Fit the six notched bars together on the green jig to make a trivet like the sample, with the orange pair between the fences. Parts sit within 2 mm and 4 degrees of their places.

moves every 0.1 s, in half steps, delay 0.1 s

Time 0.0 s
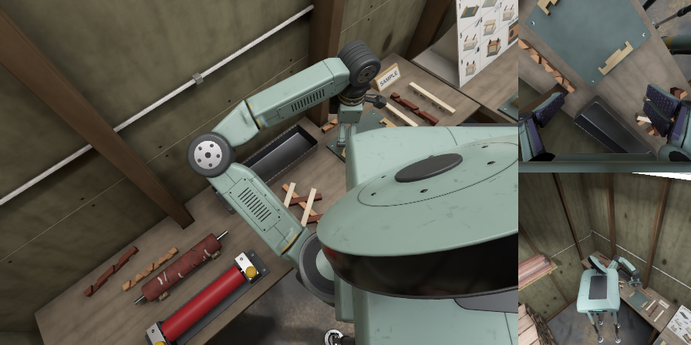C561 R537677372500600500492500400120e457636334

hold
B495501500
B482502500
B466503500
B454504500
B452505500
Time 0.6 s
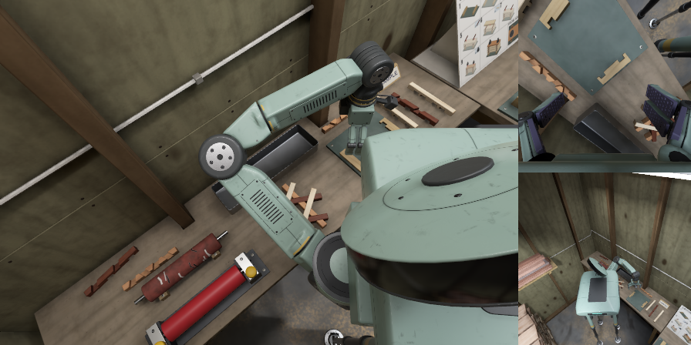C561 R546677370500600500492500400120e464636333

B459505500
B473503500
B490501500
hold
hold
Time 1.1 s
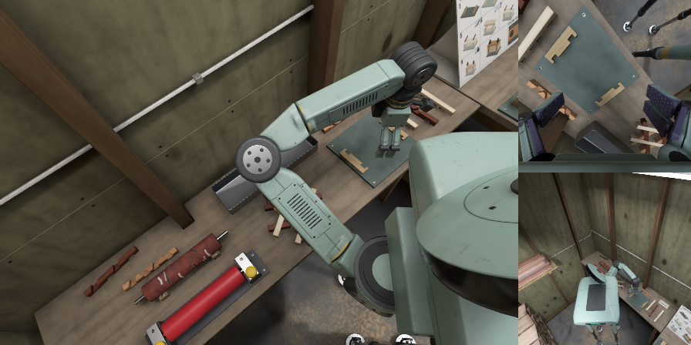C561 R561677367500600500492500400120e482636329

hold
hold
hold
R481500490500500500460
R460500480500498500460
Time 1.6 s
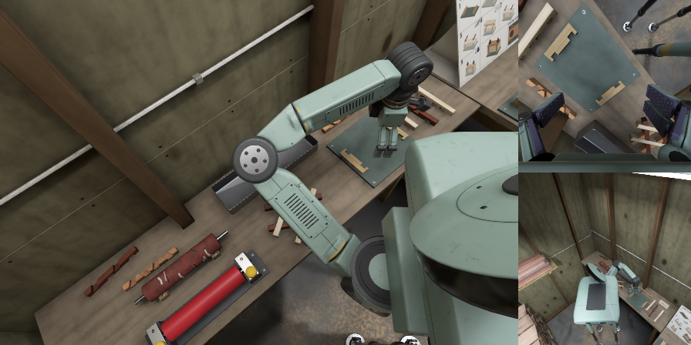C561 R560677367500600500492500400120e481636330

R428500466500496500460
R405500456500494500460
R390500448500488500460
R383500443498484500460e433518383
R383500443498484500460e443508367
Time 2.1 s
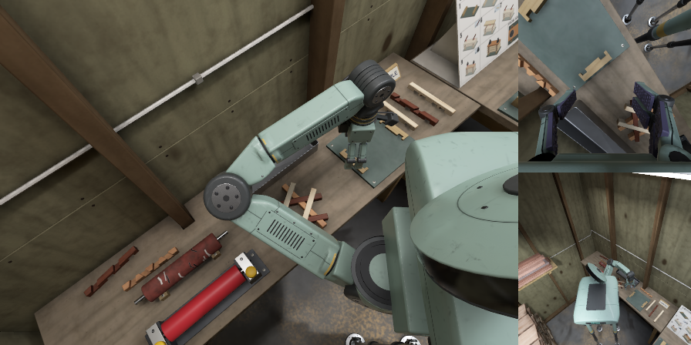C561 R538677356500600501499501400086e466641312

R381500443498484500460e458498354
R381500443498482502460e471498350
R381500443498482502460e489492348
R381500443498482500500e498502359
R385500444498484500500e512498368
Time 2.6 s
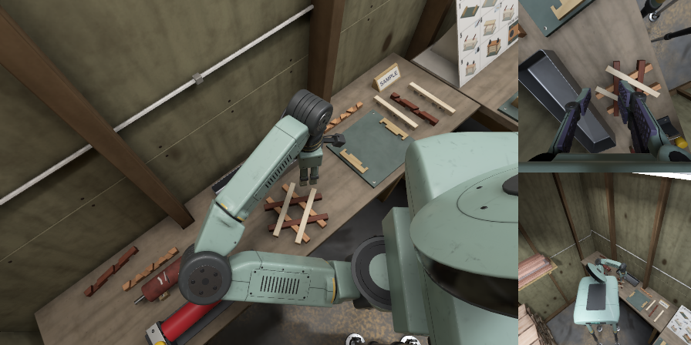C561 R506677341501600500514500401041e456642274

R381502445498484502500e522494373
R381502443498484502500e532490386
R381502443500482502500e528506404
R381502443500482502500e536494411
R381504445498484502500e533494432
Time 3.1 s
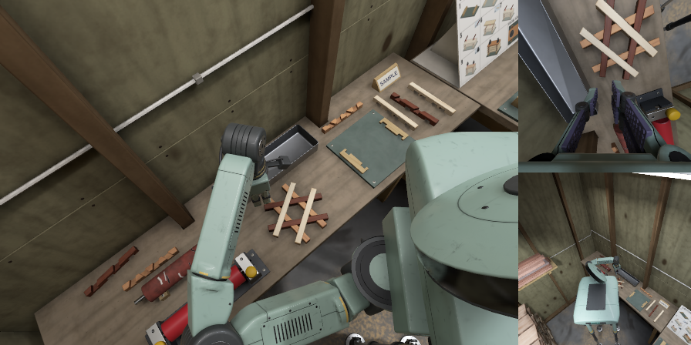C561 R475678326501600501529500404023e461643242

R381504445498484502500e523506449
R381506445500482502500e525496457
R381508445500482502500e526486465
R383508445498482502500e516498478
R383512447498484502500e503512490
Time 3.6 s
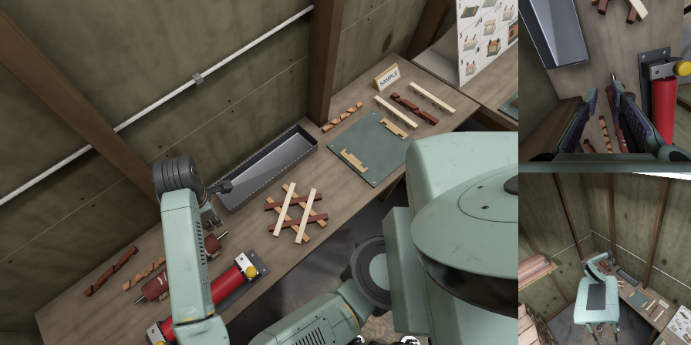C561 R444679311501600500544500410023e469642228

R381516445500484502500
R379520443500482502500
R383526445498482502500
R386532448498484502500
R405540458498490504500
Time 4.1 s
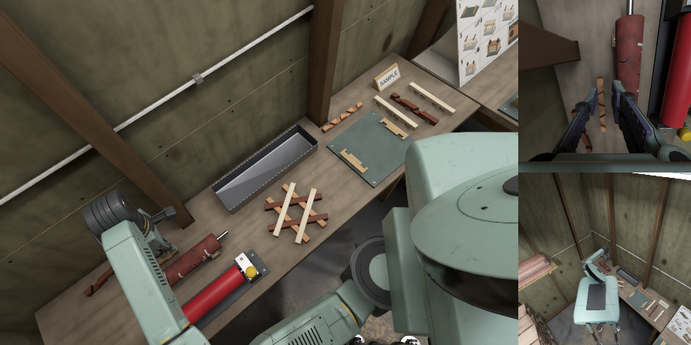C561 R413684296501600500557499418023e467647227

R424548466498494504500
R451546479
R475536493500498502500
R492520499
hold
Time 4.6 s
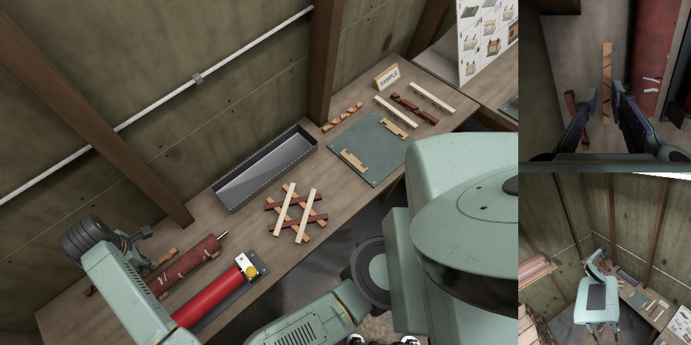C561 R399695289501600500561500421023e464653230

hold
hold
hold
R498500502
hold
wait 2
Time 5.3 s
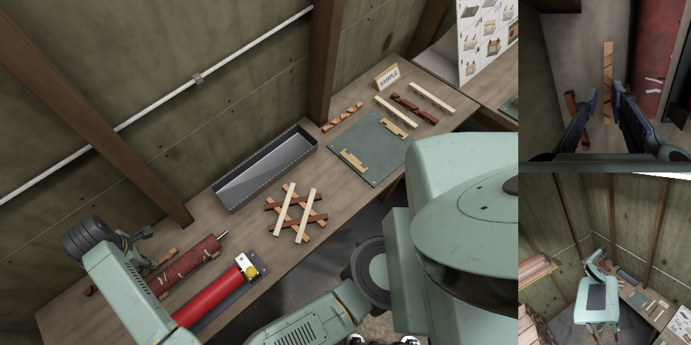C561 R399695289500600500561500421023e464653230

R502510496500502500500
R505522493
R505534493
R502536498
R500530500
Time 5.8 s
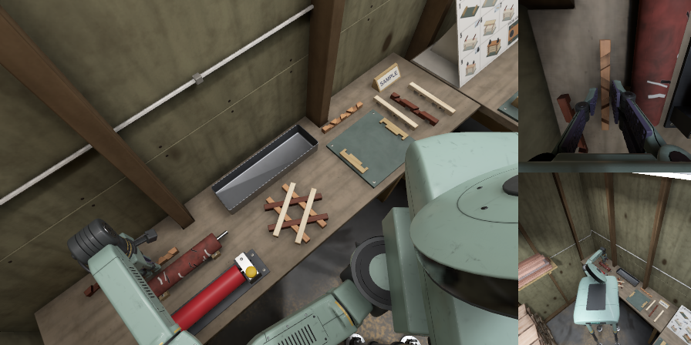C561 R399700288500600500560500420023e464655228

R500520500
R500510498
R500504500
hold
R500500500500500500477
hold
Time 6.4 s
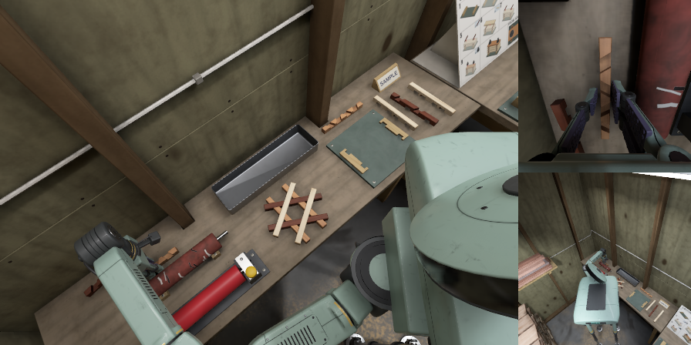C561 R399704288500600500560500420023e464657227

hold
hold
hold
hold
hold
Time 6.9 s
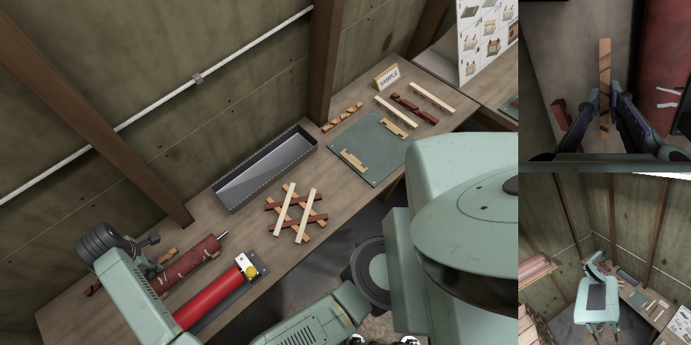C561 R399704288500600500560500420016e464657227

hold
hold
hold
R502478502
R509456505
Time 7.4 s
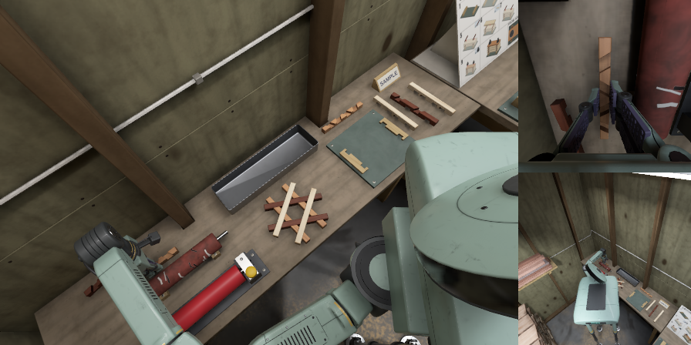C561 R399704288500600500560500420015e464657227

R532432515
R557420528
R581422539
R598434548
R608448552
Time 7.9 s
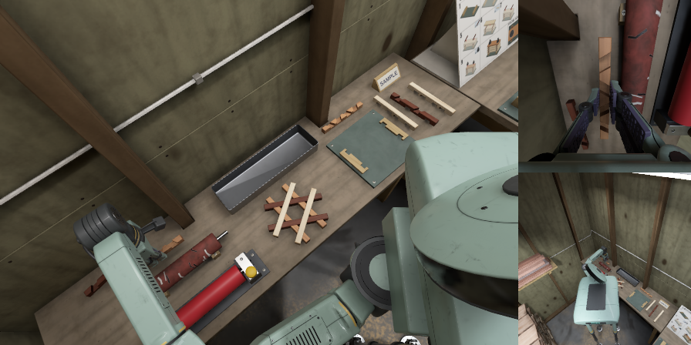C561 R410687294499600500560501420015e467648227

R611458556
R615466558
R615472556
R619476557
R619480559
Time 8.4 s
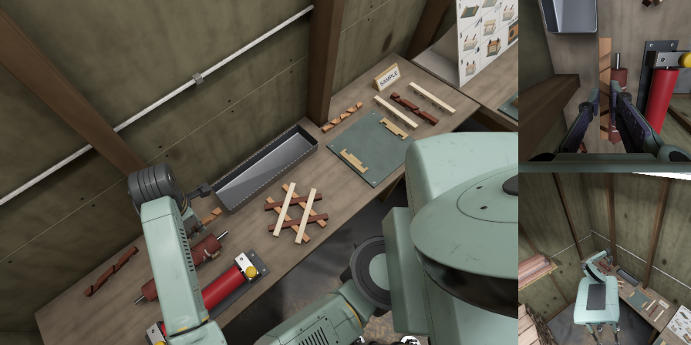C561 R439676308499600500560500420015e471640227

R617486559
R617488557
R617490557e479486549
R619492559502498498500e473492561
R619496561e466498578
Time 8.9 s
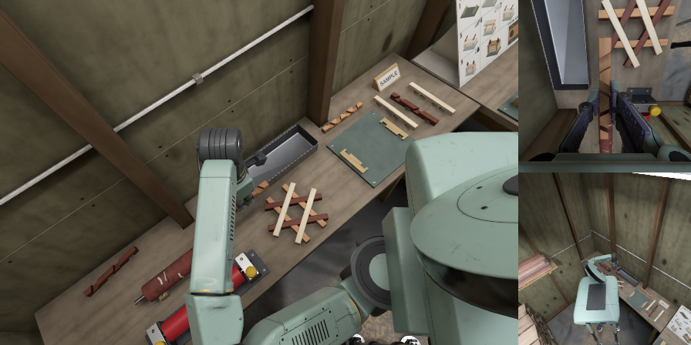C561 R471672323499600500560500420015e470632236

R617498557e466502590
R619502559e469500602
R617504557e476500613
R619506557e480506631
R617508557e487512640
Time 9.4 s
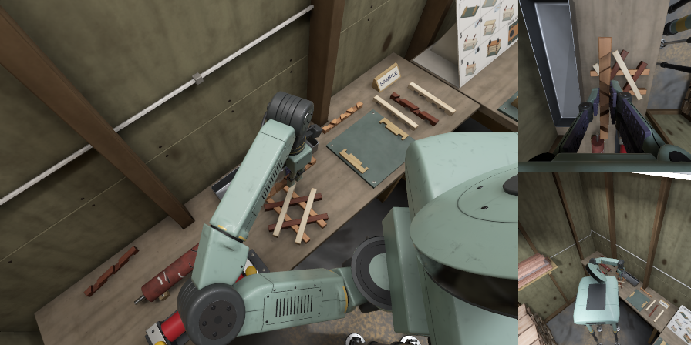C561 R502672339499600500561500421015e462630261

R617512559e504506642
R617514559e518508645
R617518557e527520650
R617524557e542514640
R617530559e555520637
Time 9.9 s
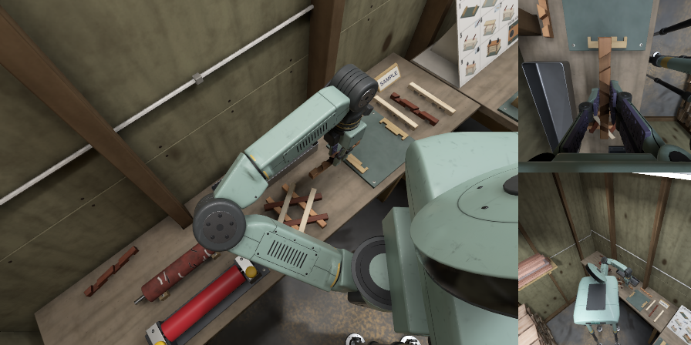C561 R533675354499600500561500421015e464632299

R613534556e564520624
R611544554e570514609
R602552551e568532601
R585562545e558546586
R562568533e541540558
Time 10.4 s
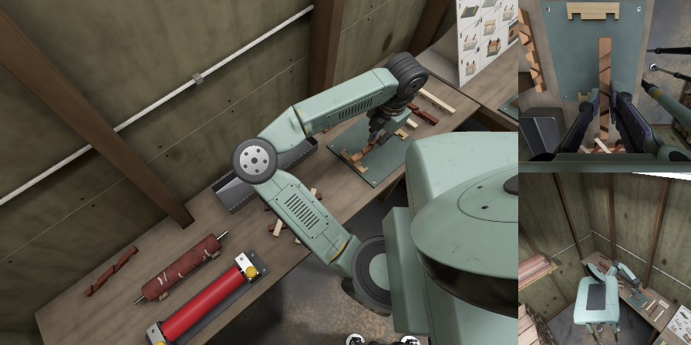C561 R563685368499600499561500421015e482637331

R534558518
R513542507
R502524504
hold
hold
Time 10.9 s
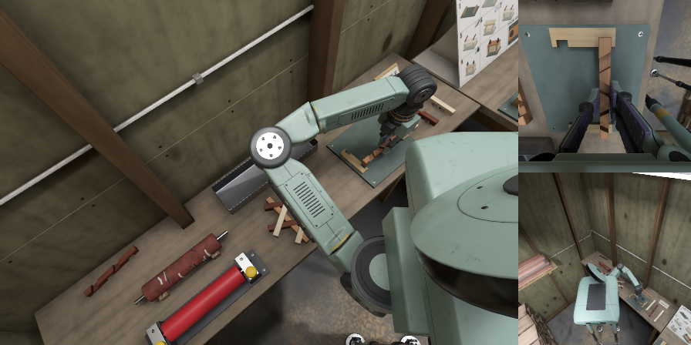C561 R572698373500600500561500421015e488644340

hold
R498506498507498509500
R498510496514498517500
R502508498511498513500
R504506502
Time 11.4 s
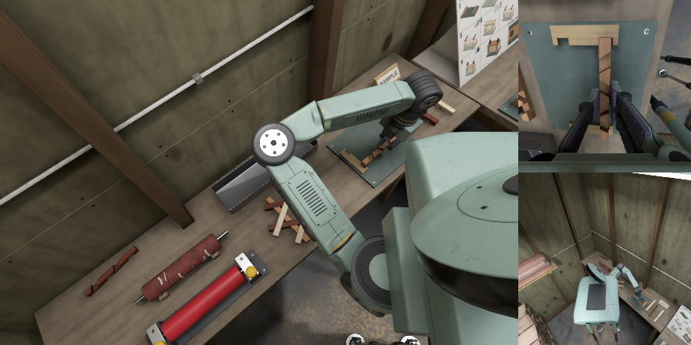C561 R571699372493600506561510422015e490641340

R502504502502500498500
R502506500
R502506498500500496500
R502506496496500496500
R500510498489502493500
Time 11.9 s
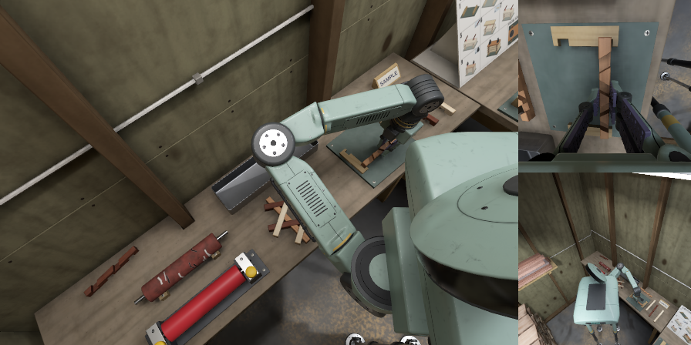C561 R572700372495599508562510423015e489641340

R498514500483502490500
R498512502487500491500
hold
hold
R500502500502498500510
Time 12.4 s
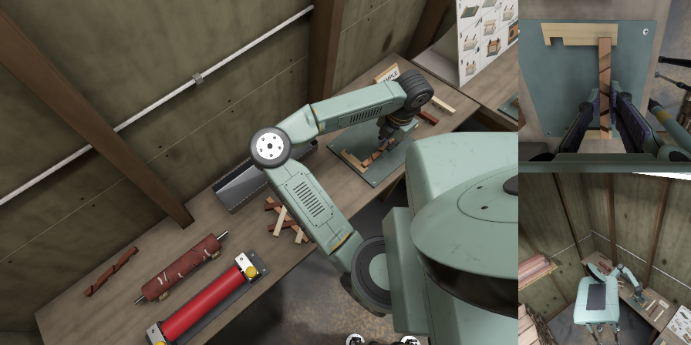C561 R571702372499600500562500421015e488645340

R500502500500498498509
R500502500500500498500
hold
hold
hold
R500480500
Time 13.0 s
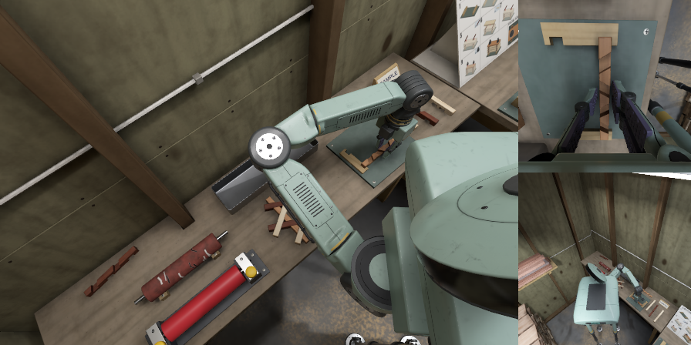C561 R571702373500600500562500422024e487645340

R496462504500500500512
R484450522
R469454544502502502500
R453462568505502506500
R443476583509502507500
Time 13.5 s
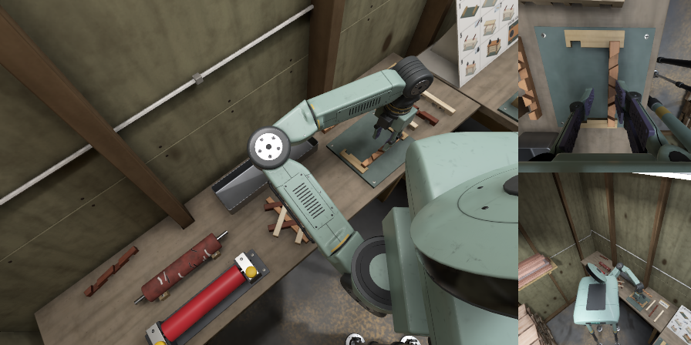C561 R568693377500600500562500421037e487642338

R437490589513502511500
R436500592515502510500
R443510583511502509500
R448520574507502505500
R464526552
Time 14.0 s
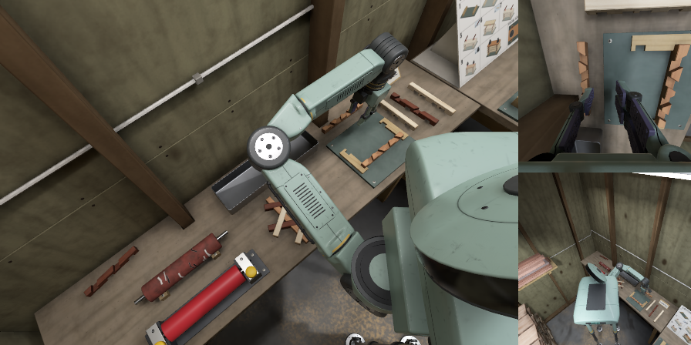C561 R552690400493599509560512421036e487642338

R479526530
R493516511
R498506502
hold
hold
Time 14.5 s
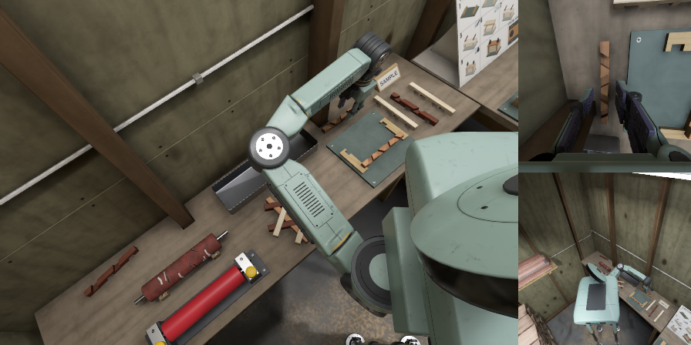C561 R547695407492599511559514421036e487645339

R500512500
R498524502500502500500
R498534502
R498534502
R498528502
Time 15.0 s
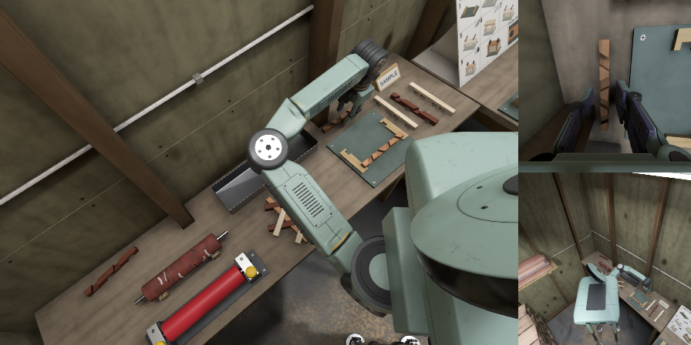C561 R547700407492599511558514420036e486647340

R498520502
R498510502
hold
R500500500
R500500500500500500464
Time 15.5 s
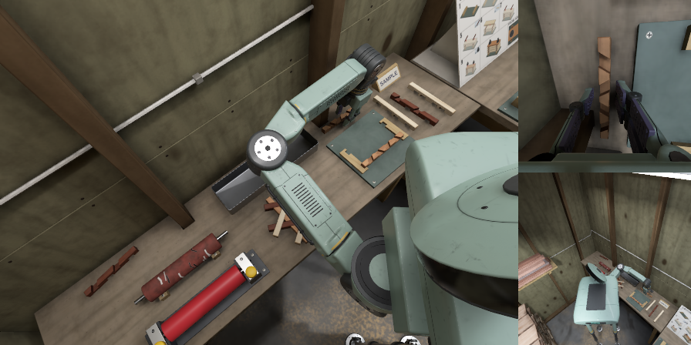C561 R546704408492599511558514420036e485649340

hold
hold
hold
hold
hold
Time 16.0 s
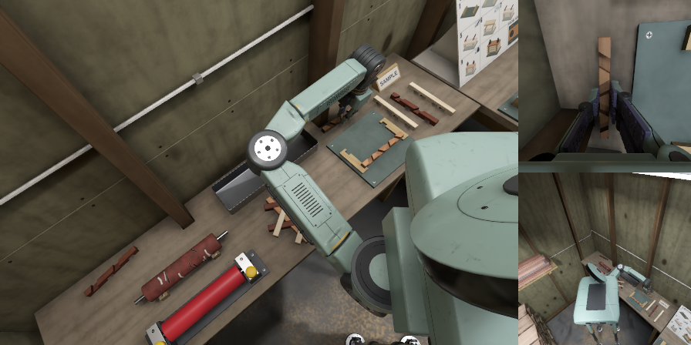C561 R546704408492599511558514420016e485649340

hold
hold
hold
hold
R504484496
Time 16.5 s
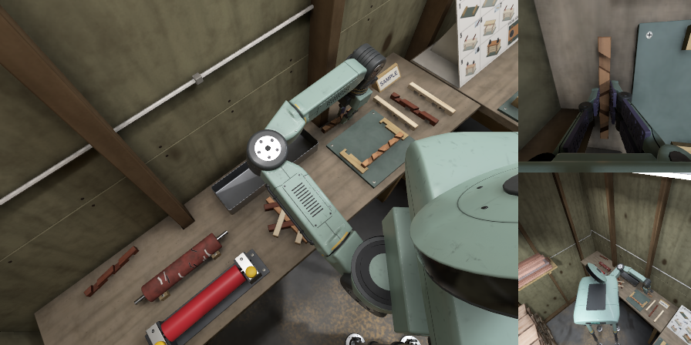C561 R546704408492599511558514420015e485649340

R509470487e502490498
R523460467498498498500e500490496
R534462446493498495500e499486494
R545474433487498491500
R548486426483498488500
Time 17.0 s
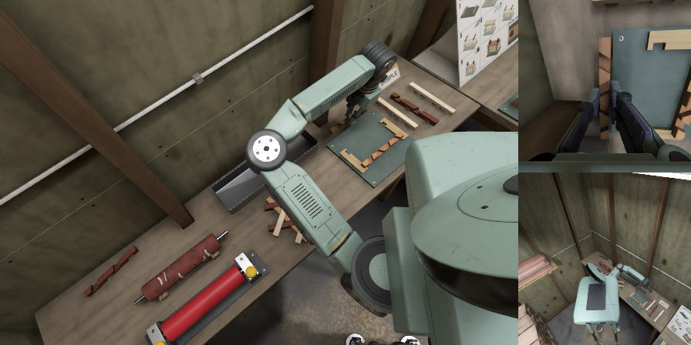C561 R552696400494599508560510420015e485646339

R547498430485498490500
R536506444491498495500
R526514463
R512516483
R503512494
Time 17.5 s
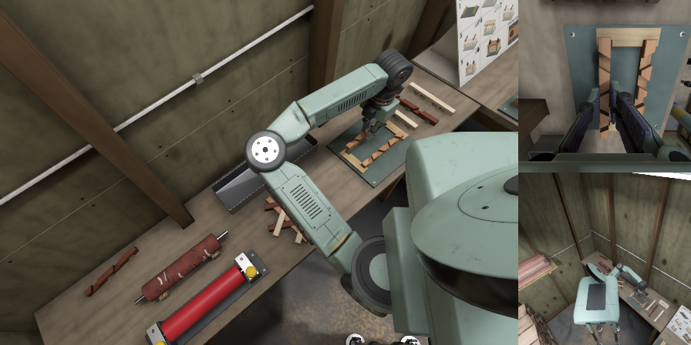C561 R561697385499600500561500421015e485646339

hold
hold
hold
R500506500509498509500
R500512500516498516500
R504510500514500515500
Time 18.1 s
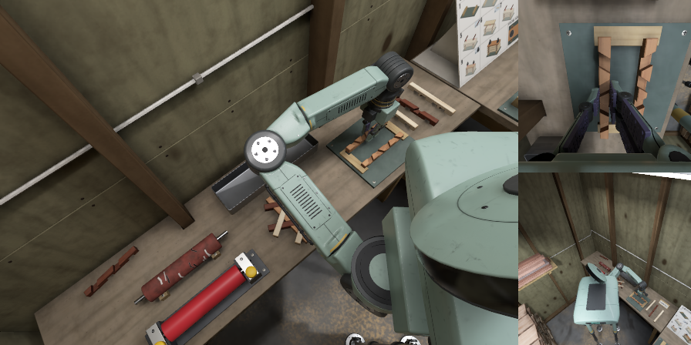C561 R561698385498600502562503421015e485646339

R504506502
R502504502502500498500
R502504502
R502504500500498496500
R502506498498500496500
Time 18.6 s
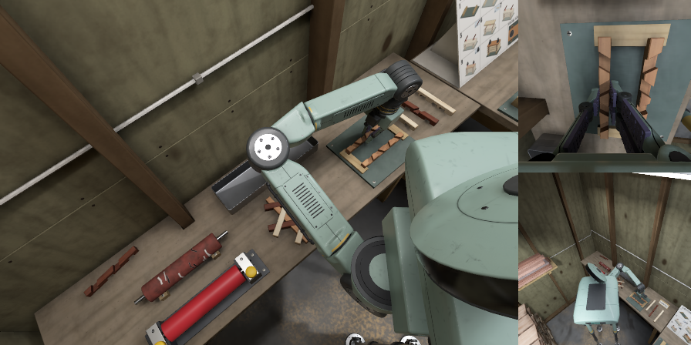C561 R562700385493599509561511422015e486644339

R500510500491500493500
R498512502485500490500
R498508502489500489500
hold
hold
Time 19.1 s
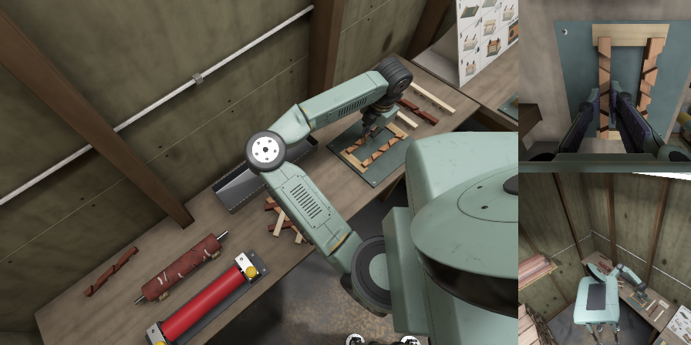C561 R562701385499600501561501421015e485647339

R500504500500498500510
R500504500500498500509
hold
hold
hold
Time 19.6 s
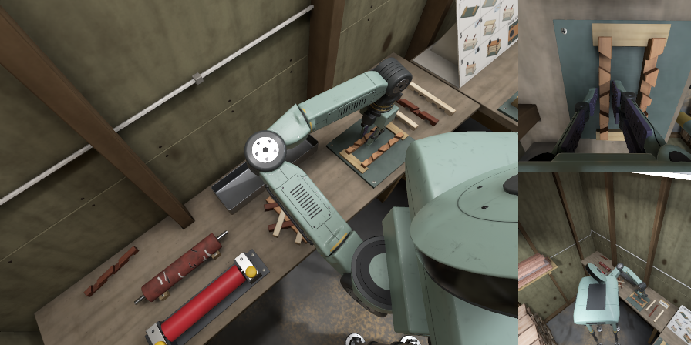C561 R562702385499600501562501422024e485648339

hold
R500478500
R495458494500500500512
R475444477
R451444455
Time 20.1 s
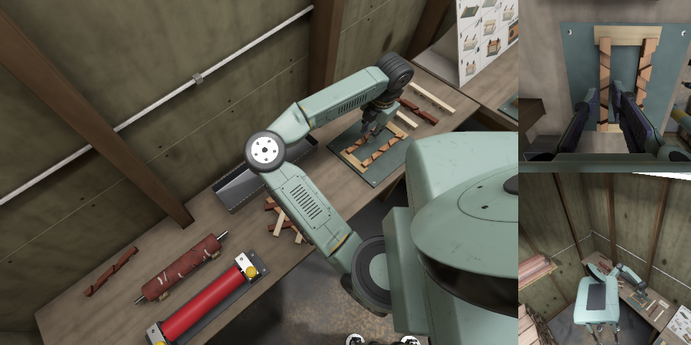C561 R561696384499600501562501422027e485646338

R424452436
R409462422e426500412
R402470414498498500500e424508400
R398476413498496500500e428516391
R394480413e436508374
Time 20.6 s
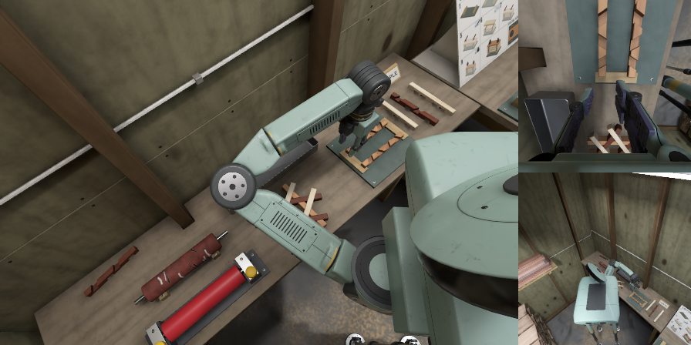C561 R539685365499600502563502422037e468643318

R396484417498498502500e450494361
R392488419498496502500e461494349
R390490420500496502500e475500344
R387492420500496502500e490498334
R387492422500498504500e504502341
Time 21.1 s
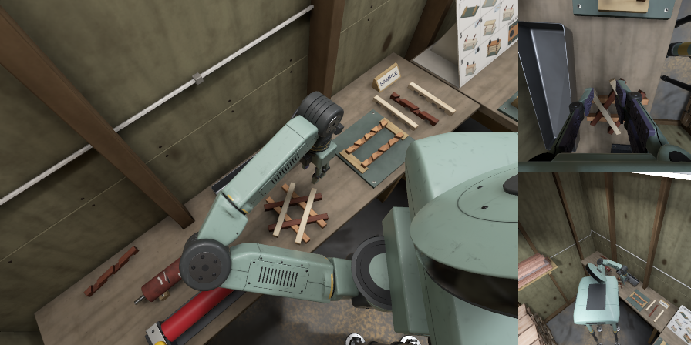C561 R511681343499600503565503424037e455644280

R385494426500498504500e521498347
R386496430500496504500e538490351
R382496431502496504500e547494364
R380498433502496504500e548504386
R376500435502496504500e546506406
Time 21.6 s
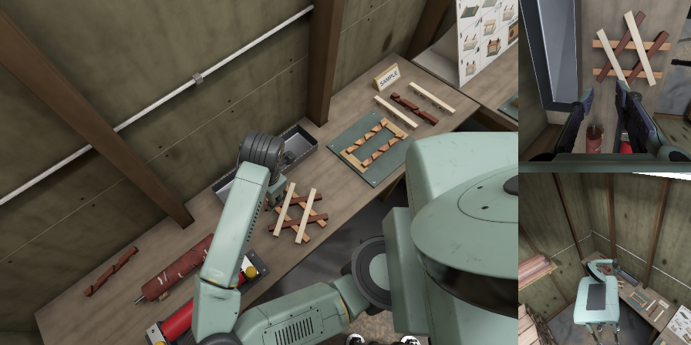C561 R481680324496600505567507426037e462644240

R374500437503496506500e546502421
R377502441503498506500e536506442
R377504443503498506500e535496454
R375506447503496506500e525498469
R371504446e510510483
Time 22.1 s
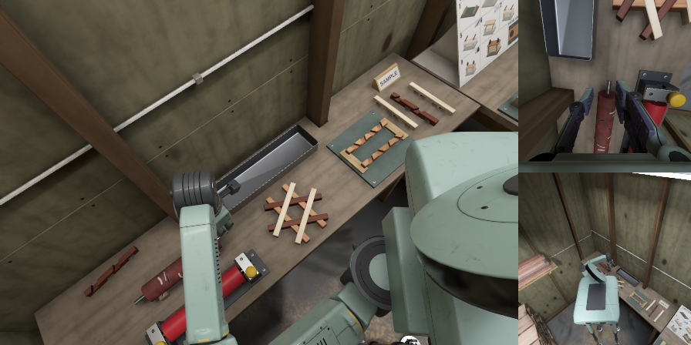C561 R448680308493599508569510428037e472646221

R372508450502498504500e496520496
R368510452502496504500
R373512458
R369514458500496504500
R371516460
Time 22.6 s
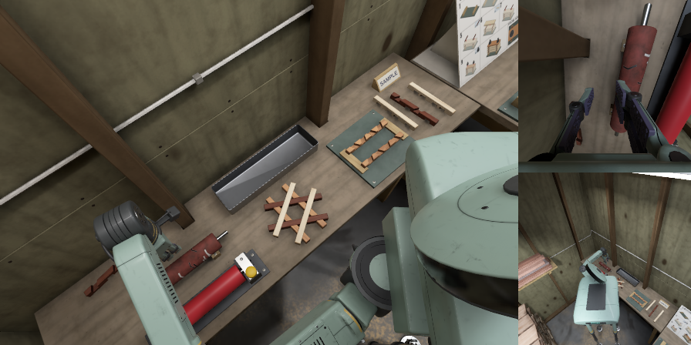C561 R415682296492599510570513430037e471650220

R367518460498496504500
R369524464
R374530468
R384536473500498504500
R405538480
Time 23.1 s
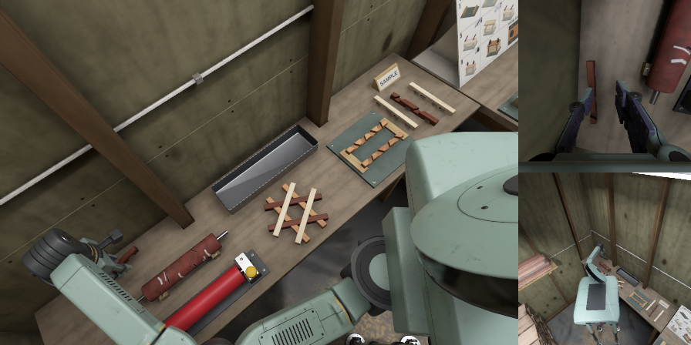C561 R381688285491599510572513432037e462653234

R434538487
R464532498
R484520500498498502500
hold
hold
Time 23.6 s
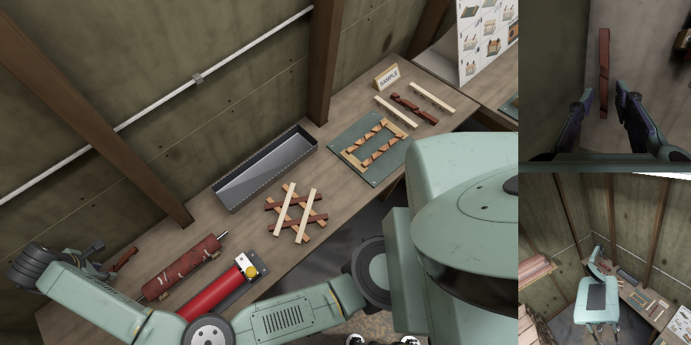C561 R369695283490599510573514433037e456656245

hold
R496514504500502500500
R495528507500504500500
R496530504
R498524502
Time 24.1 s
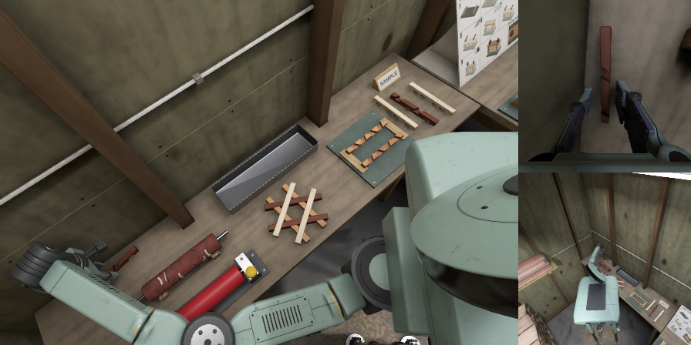C561 R368699284490599510571514431037e456658245

R498514500
hold
R500500500
R500498500500500500464
hold
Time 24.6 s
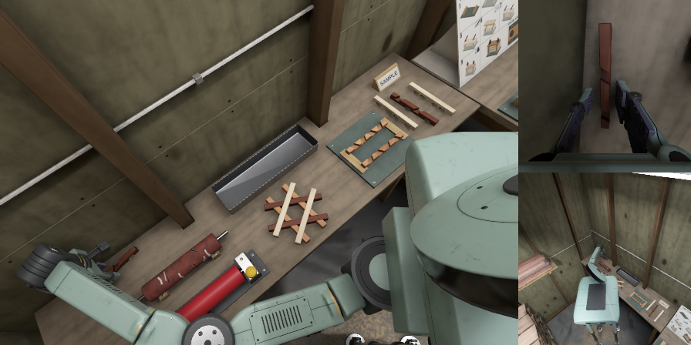C561 R368702284490599510571514431037e456659245

R500500500
hold
hold
hold
hold
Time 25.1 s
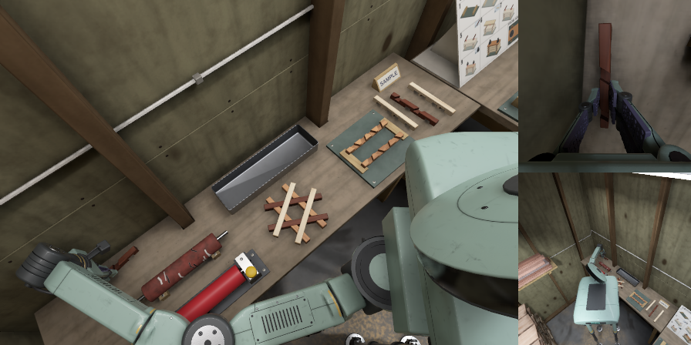C561 R368701284490599510571514431016e456659245

hold
hold
hold
R506482499
R518460500
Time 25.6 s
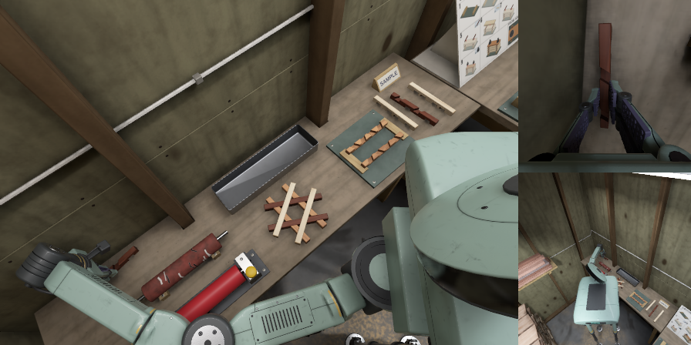C561 R368701284490599510571514431015e456659245

R551444506500498500500
R584442513500494500500
R609448518500492500500
R621458523502488498500
R624468527502486496500
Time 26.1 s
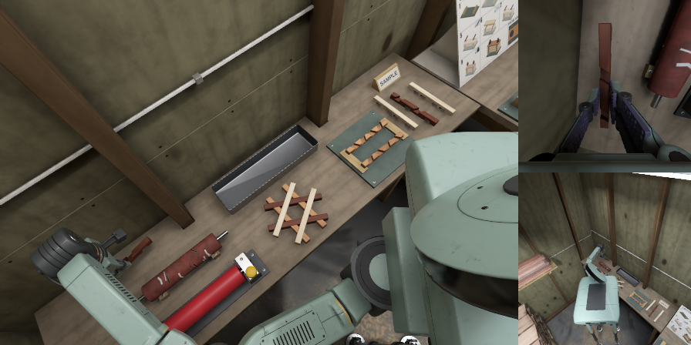C561 R387688287488599509574515435015e463653232

R626472528502484496500
R624476531500484496500e534486460
R626480532500484498500
R625484534500484498500
R625486536502484496500
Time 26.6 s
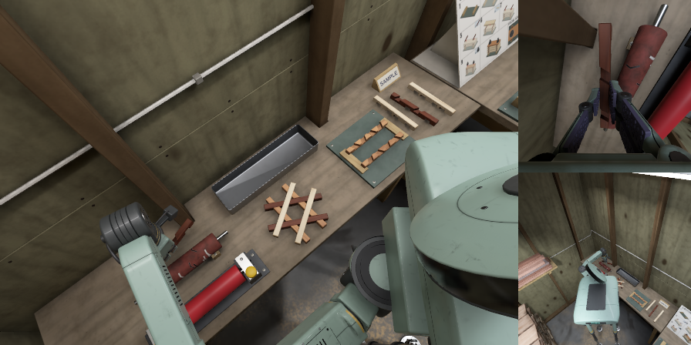C561 R421681295487599507583515446015e473648218

R625488538502484496500
R625488540502484496500
R625488542500484498500
R626490546500484498500
R626494548502484498500
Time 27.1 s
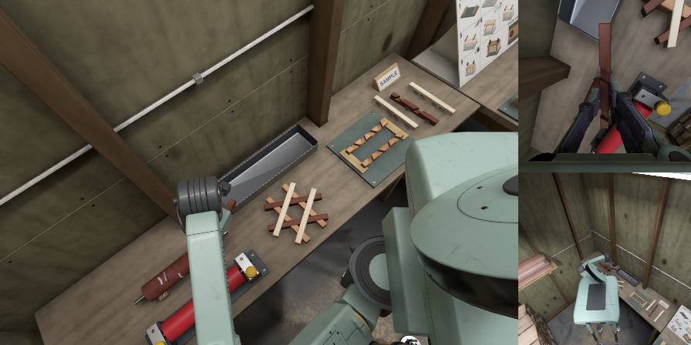C561 R453678305486599505590515459015e479640216

R622494549502484496500e480476538
R625496553502484496500e462486559
R619498555500484498500e452488574
R621498557500484498500e448484596
R621498559502484498500e443490617
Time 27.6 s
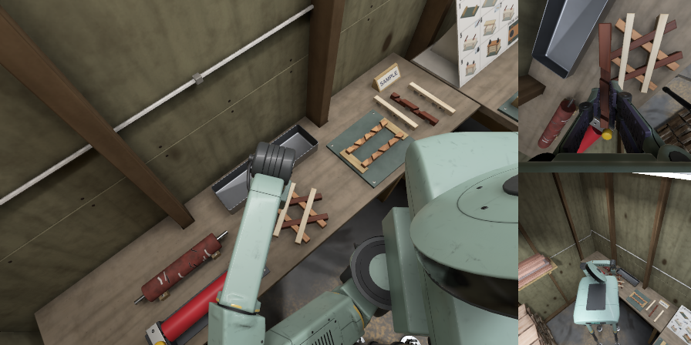C561 R485677319486599503595515473015e474632228

R621500561502484498500e447488639
R620500563502484498500e459488655
R618502565502484498500e469496674
R614504566500484498500e482508687
R614506570500484498500e501514695
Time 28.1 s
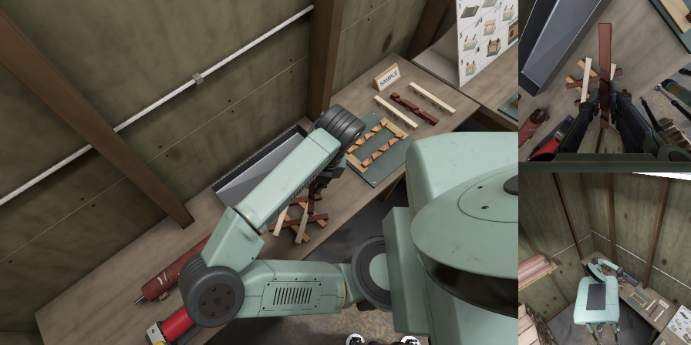C561 R516677335485599502598515487015e463628265

R615506574502484498500e527512686
R613508574502484498500e547510670
R609510572502484498500e563508648
R609514576502484498500e575508637
R607518579502484500500e582514626
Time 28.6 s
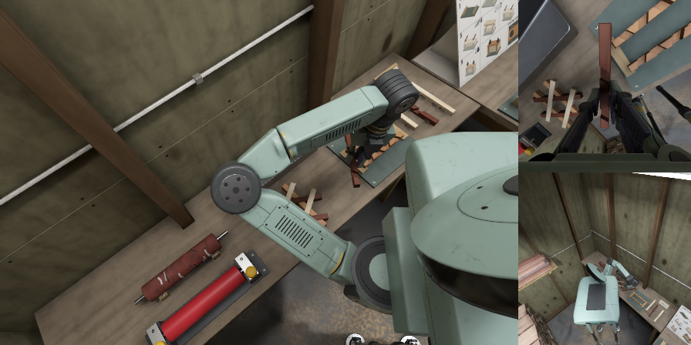C561 R545680354486599499599514502015e471630312

R605522579502486500500e586510607
R601528577504488498500e588506587
R586534569504492498500
R567540557
R540538536502498498500
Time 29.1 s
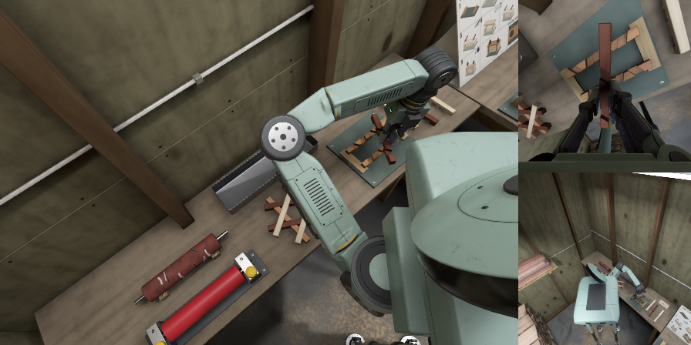C561 R571687373485599497598515513015e494632339

R516534518
R503520508
hold
R500500500
hold
hold
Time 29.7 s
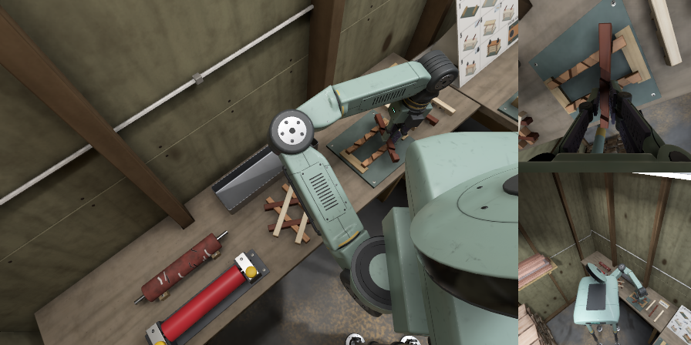C561 R574693376486599498598514514015e499635343

hold
R500506500
R502510500
R502512498
R502512496
R500510496
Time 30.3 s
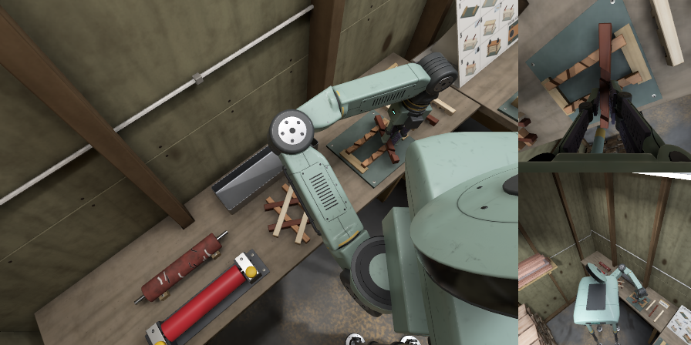C561 R574695376486599498598514514015e499636344

R500508498
R500506500
R500504500
hold
R500502500500500500510
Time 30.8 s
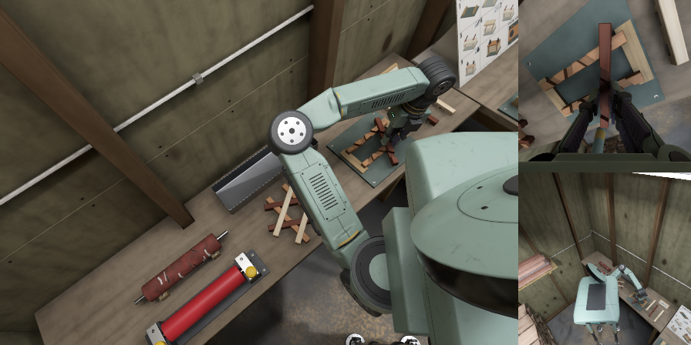C561 R574696376486599498598514514015e499636344

R500502500500500500509
hold
hold
hold
R498500500501500492500
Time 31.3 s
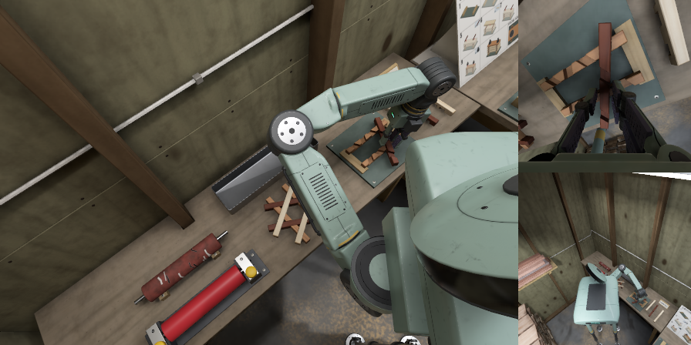C561 R574697376486599498598514514024e499636344

R498498500500500486500
R496498498502500482500
R498500500502502482500
R498500500
R500500500500500496500
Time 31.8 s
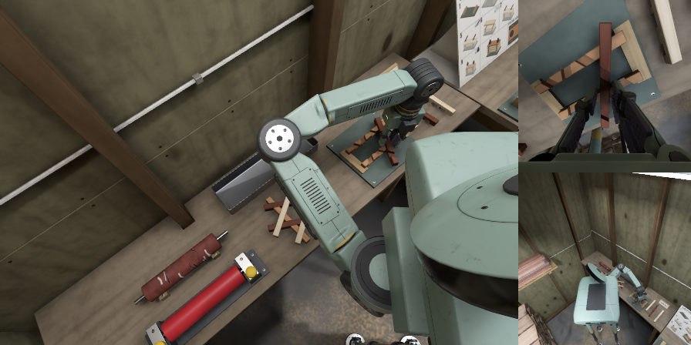C561 R574697376498600500599502513024e492640341

hold
hold
R500500500500500500476
hold
hold
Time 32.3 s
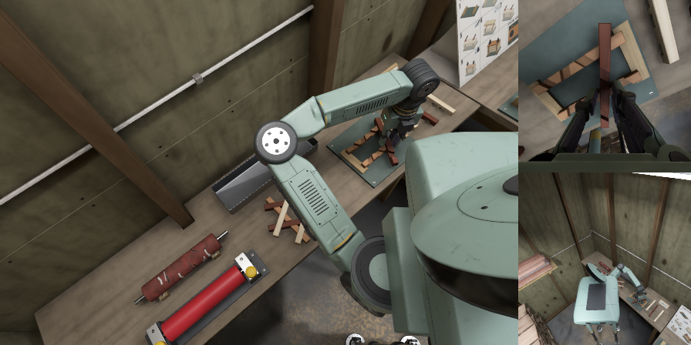C561 R574697376500600500599500513022e491640341

hold
hold
hold
hold
hold
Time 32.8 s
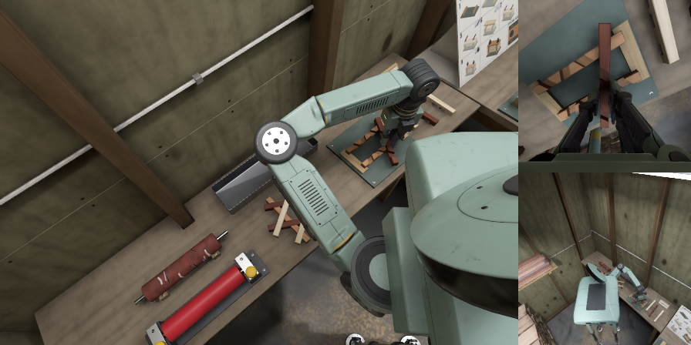C561 R574697376500600500599500513015e491640341

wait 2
R500502500
hold
R499504506
R499504510
R498504502500498500500
R500504496
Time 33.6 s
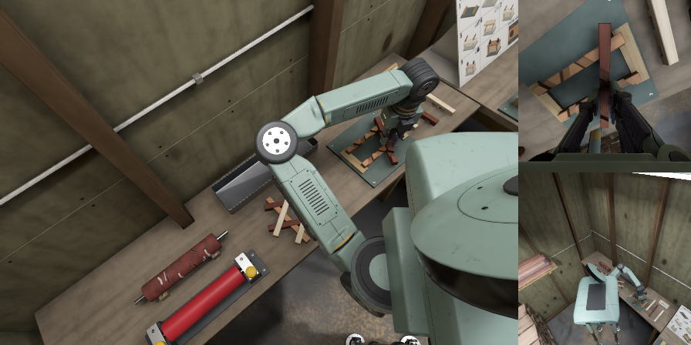C561 R574697376500600500599500513015e491640341

R500502498
R503500506500502500500
R502500502
R500500496
R500500498
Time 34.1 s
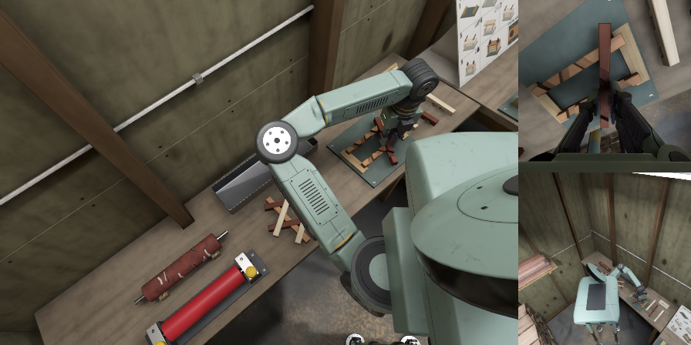C561 R574697377500600499599500514015e491641341

R500500502500498500500
hold
hold
hold
R500500500500502500510
R500500500500502500509
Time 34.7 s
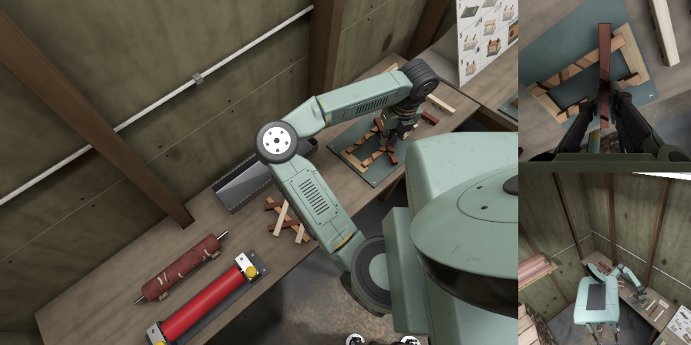C561 R574697376500600500599500514015e491641341

R500500500500500500500
hold
hold
hold
R500484504500498500500
R502466514500496500512
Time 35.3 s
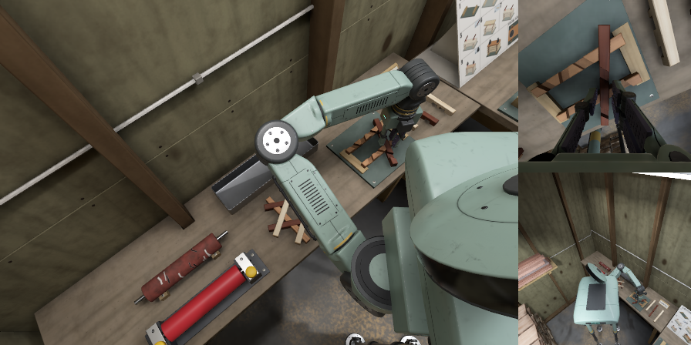C561 R574697376500600500599500514024e491641341

R507456542500486500500
R512458569500476500500e538488520
R520466586500472500500e554492530
R528476591500470500500e564494533
R540486592502468500500e577498538
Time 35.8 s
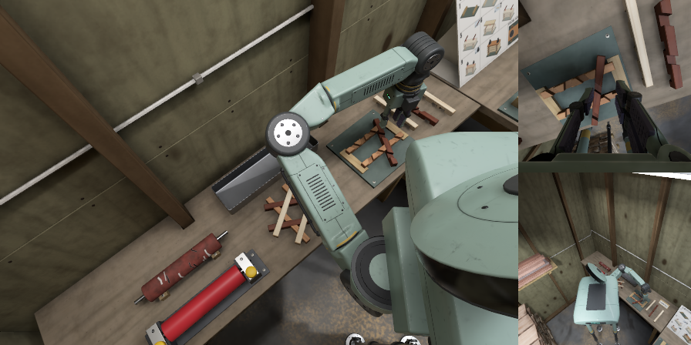C561 R576687389500600499596500528036e499637344

R552496587502466502500e585504537
R567506575502466502500
R576516564502468500500
R574530546504472500500
R562538529504478500500
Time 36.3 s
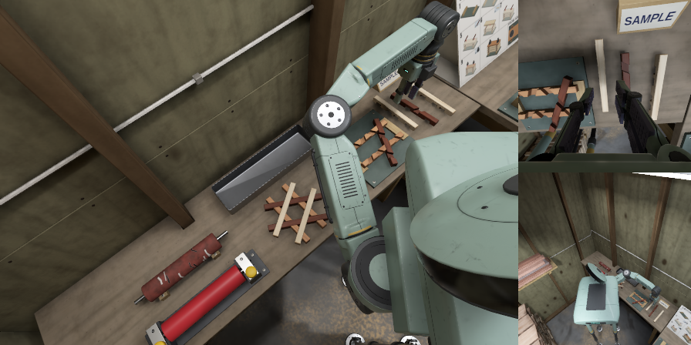C561 R591687411500600499583501555036e522639354

R542538515502486500500
R521532506502494500500
R506520501
hold
hold
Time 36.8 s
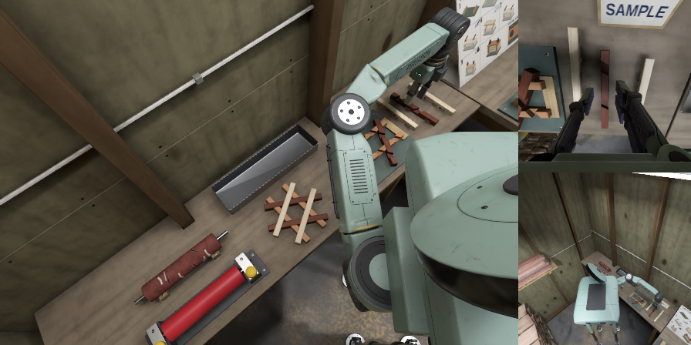C561 R600695415500600500576500564036e531643357

hold
R502514500
R502528500
R500532500
R500526498
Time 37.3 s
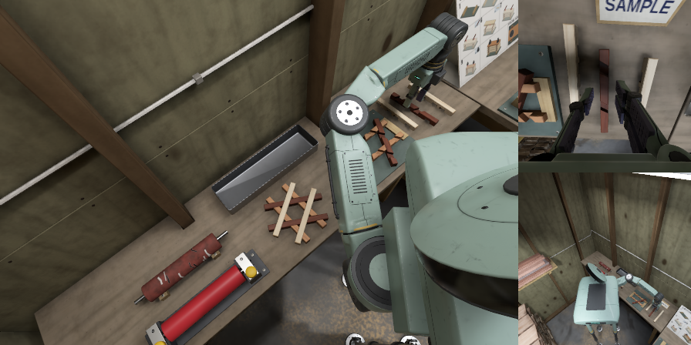C561 R600699415500600500576500564036e531644358

R500516500
hold
R500500500
R500498498500500500464
hold
R500500500
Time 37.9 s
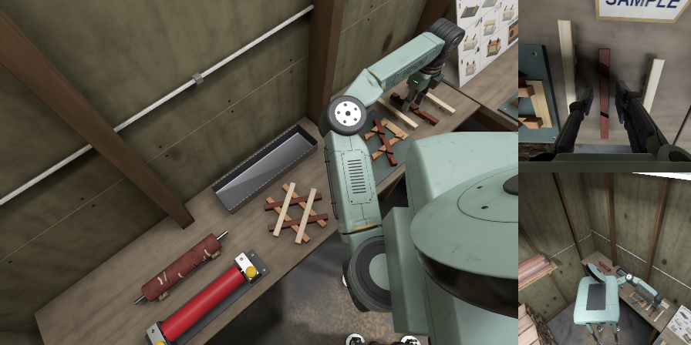C561 R600701415500600500577500564036e530646358

hold
hold
hold
hold
hold
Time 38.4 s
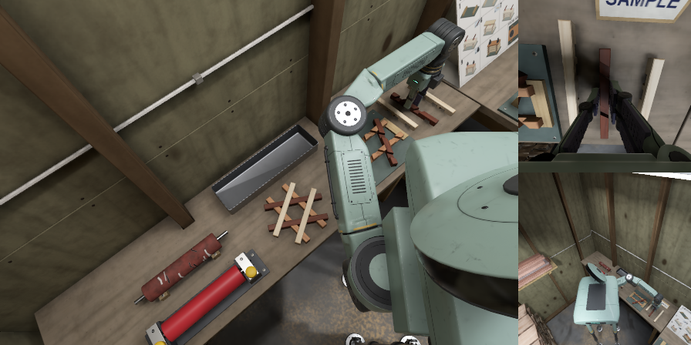C561 R600702415500600500577500564016e530646358

hold
hold
R498480498
R489460493500504500500
R467444475500514500500
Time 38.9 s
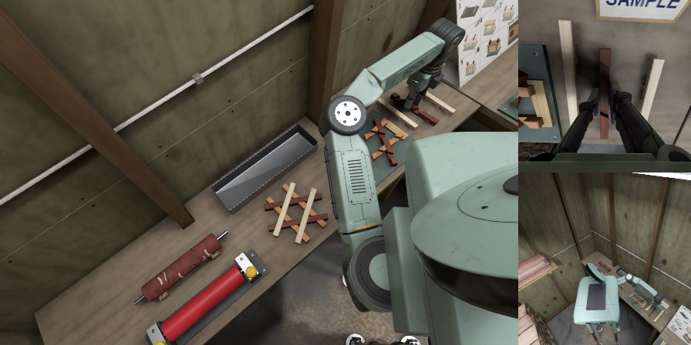C561 R600700415500600500577500564015e530645358

R445444458500522500500
R427454444498528500500
R421470438498532500500
R416482435498532500500
R412488433498532500500
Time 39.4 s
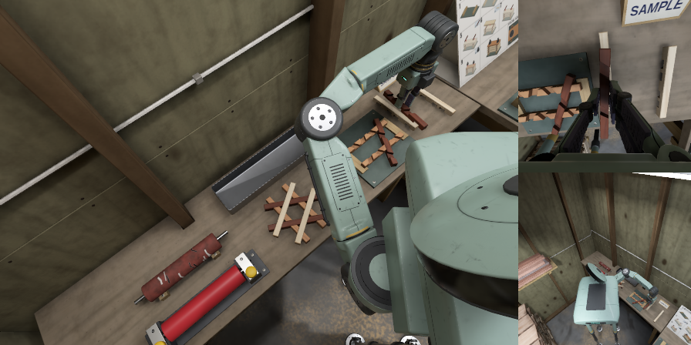C561 R586688403500600501588499547015e512637351

R414496433496532500500
R416504435496532500500e412514451
R421514438498530500500
R432522447498524500500
R454528465498514502500
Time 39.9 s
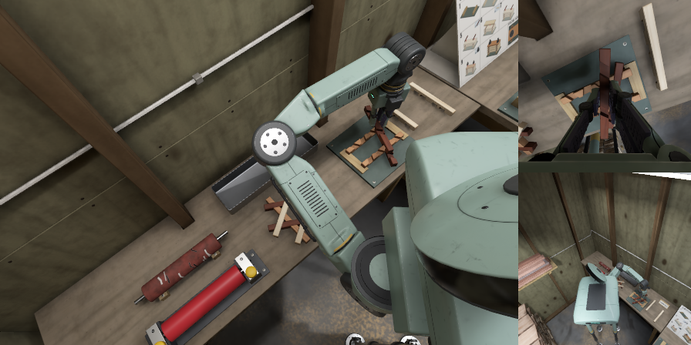C561 R563687386500600501598499521015e488638337

R478528482498506500500
R493520493498502500500
R498508498
hold
hold
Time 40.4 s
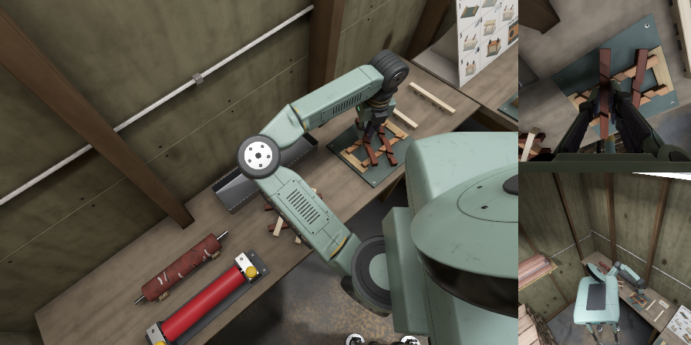C561 R557693381500600500599500514015e481641333

R500506502
R500512502
R500514502
R498512502
R498512504
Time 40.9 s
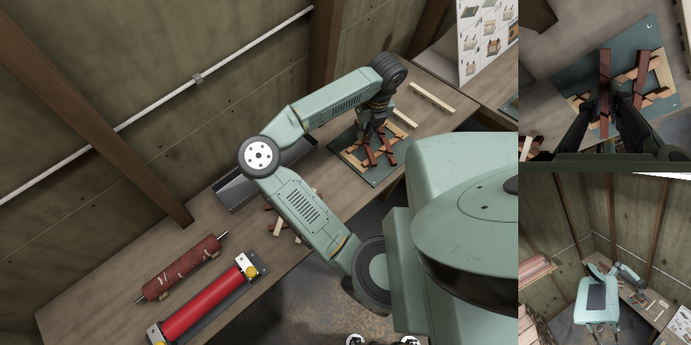C561 R557695382500600500599500514015e481642333

R500512502
R502508496
R501504492
R500504498
R498504504500498500500
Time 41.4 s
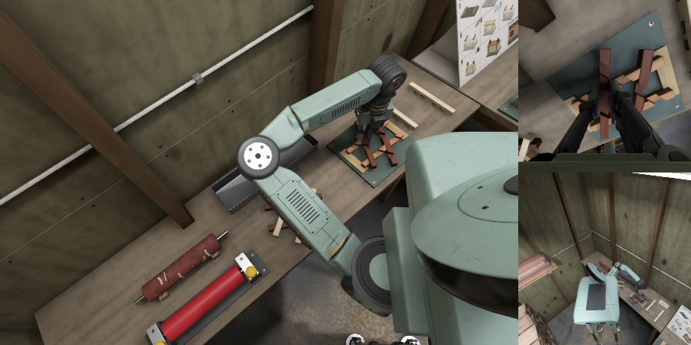C561 R557697381500600500599500514015e481643333

R498504502500500500500
R500504496502502500500
R500502498
R500500504
R500500504
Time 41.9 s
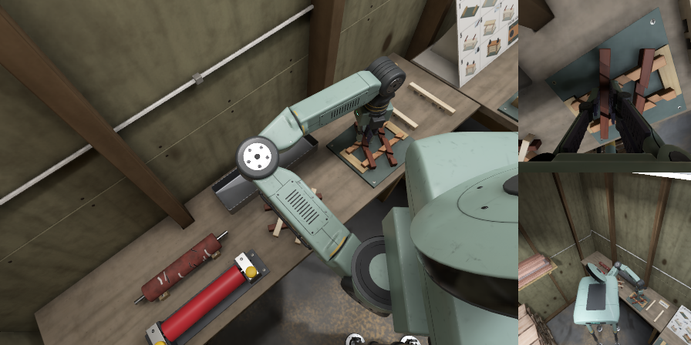C561 R557697381500600500599500514015e480643333

R500500498500498502500
R500500498
R500500500500500500500
hold
hold
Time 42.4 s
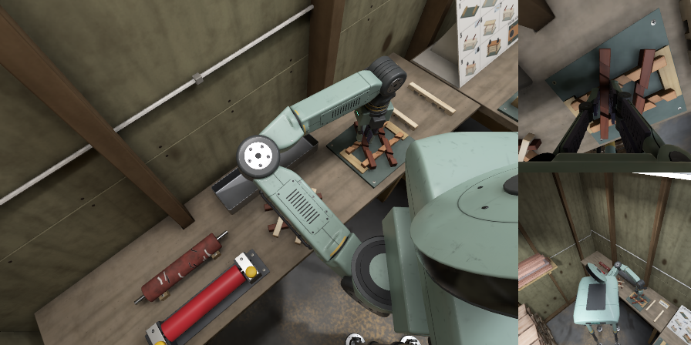C561 R557698381500600500599500514015e481643333

R500500500500500500510
R500500500500500500509
hold
hold
hold
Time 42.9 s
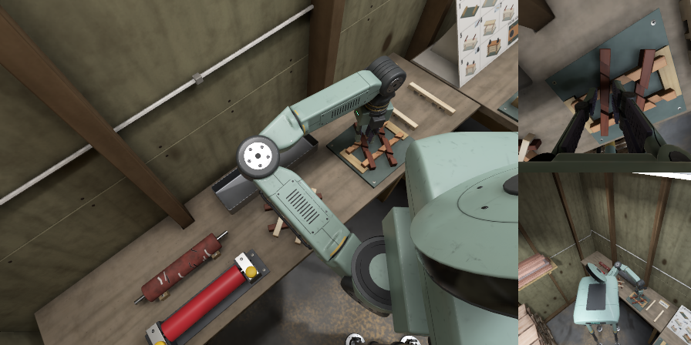C561 R557697381500600500599500514024e481643333

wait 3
R502482502
R505460508500498500512
R517438522500494500500
R528428539500488500500
R543434558500484500500
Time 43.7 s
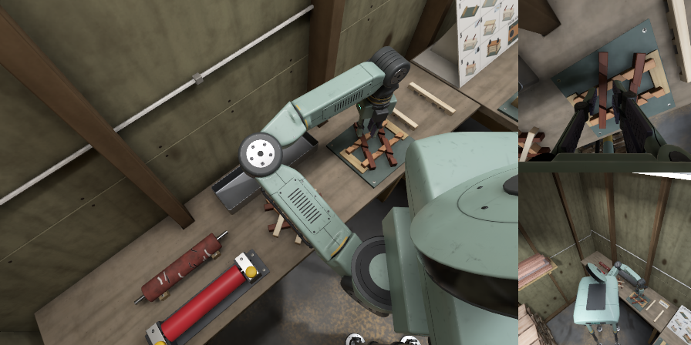C561 R558690383500600500599500516028e483639334

R554446568500482500500e578478546
R564462573500482500500e586488551
R570472573502482500500e594492550
R576482568502482502500e598498546
R581492563502482500500
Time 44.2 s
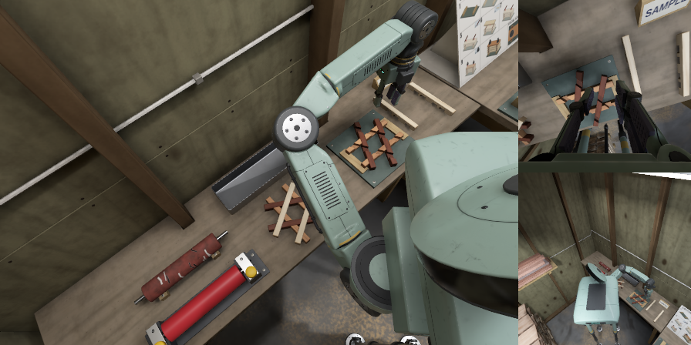C561 R573676401500600499595500531036e504634346

R589502559502482500500
R595510554502482500500
R596518546502480500500
R597526538502480500500
R592538530502482500500
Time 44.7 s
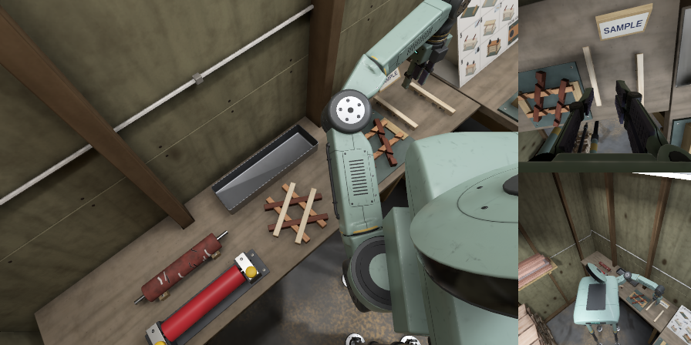C561 R596677416500600499588500547036e533637355

R589550526502482502500
R570560518502486502500
R554564512504490500500
R529556509504494500500
R513542505502496500500
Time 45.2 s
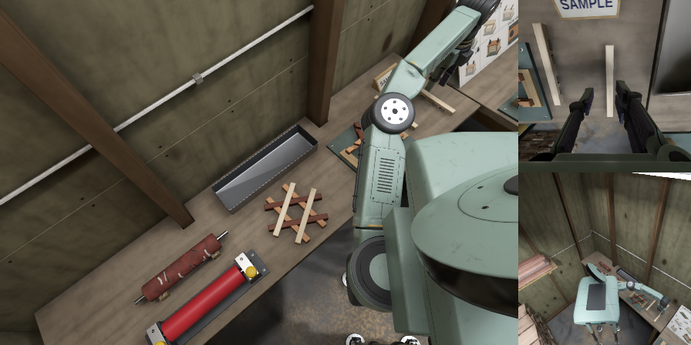C561 R617689421500600499581501559036e556645357

R504520502
hold
hold
R502516498
R502530498
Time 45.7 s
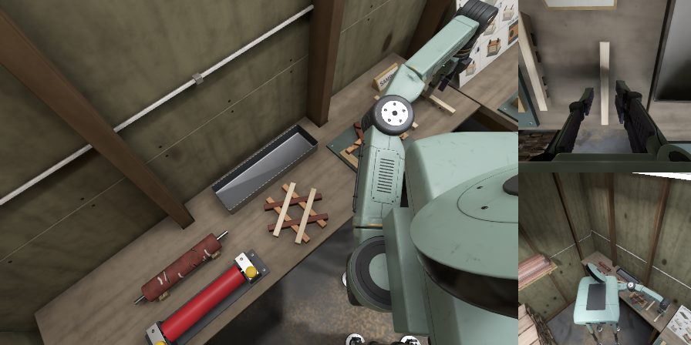C561 R618695422500600500580500560036e556648358

R502534498
R500524500
R500514500
hold
hold
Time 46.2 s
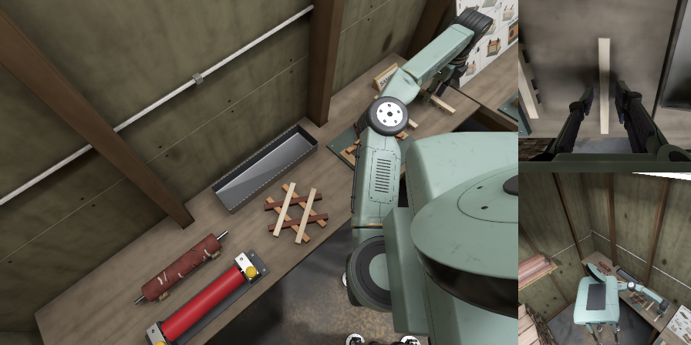C561 R619701422500600500580500560036e554651359

R500500500500500500464
hold
hold
hold
hold
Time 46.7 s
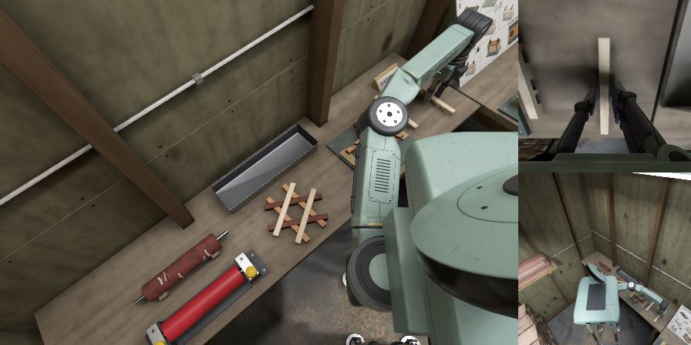C561 R619702422500600500580500560021e554651359

hold
hold
hold
hold
hold
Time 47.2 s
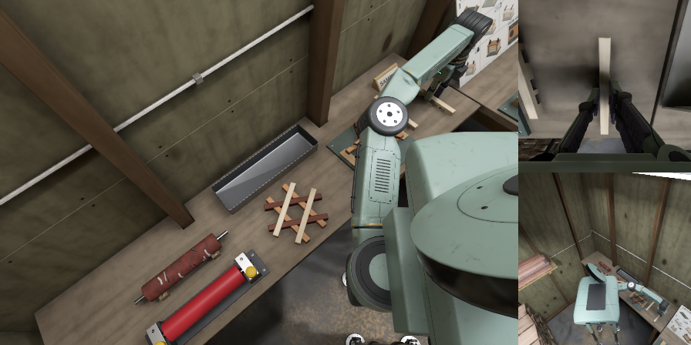C561 R619702422500600500580500560015e554651359

R496484496
R489466491500498500500
R467456477500490500500
R445456462500482500500
R426464450498476498500
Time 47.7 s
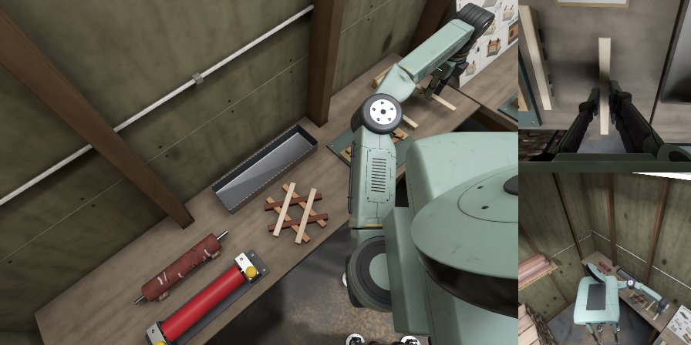C561 R614695418500600501577500564015e550647359

R417472445498474498500
R415482443498474500500
R415488441496474500500e397484475
R415492441496472500500e401500475
R413496441496472500500e402502469
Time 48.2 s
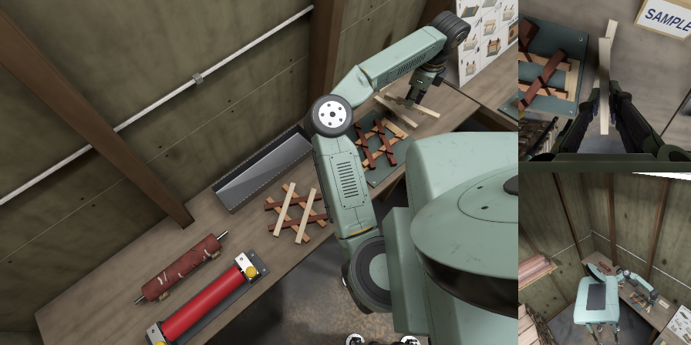C561 R593689404500600501560499580015e521638354

R415500439498472500500e405498460
R417504441498474500500e409512462
R428508450498480500500e422522466
R437512459498484500500e438516469
R459516472498490502500
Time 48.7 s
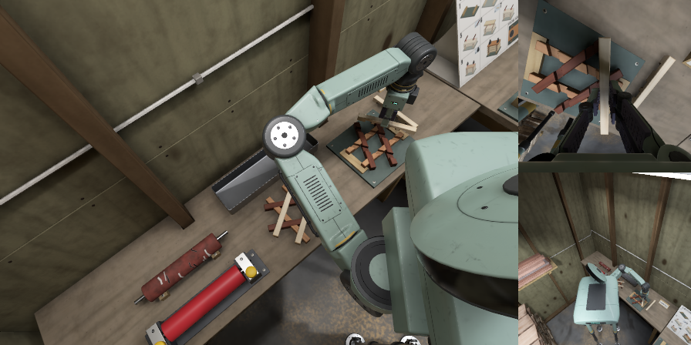C561 R572690389501600501541499591015e496640344

R478518482
R493512495498500500500
hold
R500500500
hold
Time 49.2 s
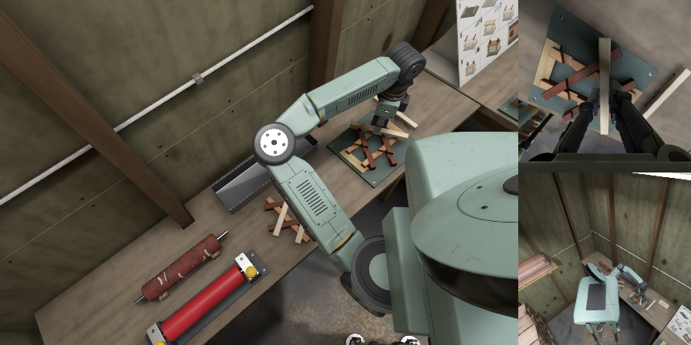C561 R567693386500600500538500592015e490642340

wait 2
R500506500500498500500
R502512502
R502514500
R502512500
R502512500
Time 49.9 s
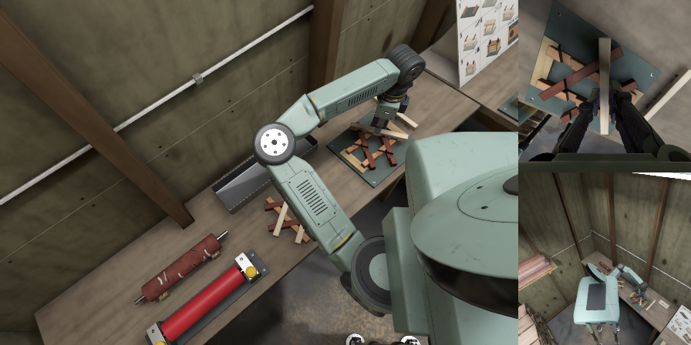C561 R568695386500600500537500593015e490642341

R502512500
R498508500
R494504503
R498504500
R502504500
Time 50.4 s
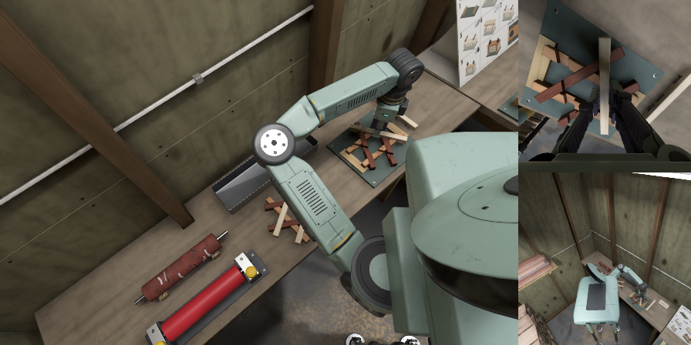C561 R568697386500600500537500593015e490643341

hold
R500504502
R498504502
R496504500
R496504498
R498504496
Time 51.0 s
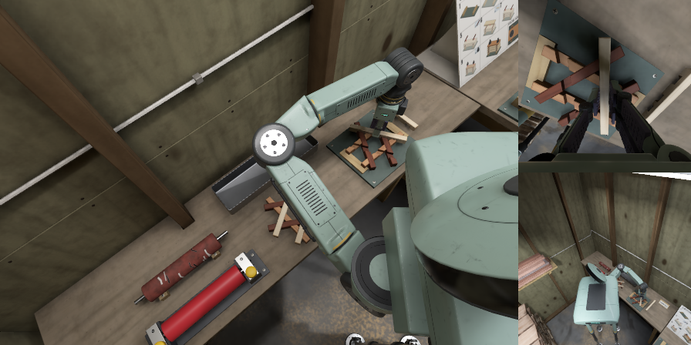C561 R567697386500600500537500593015e489643341

R502504496
R506502499
R504500504
R500500504
R496500502
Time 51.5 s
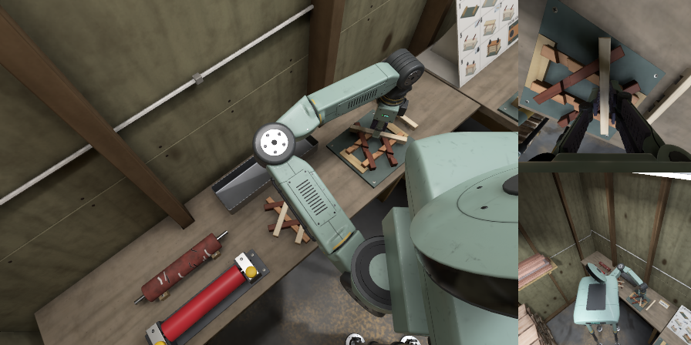C561 R568697386500600500537500593015e490643341

R494500501
R498502500
R500502500
hold
hold
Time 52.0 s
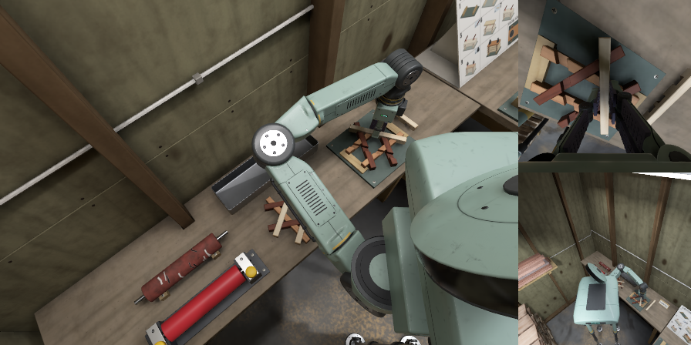C561 R567698386500600500537500593015e489644341

R500500500500500500510
R500500500500500500509
hold
hold
hold
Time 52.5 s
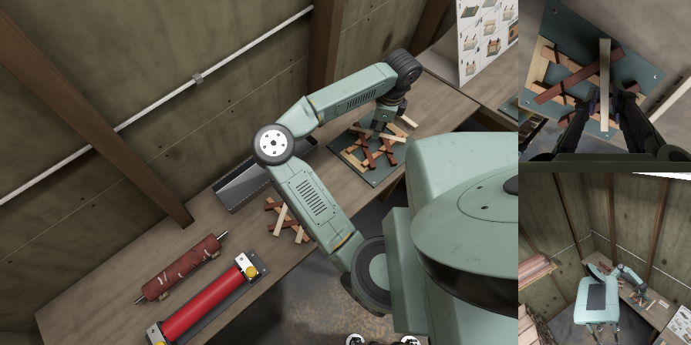C561 R567697386500600500537500593024e489643341

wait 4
R502502498
hold
hold
hold
R502482502500502500500
R505462506500506500512
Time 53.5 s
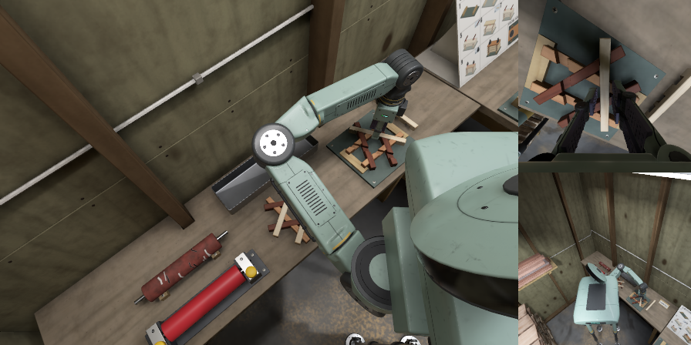C561 R567697386500600500537500593024e489643341

R516440518500518500500
R528432535500530500500
R542442554500534500500e564492537
R552466567500536500500e576504546
R556498572500536500500e580516548
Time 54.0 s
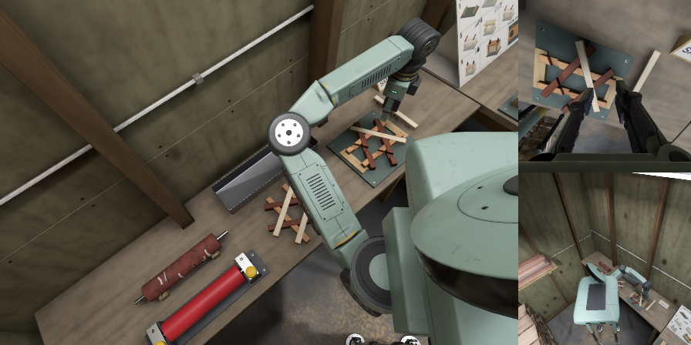C561 R575682395500600500557500582036e498639345

R556522570500536502500
R547546557502534502500
R533558541502528500500
R517554524502518500500
R505542511502510500500
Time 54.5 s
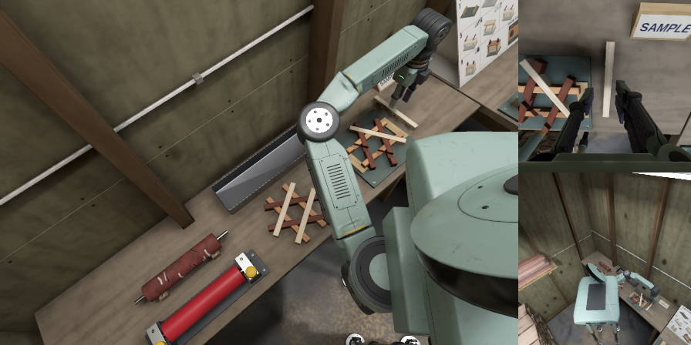C561 R586691409500600499578501562036e516646355

R500522504
hold
R500502500
hold
R500502500
R500514500
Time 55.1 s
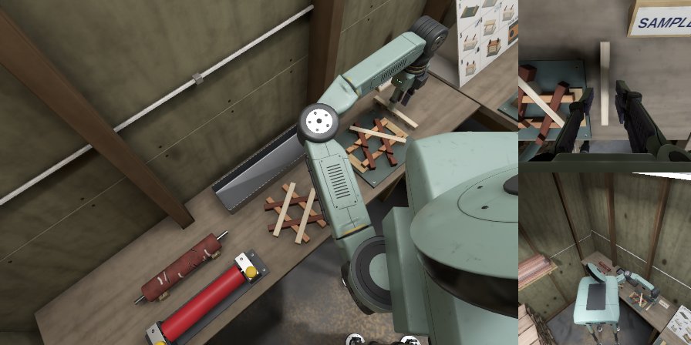C561 R587695410500600500580500560036e516648356

R502528498
R502532498
R500526500
R500514500
hold
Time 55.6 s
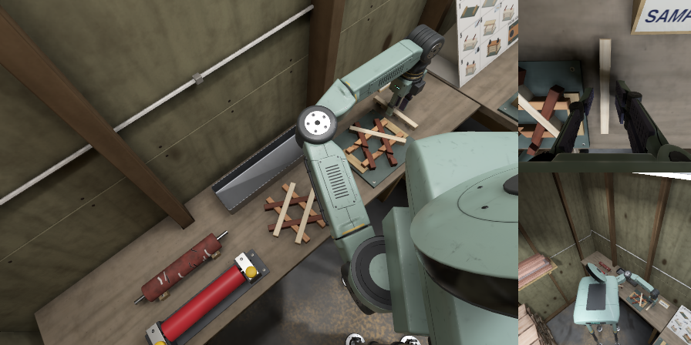C561 R587702410499600500580501560036e515651357

hold
R500500500500500500464
hold
hold
hold
hold
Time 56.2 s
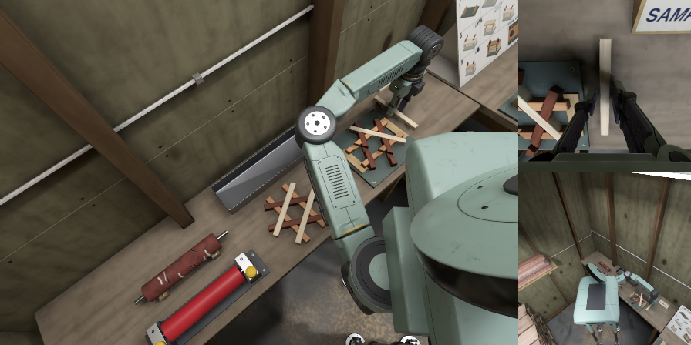C561 R587702410500600500580500560021e515651357

hold
hold
hold
hold
hold
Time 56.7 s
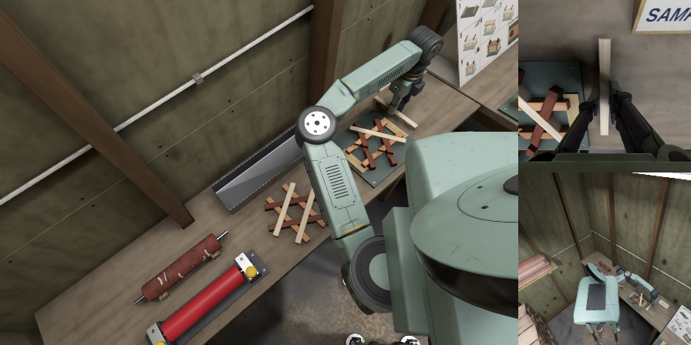C561 R587702410500600500580500560015e515651357

R500482498
R495464494500498500500
R483448476500488500500
R469446455500478500500
R459454436500472500500
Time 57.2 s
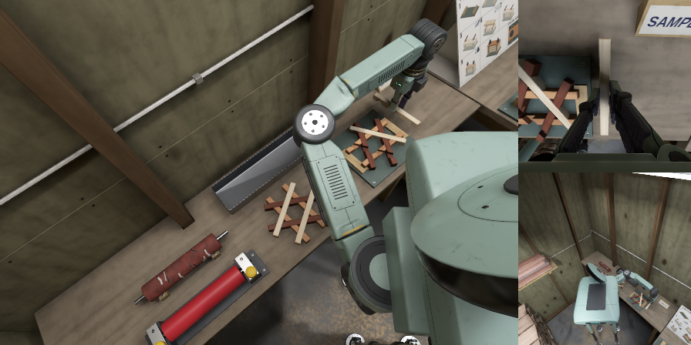C561 R585694406500600500576500565015e513648355

R451466425500468500500
R447480421498468500500e429484458
R445488418496468500500
R444498416496468500500
R447506419498468500500
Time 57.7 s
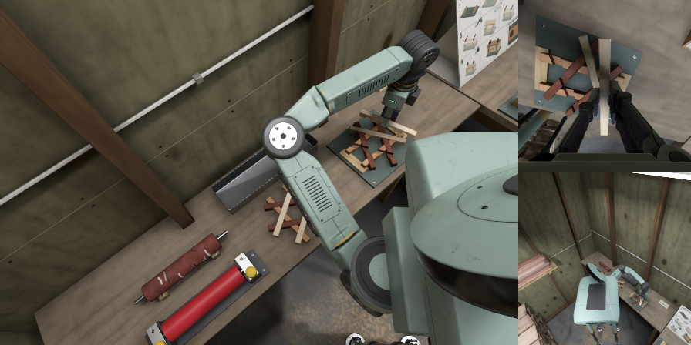C561 R571687386500600501555499584015e495641344

R454514429498472500500
R461522442498478500500
R474526463498488500500e465514476
R488526483498496498500
R495516494498498500500
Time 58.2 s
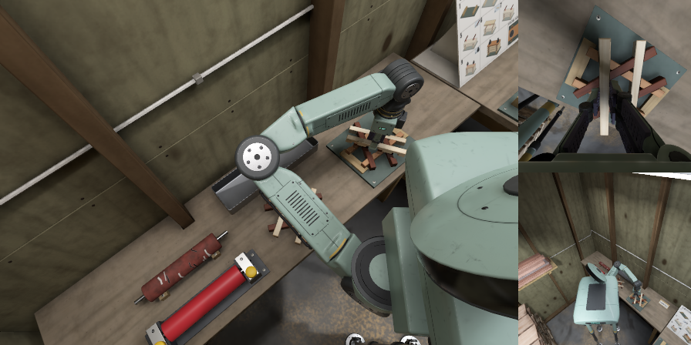C561 R562692371500600501538499592015e481640332

R500506498
hold
hold
R500506502
R500510502
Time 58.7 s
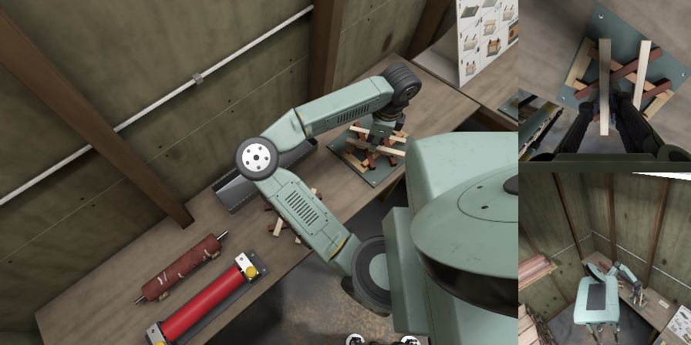C561 R561693371500600500538500593015e480641332

R498512502
R496510500
R496512500
R498512500
R504508500
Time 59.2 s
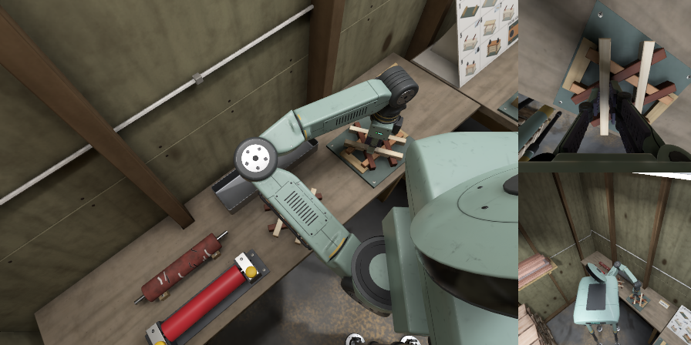C561 R561697371500600500538500593015e480642332

R508504497
R502504500
R496502502
R496500498
R500500496
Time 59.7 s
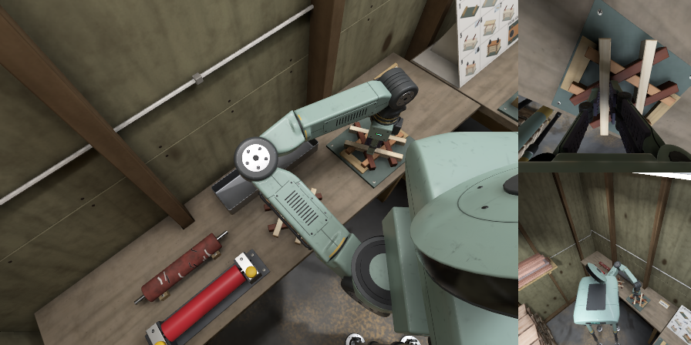C561 R561697371500600500538500593015e480643332

R504500498
R506500499
R502500504
R500500504
R496500502
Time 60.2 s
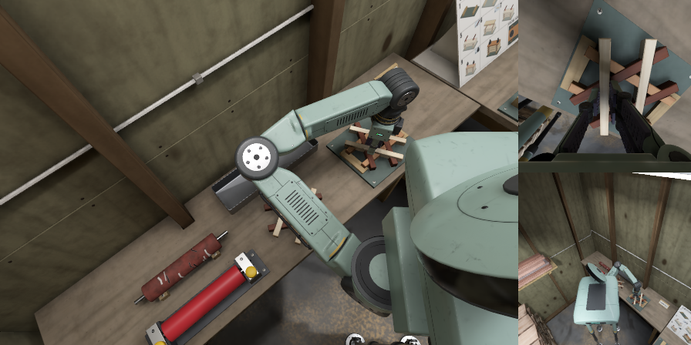C561 R561698371499600500538500593015e480642333

R494500501
R498500498
R500500496
R504500498
R504500500
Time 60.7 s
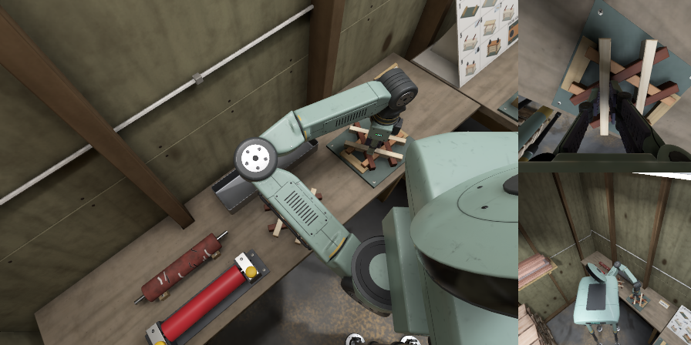C561 R561698371500600500537500593015e480643332

R502502502
R500502502
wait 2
R498502500500500498510
R498502500500500500509
hold
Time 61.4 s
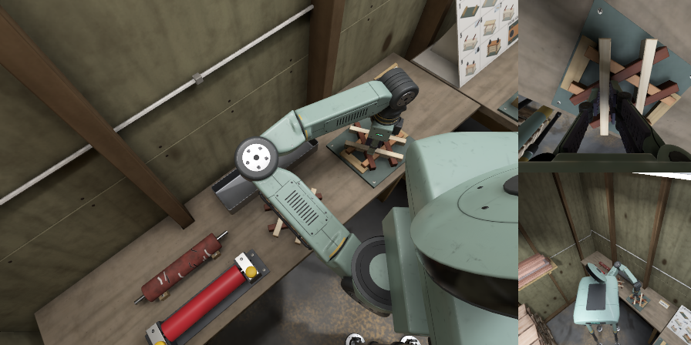C561 R561698371500600500538500593016e480643332

R500502502500500500500
hold
hold
hold
hold
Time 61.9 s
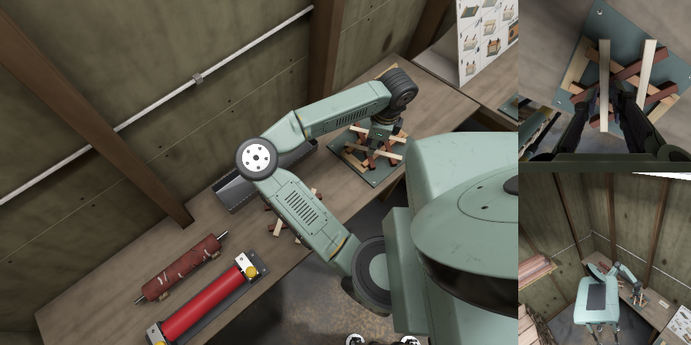C561 R561697371500600500538500593025e480642332

hold
hold
R502484498
R504464496500500500526
R511436487e509474495
R518422478e513468494
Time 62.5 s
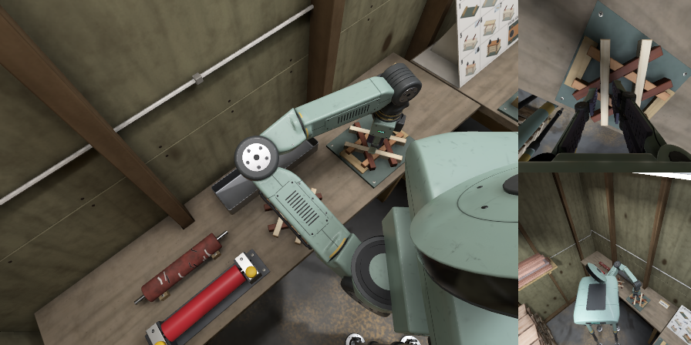C561 R562692370500600500537500593026e481641332

R523422469e519460494
R525432467e520464496
R521452472
R516472480
R509486489
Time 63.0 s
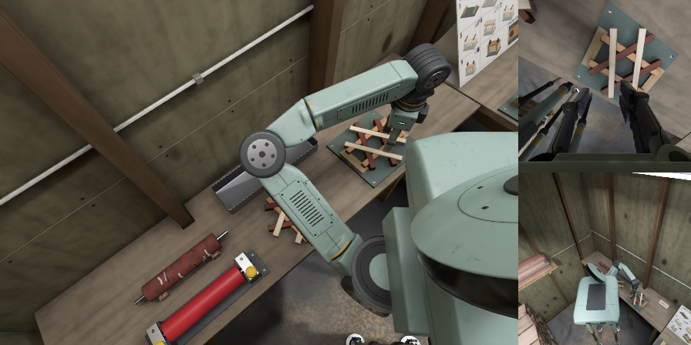C561 R567675363500600500537500593051e485632330

hold
hold
hold
hold
hold
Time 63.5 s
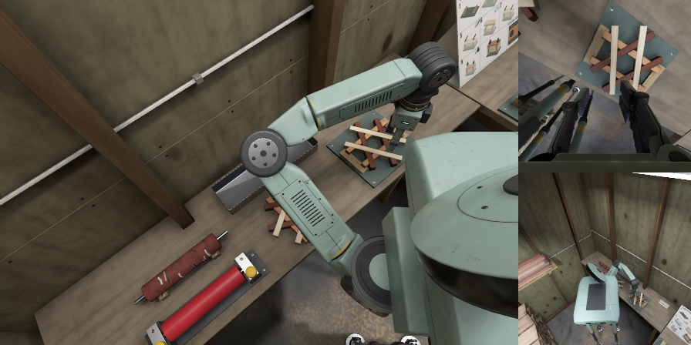C561 R568674362500600500538500593050e486631330

hold
hold
hold
hold
hold
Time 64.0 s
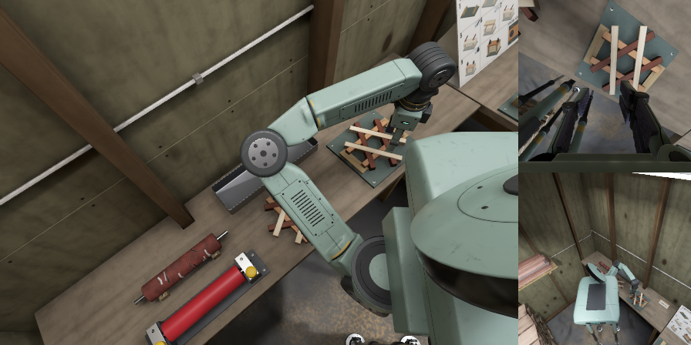C561 R568674362500600500538500593050e486631330

done
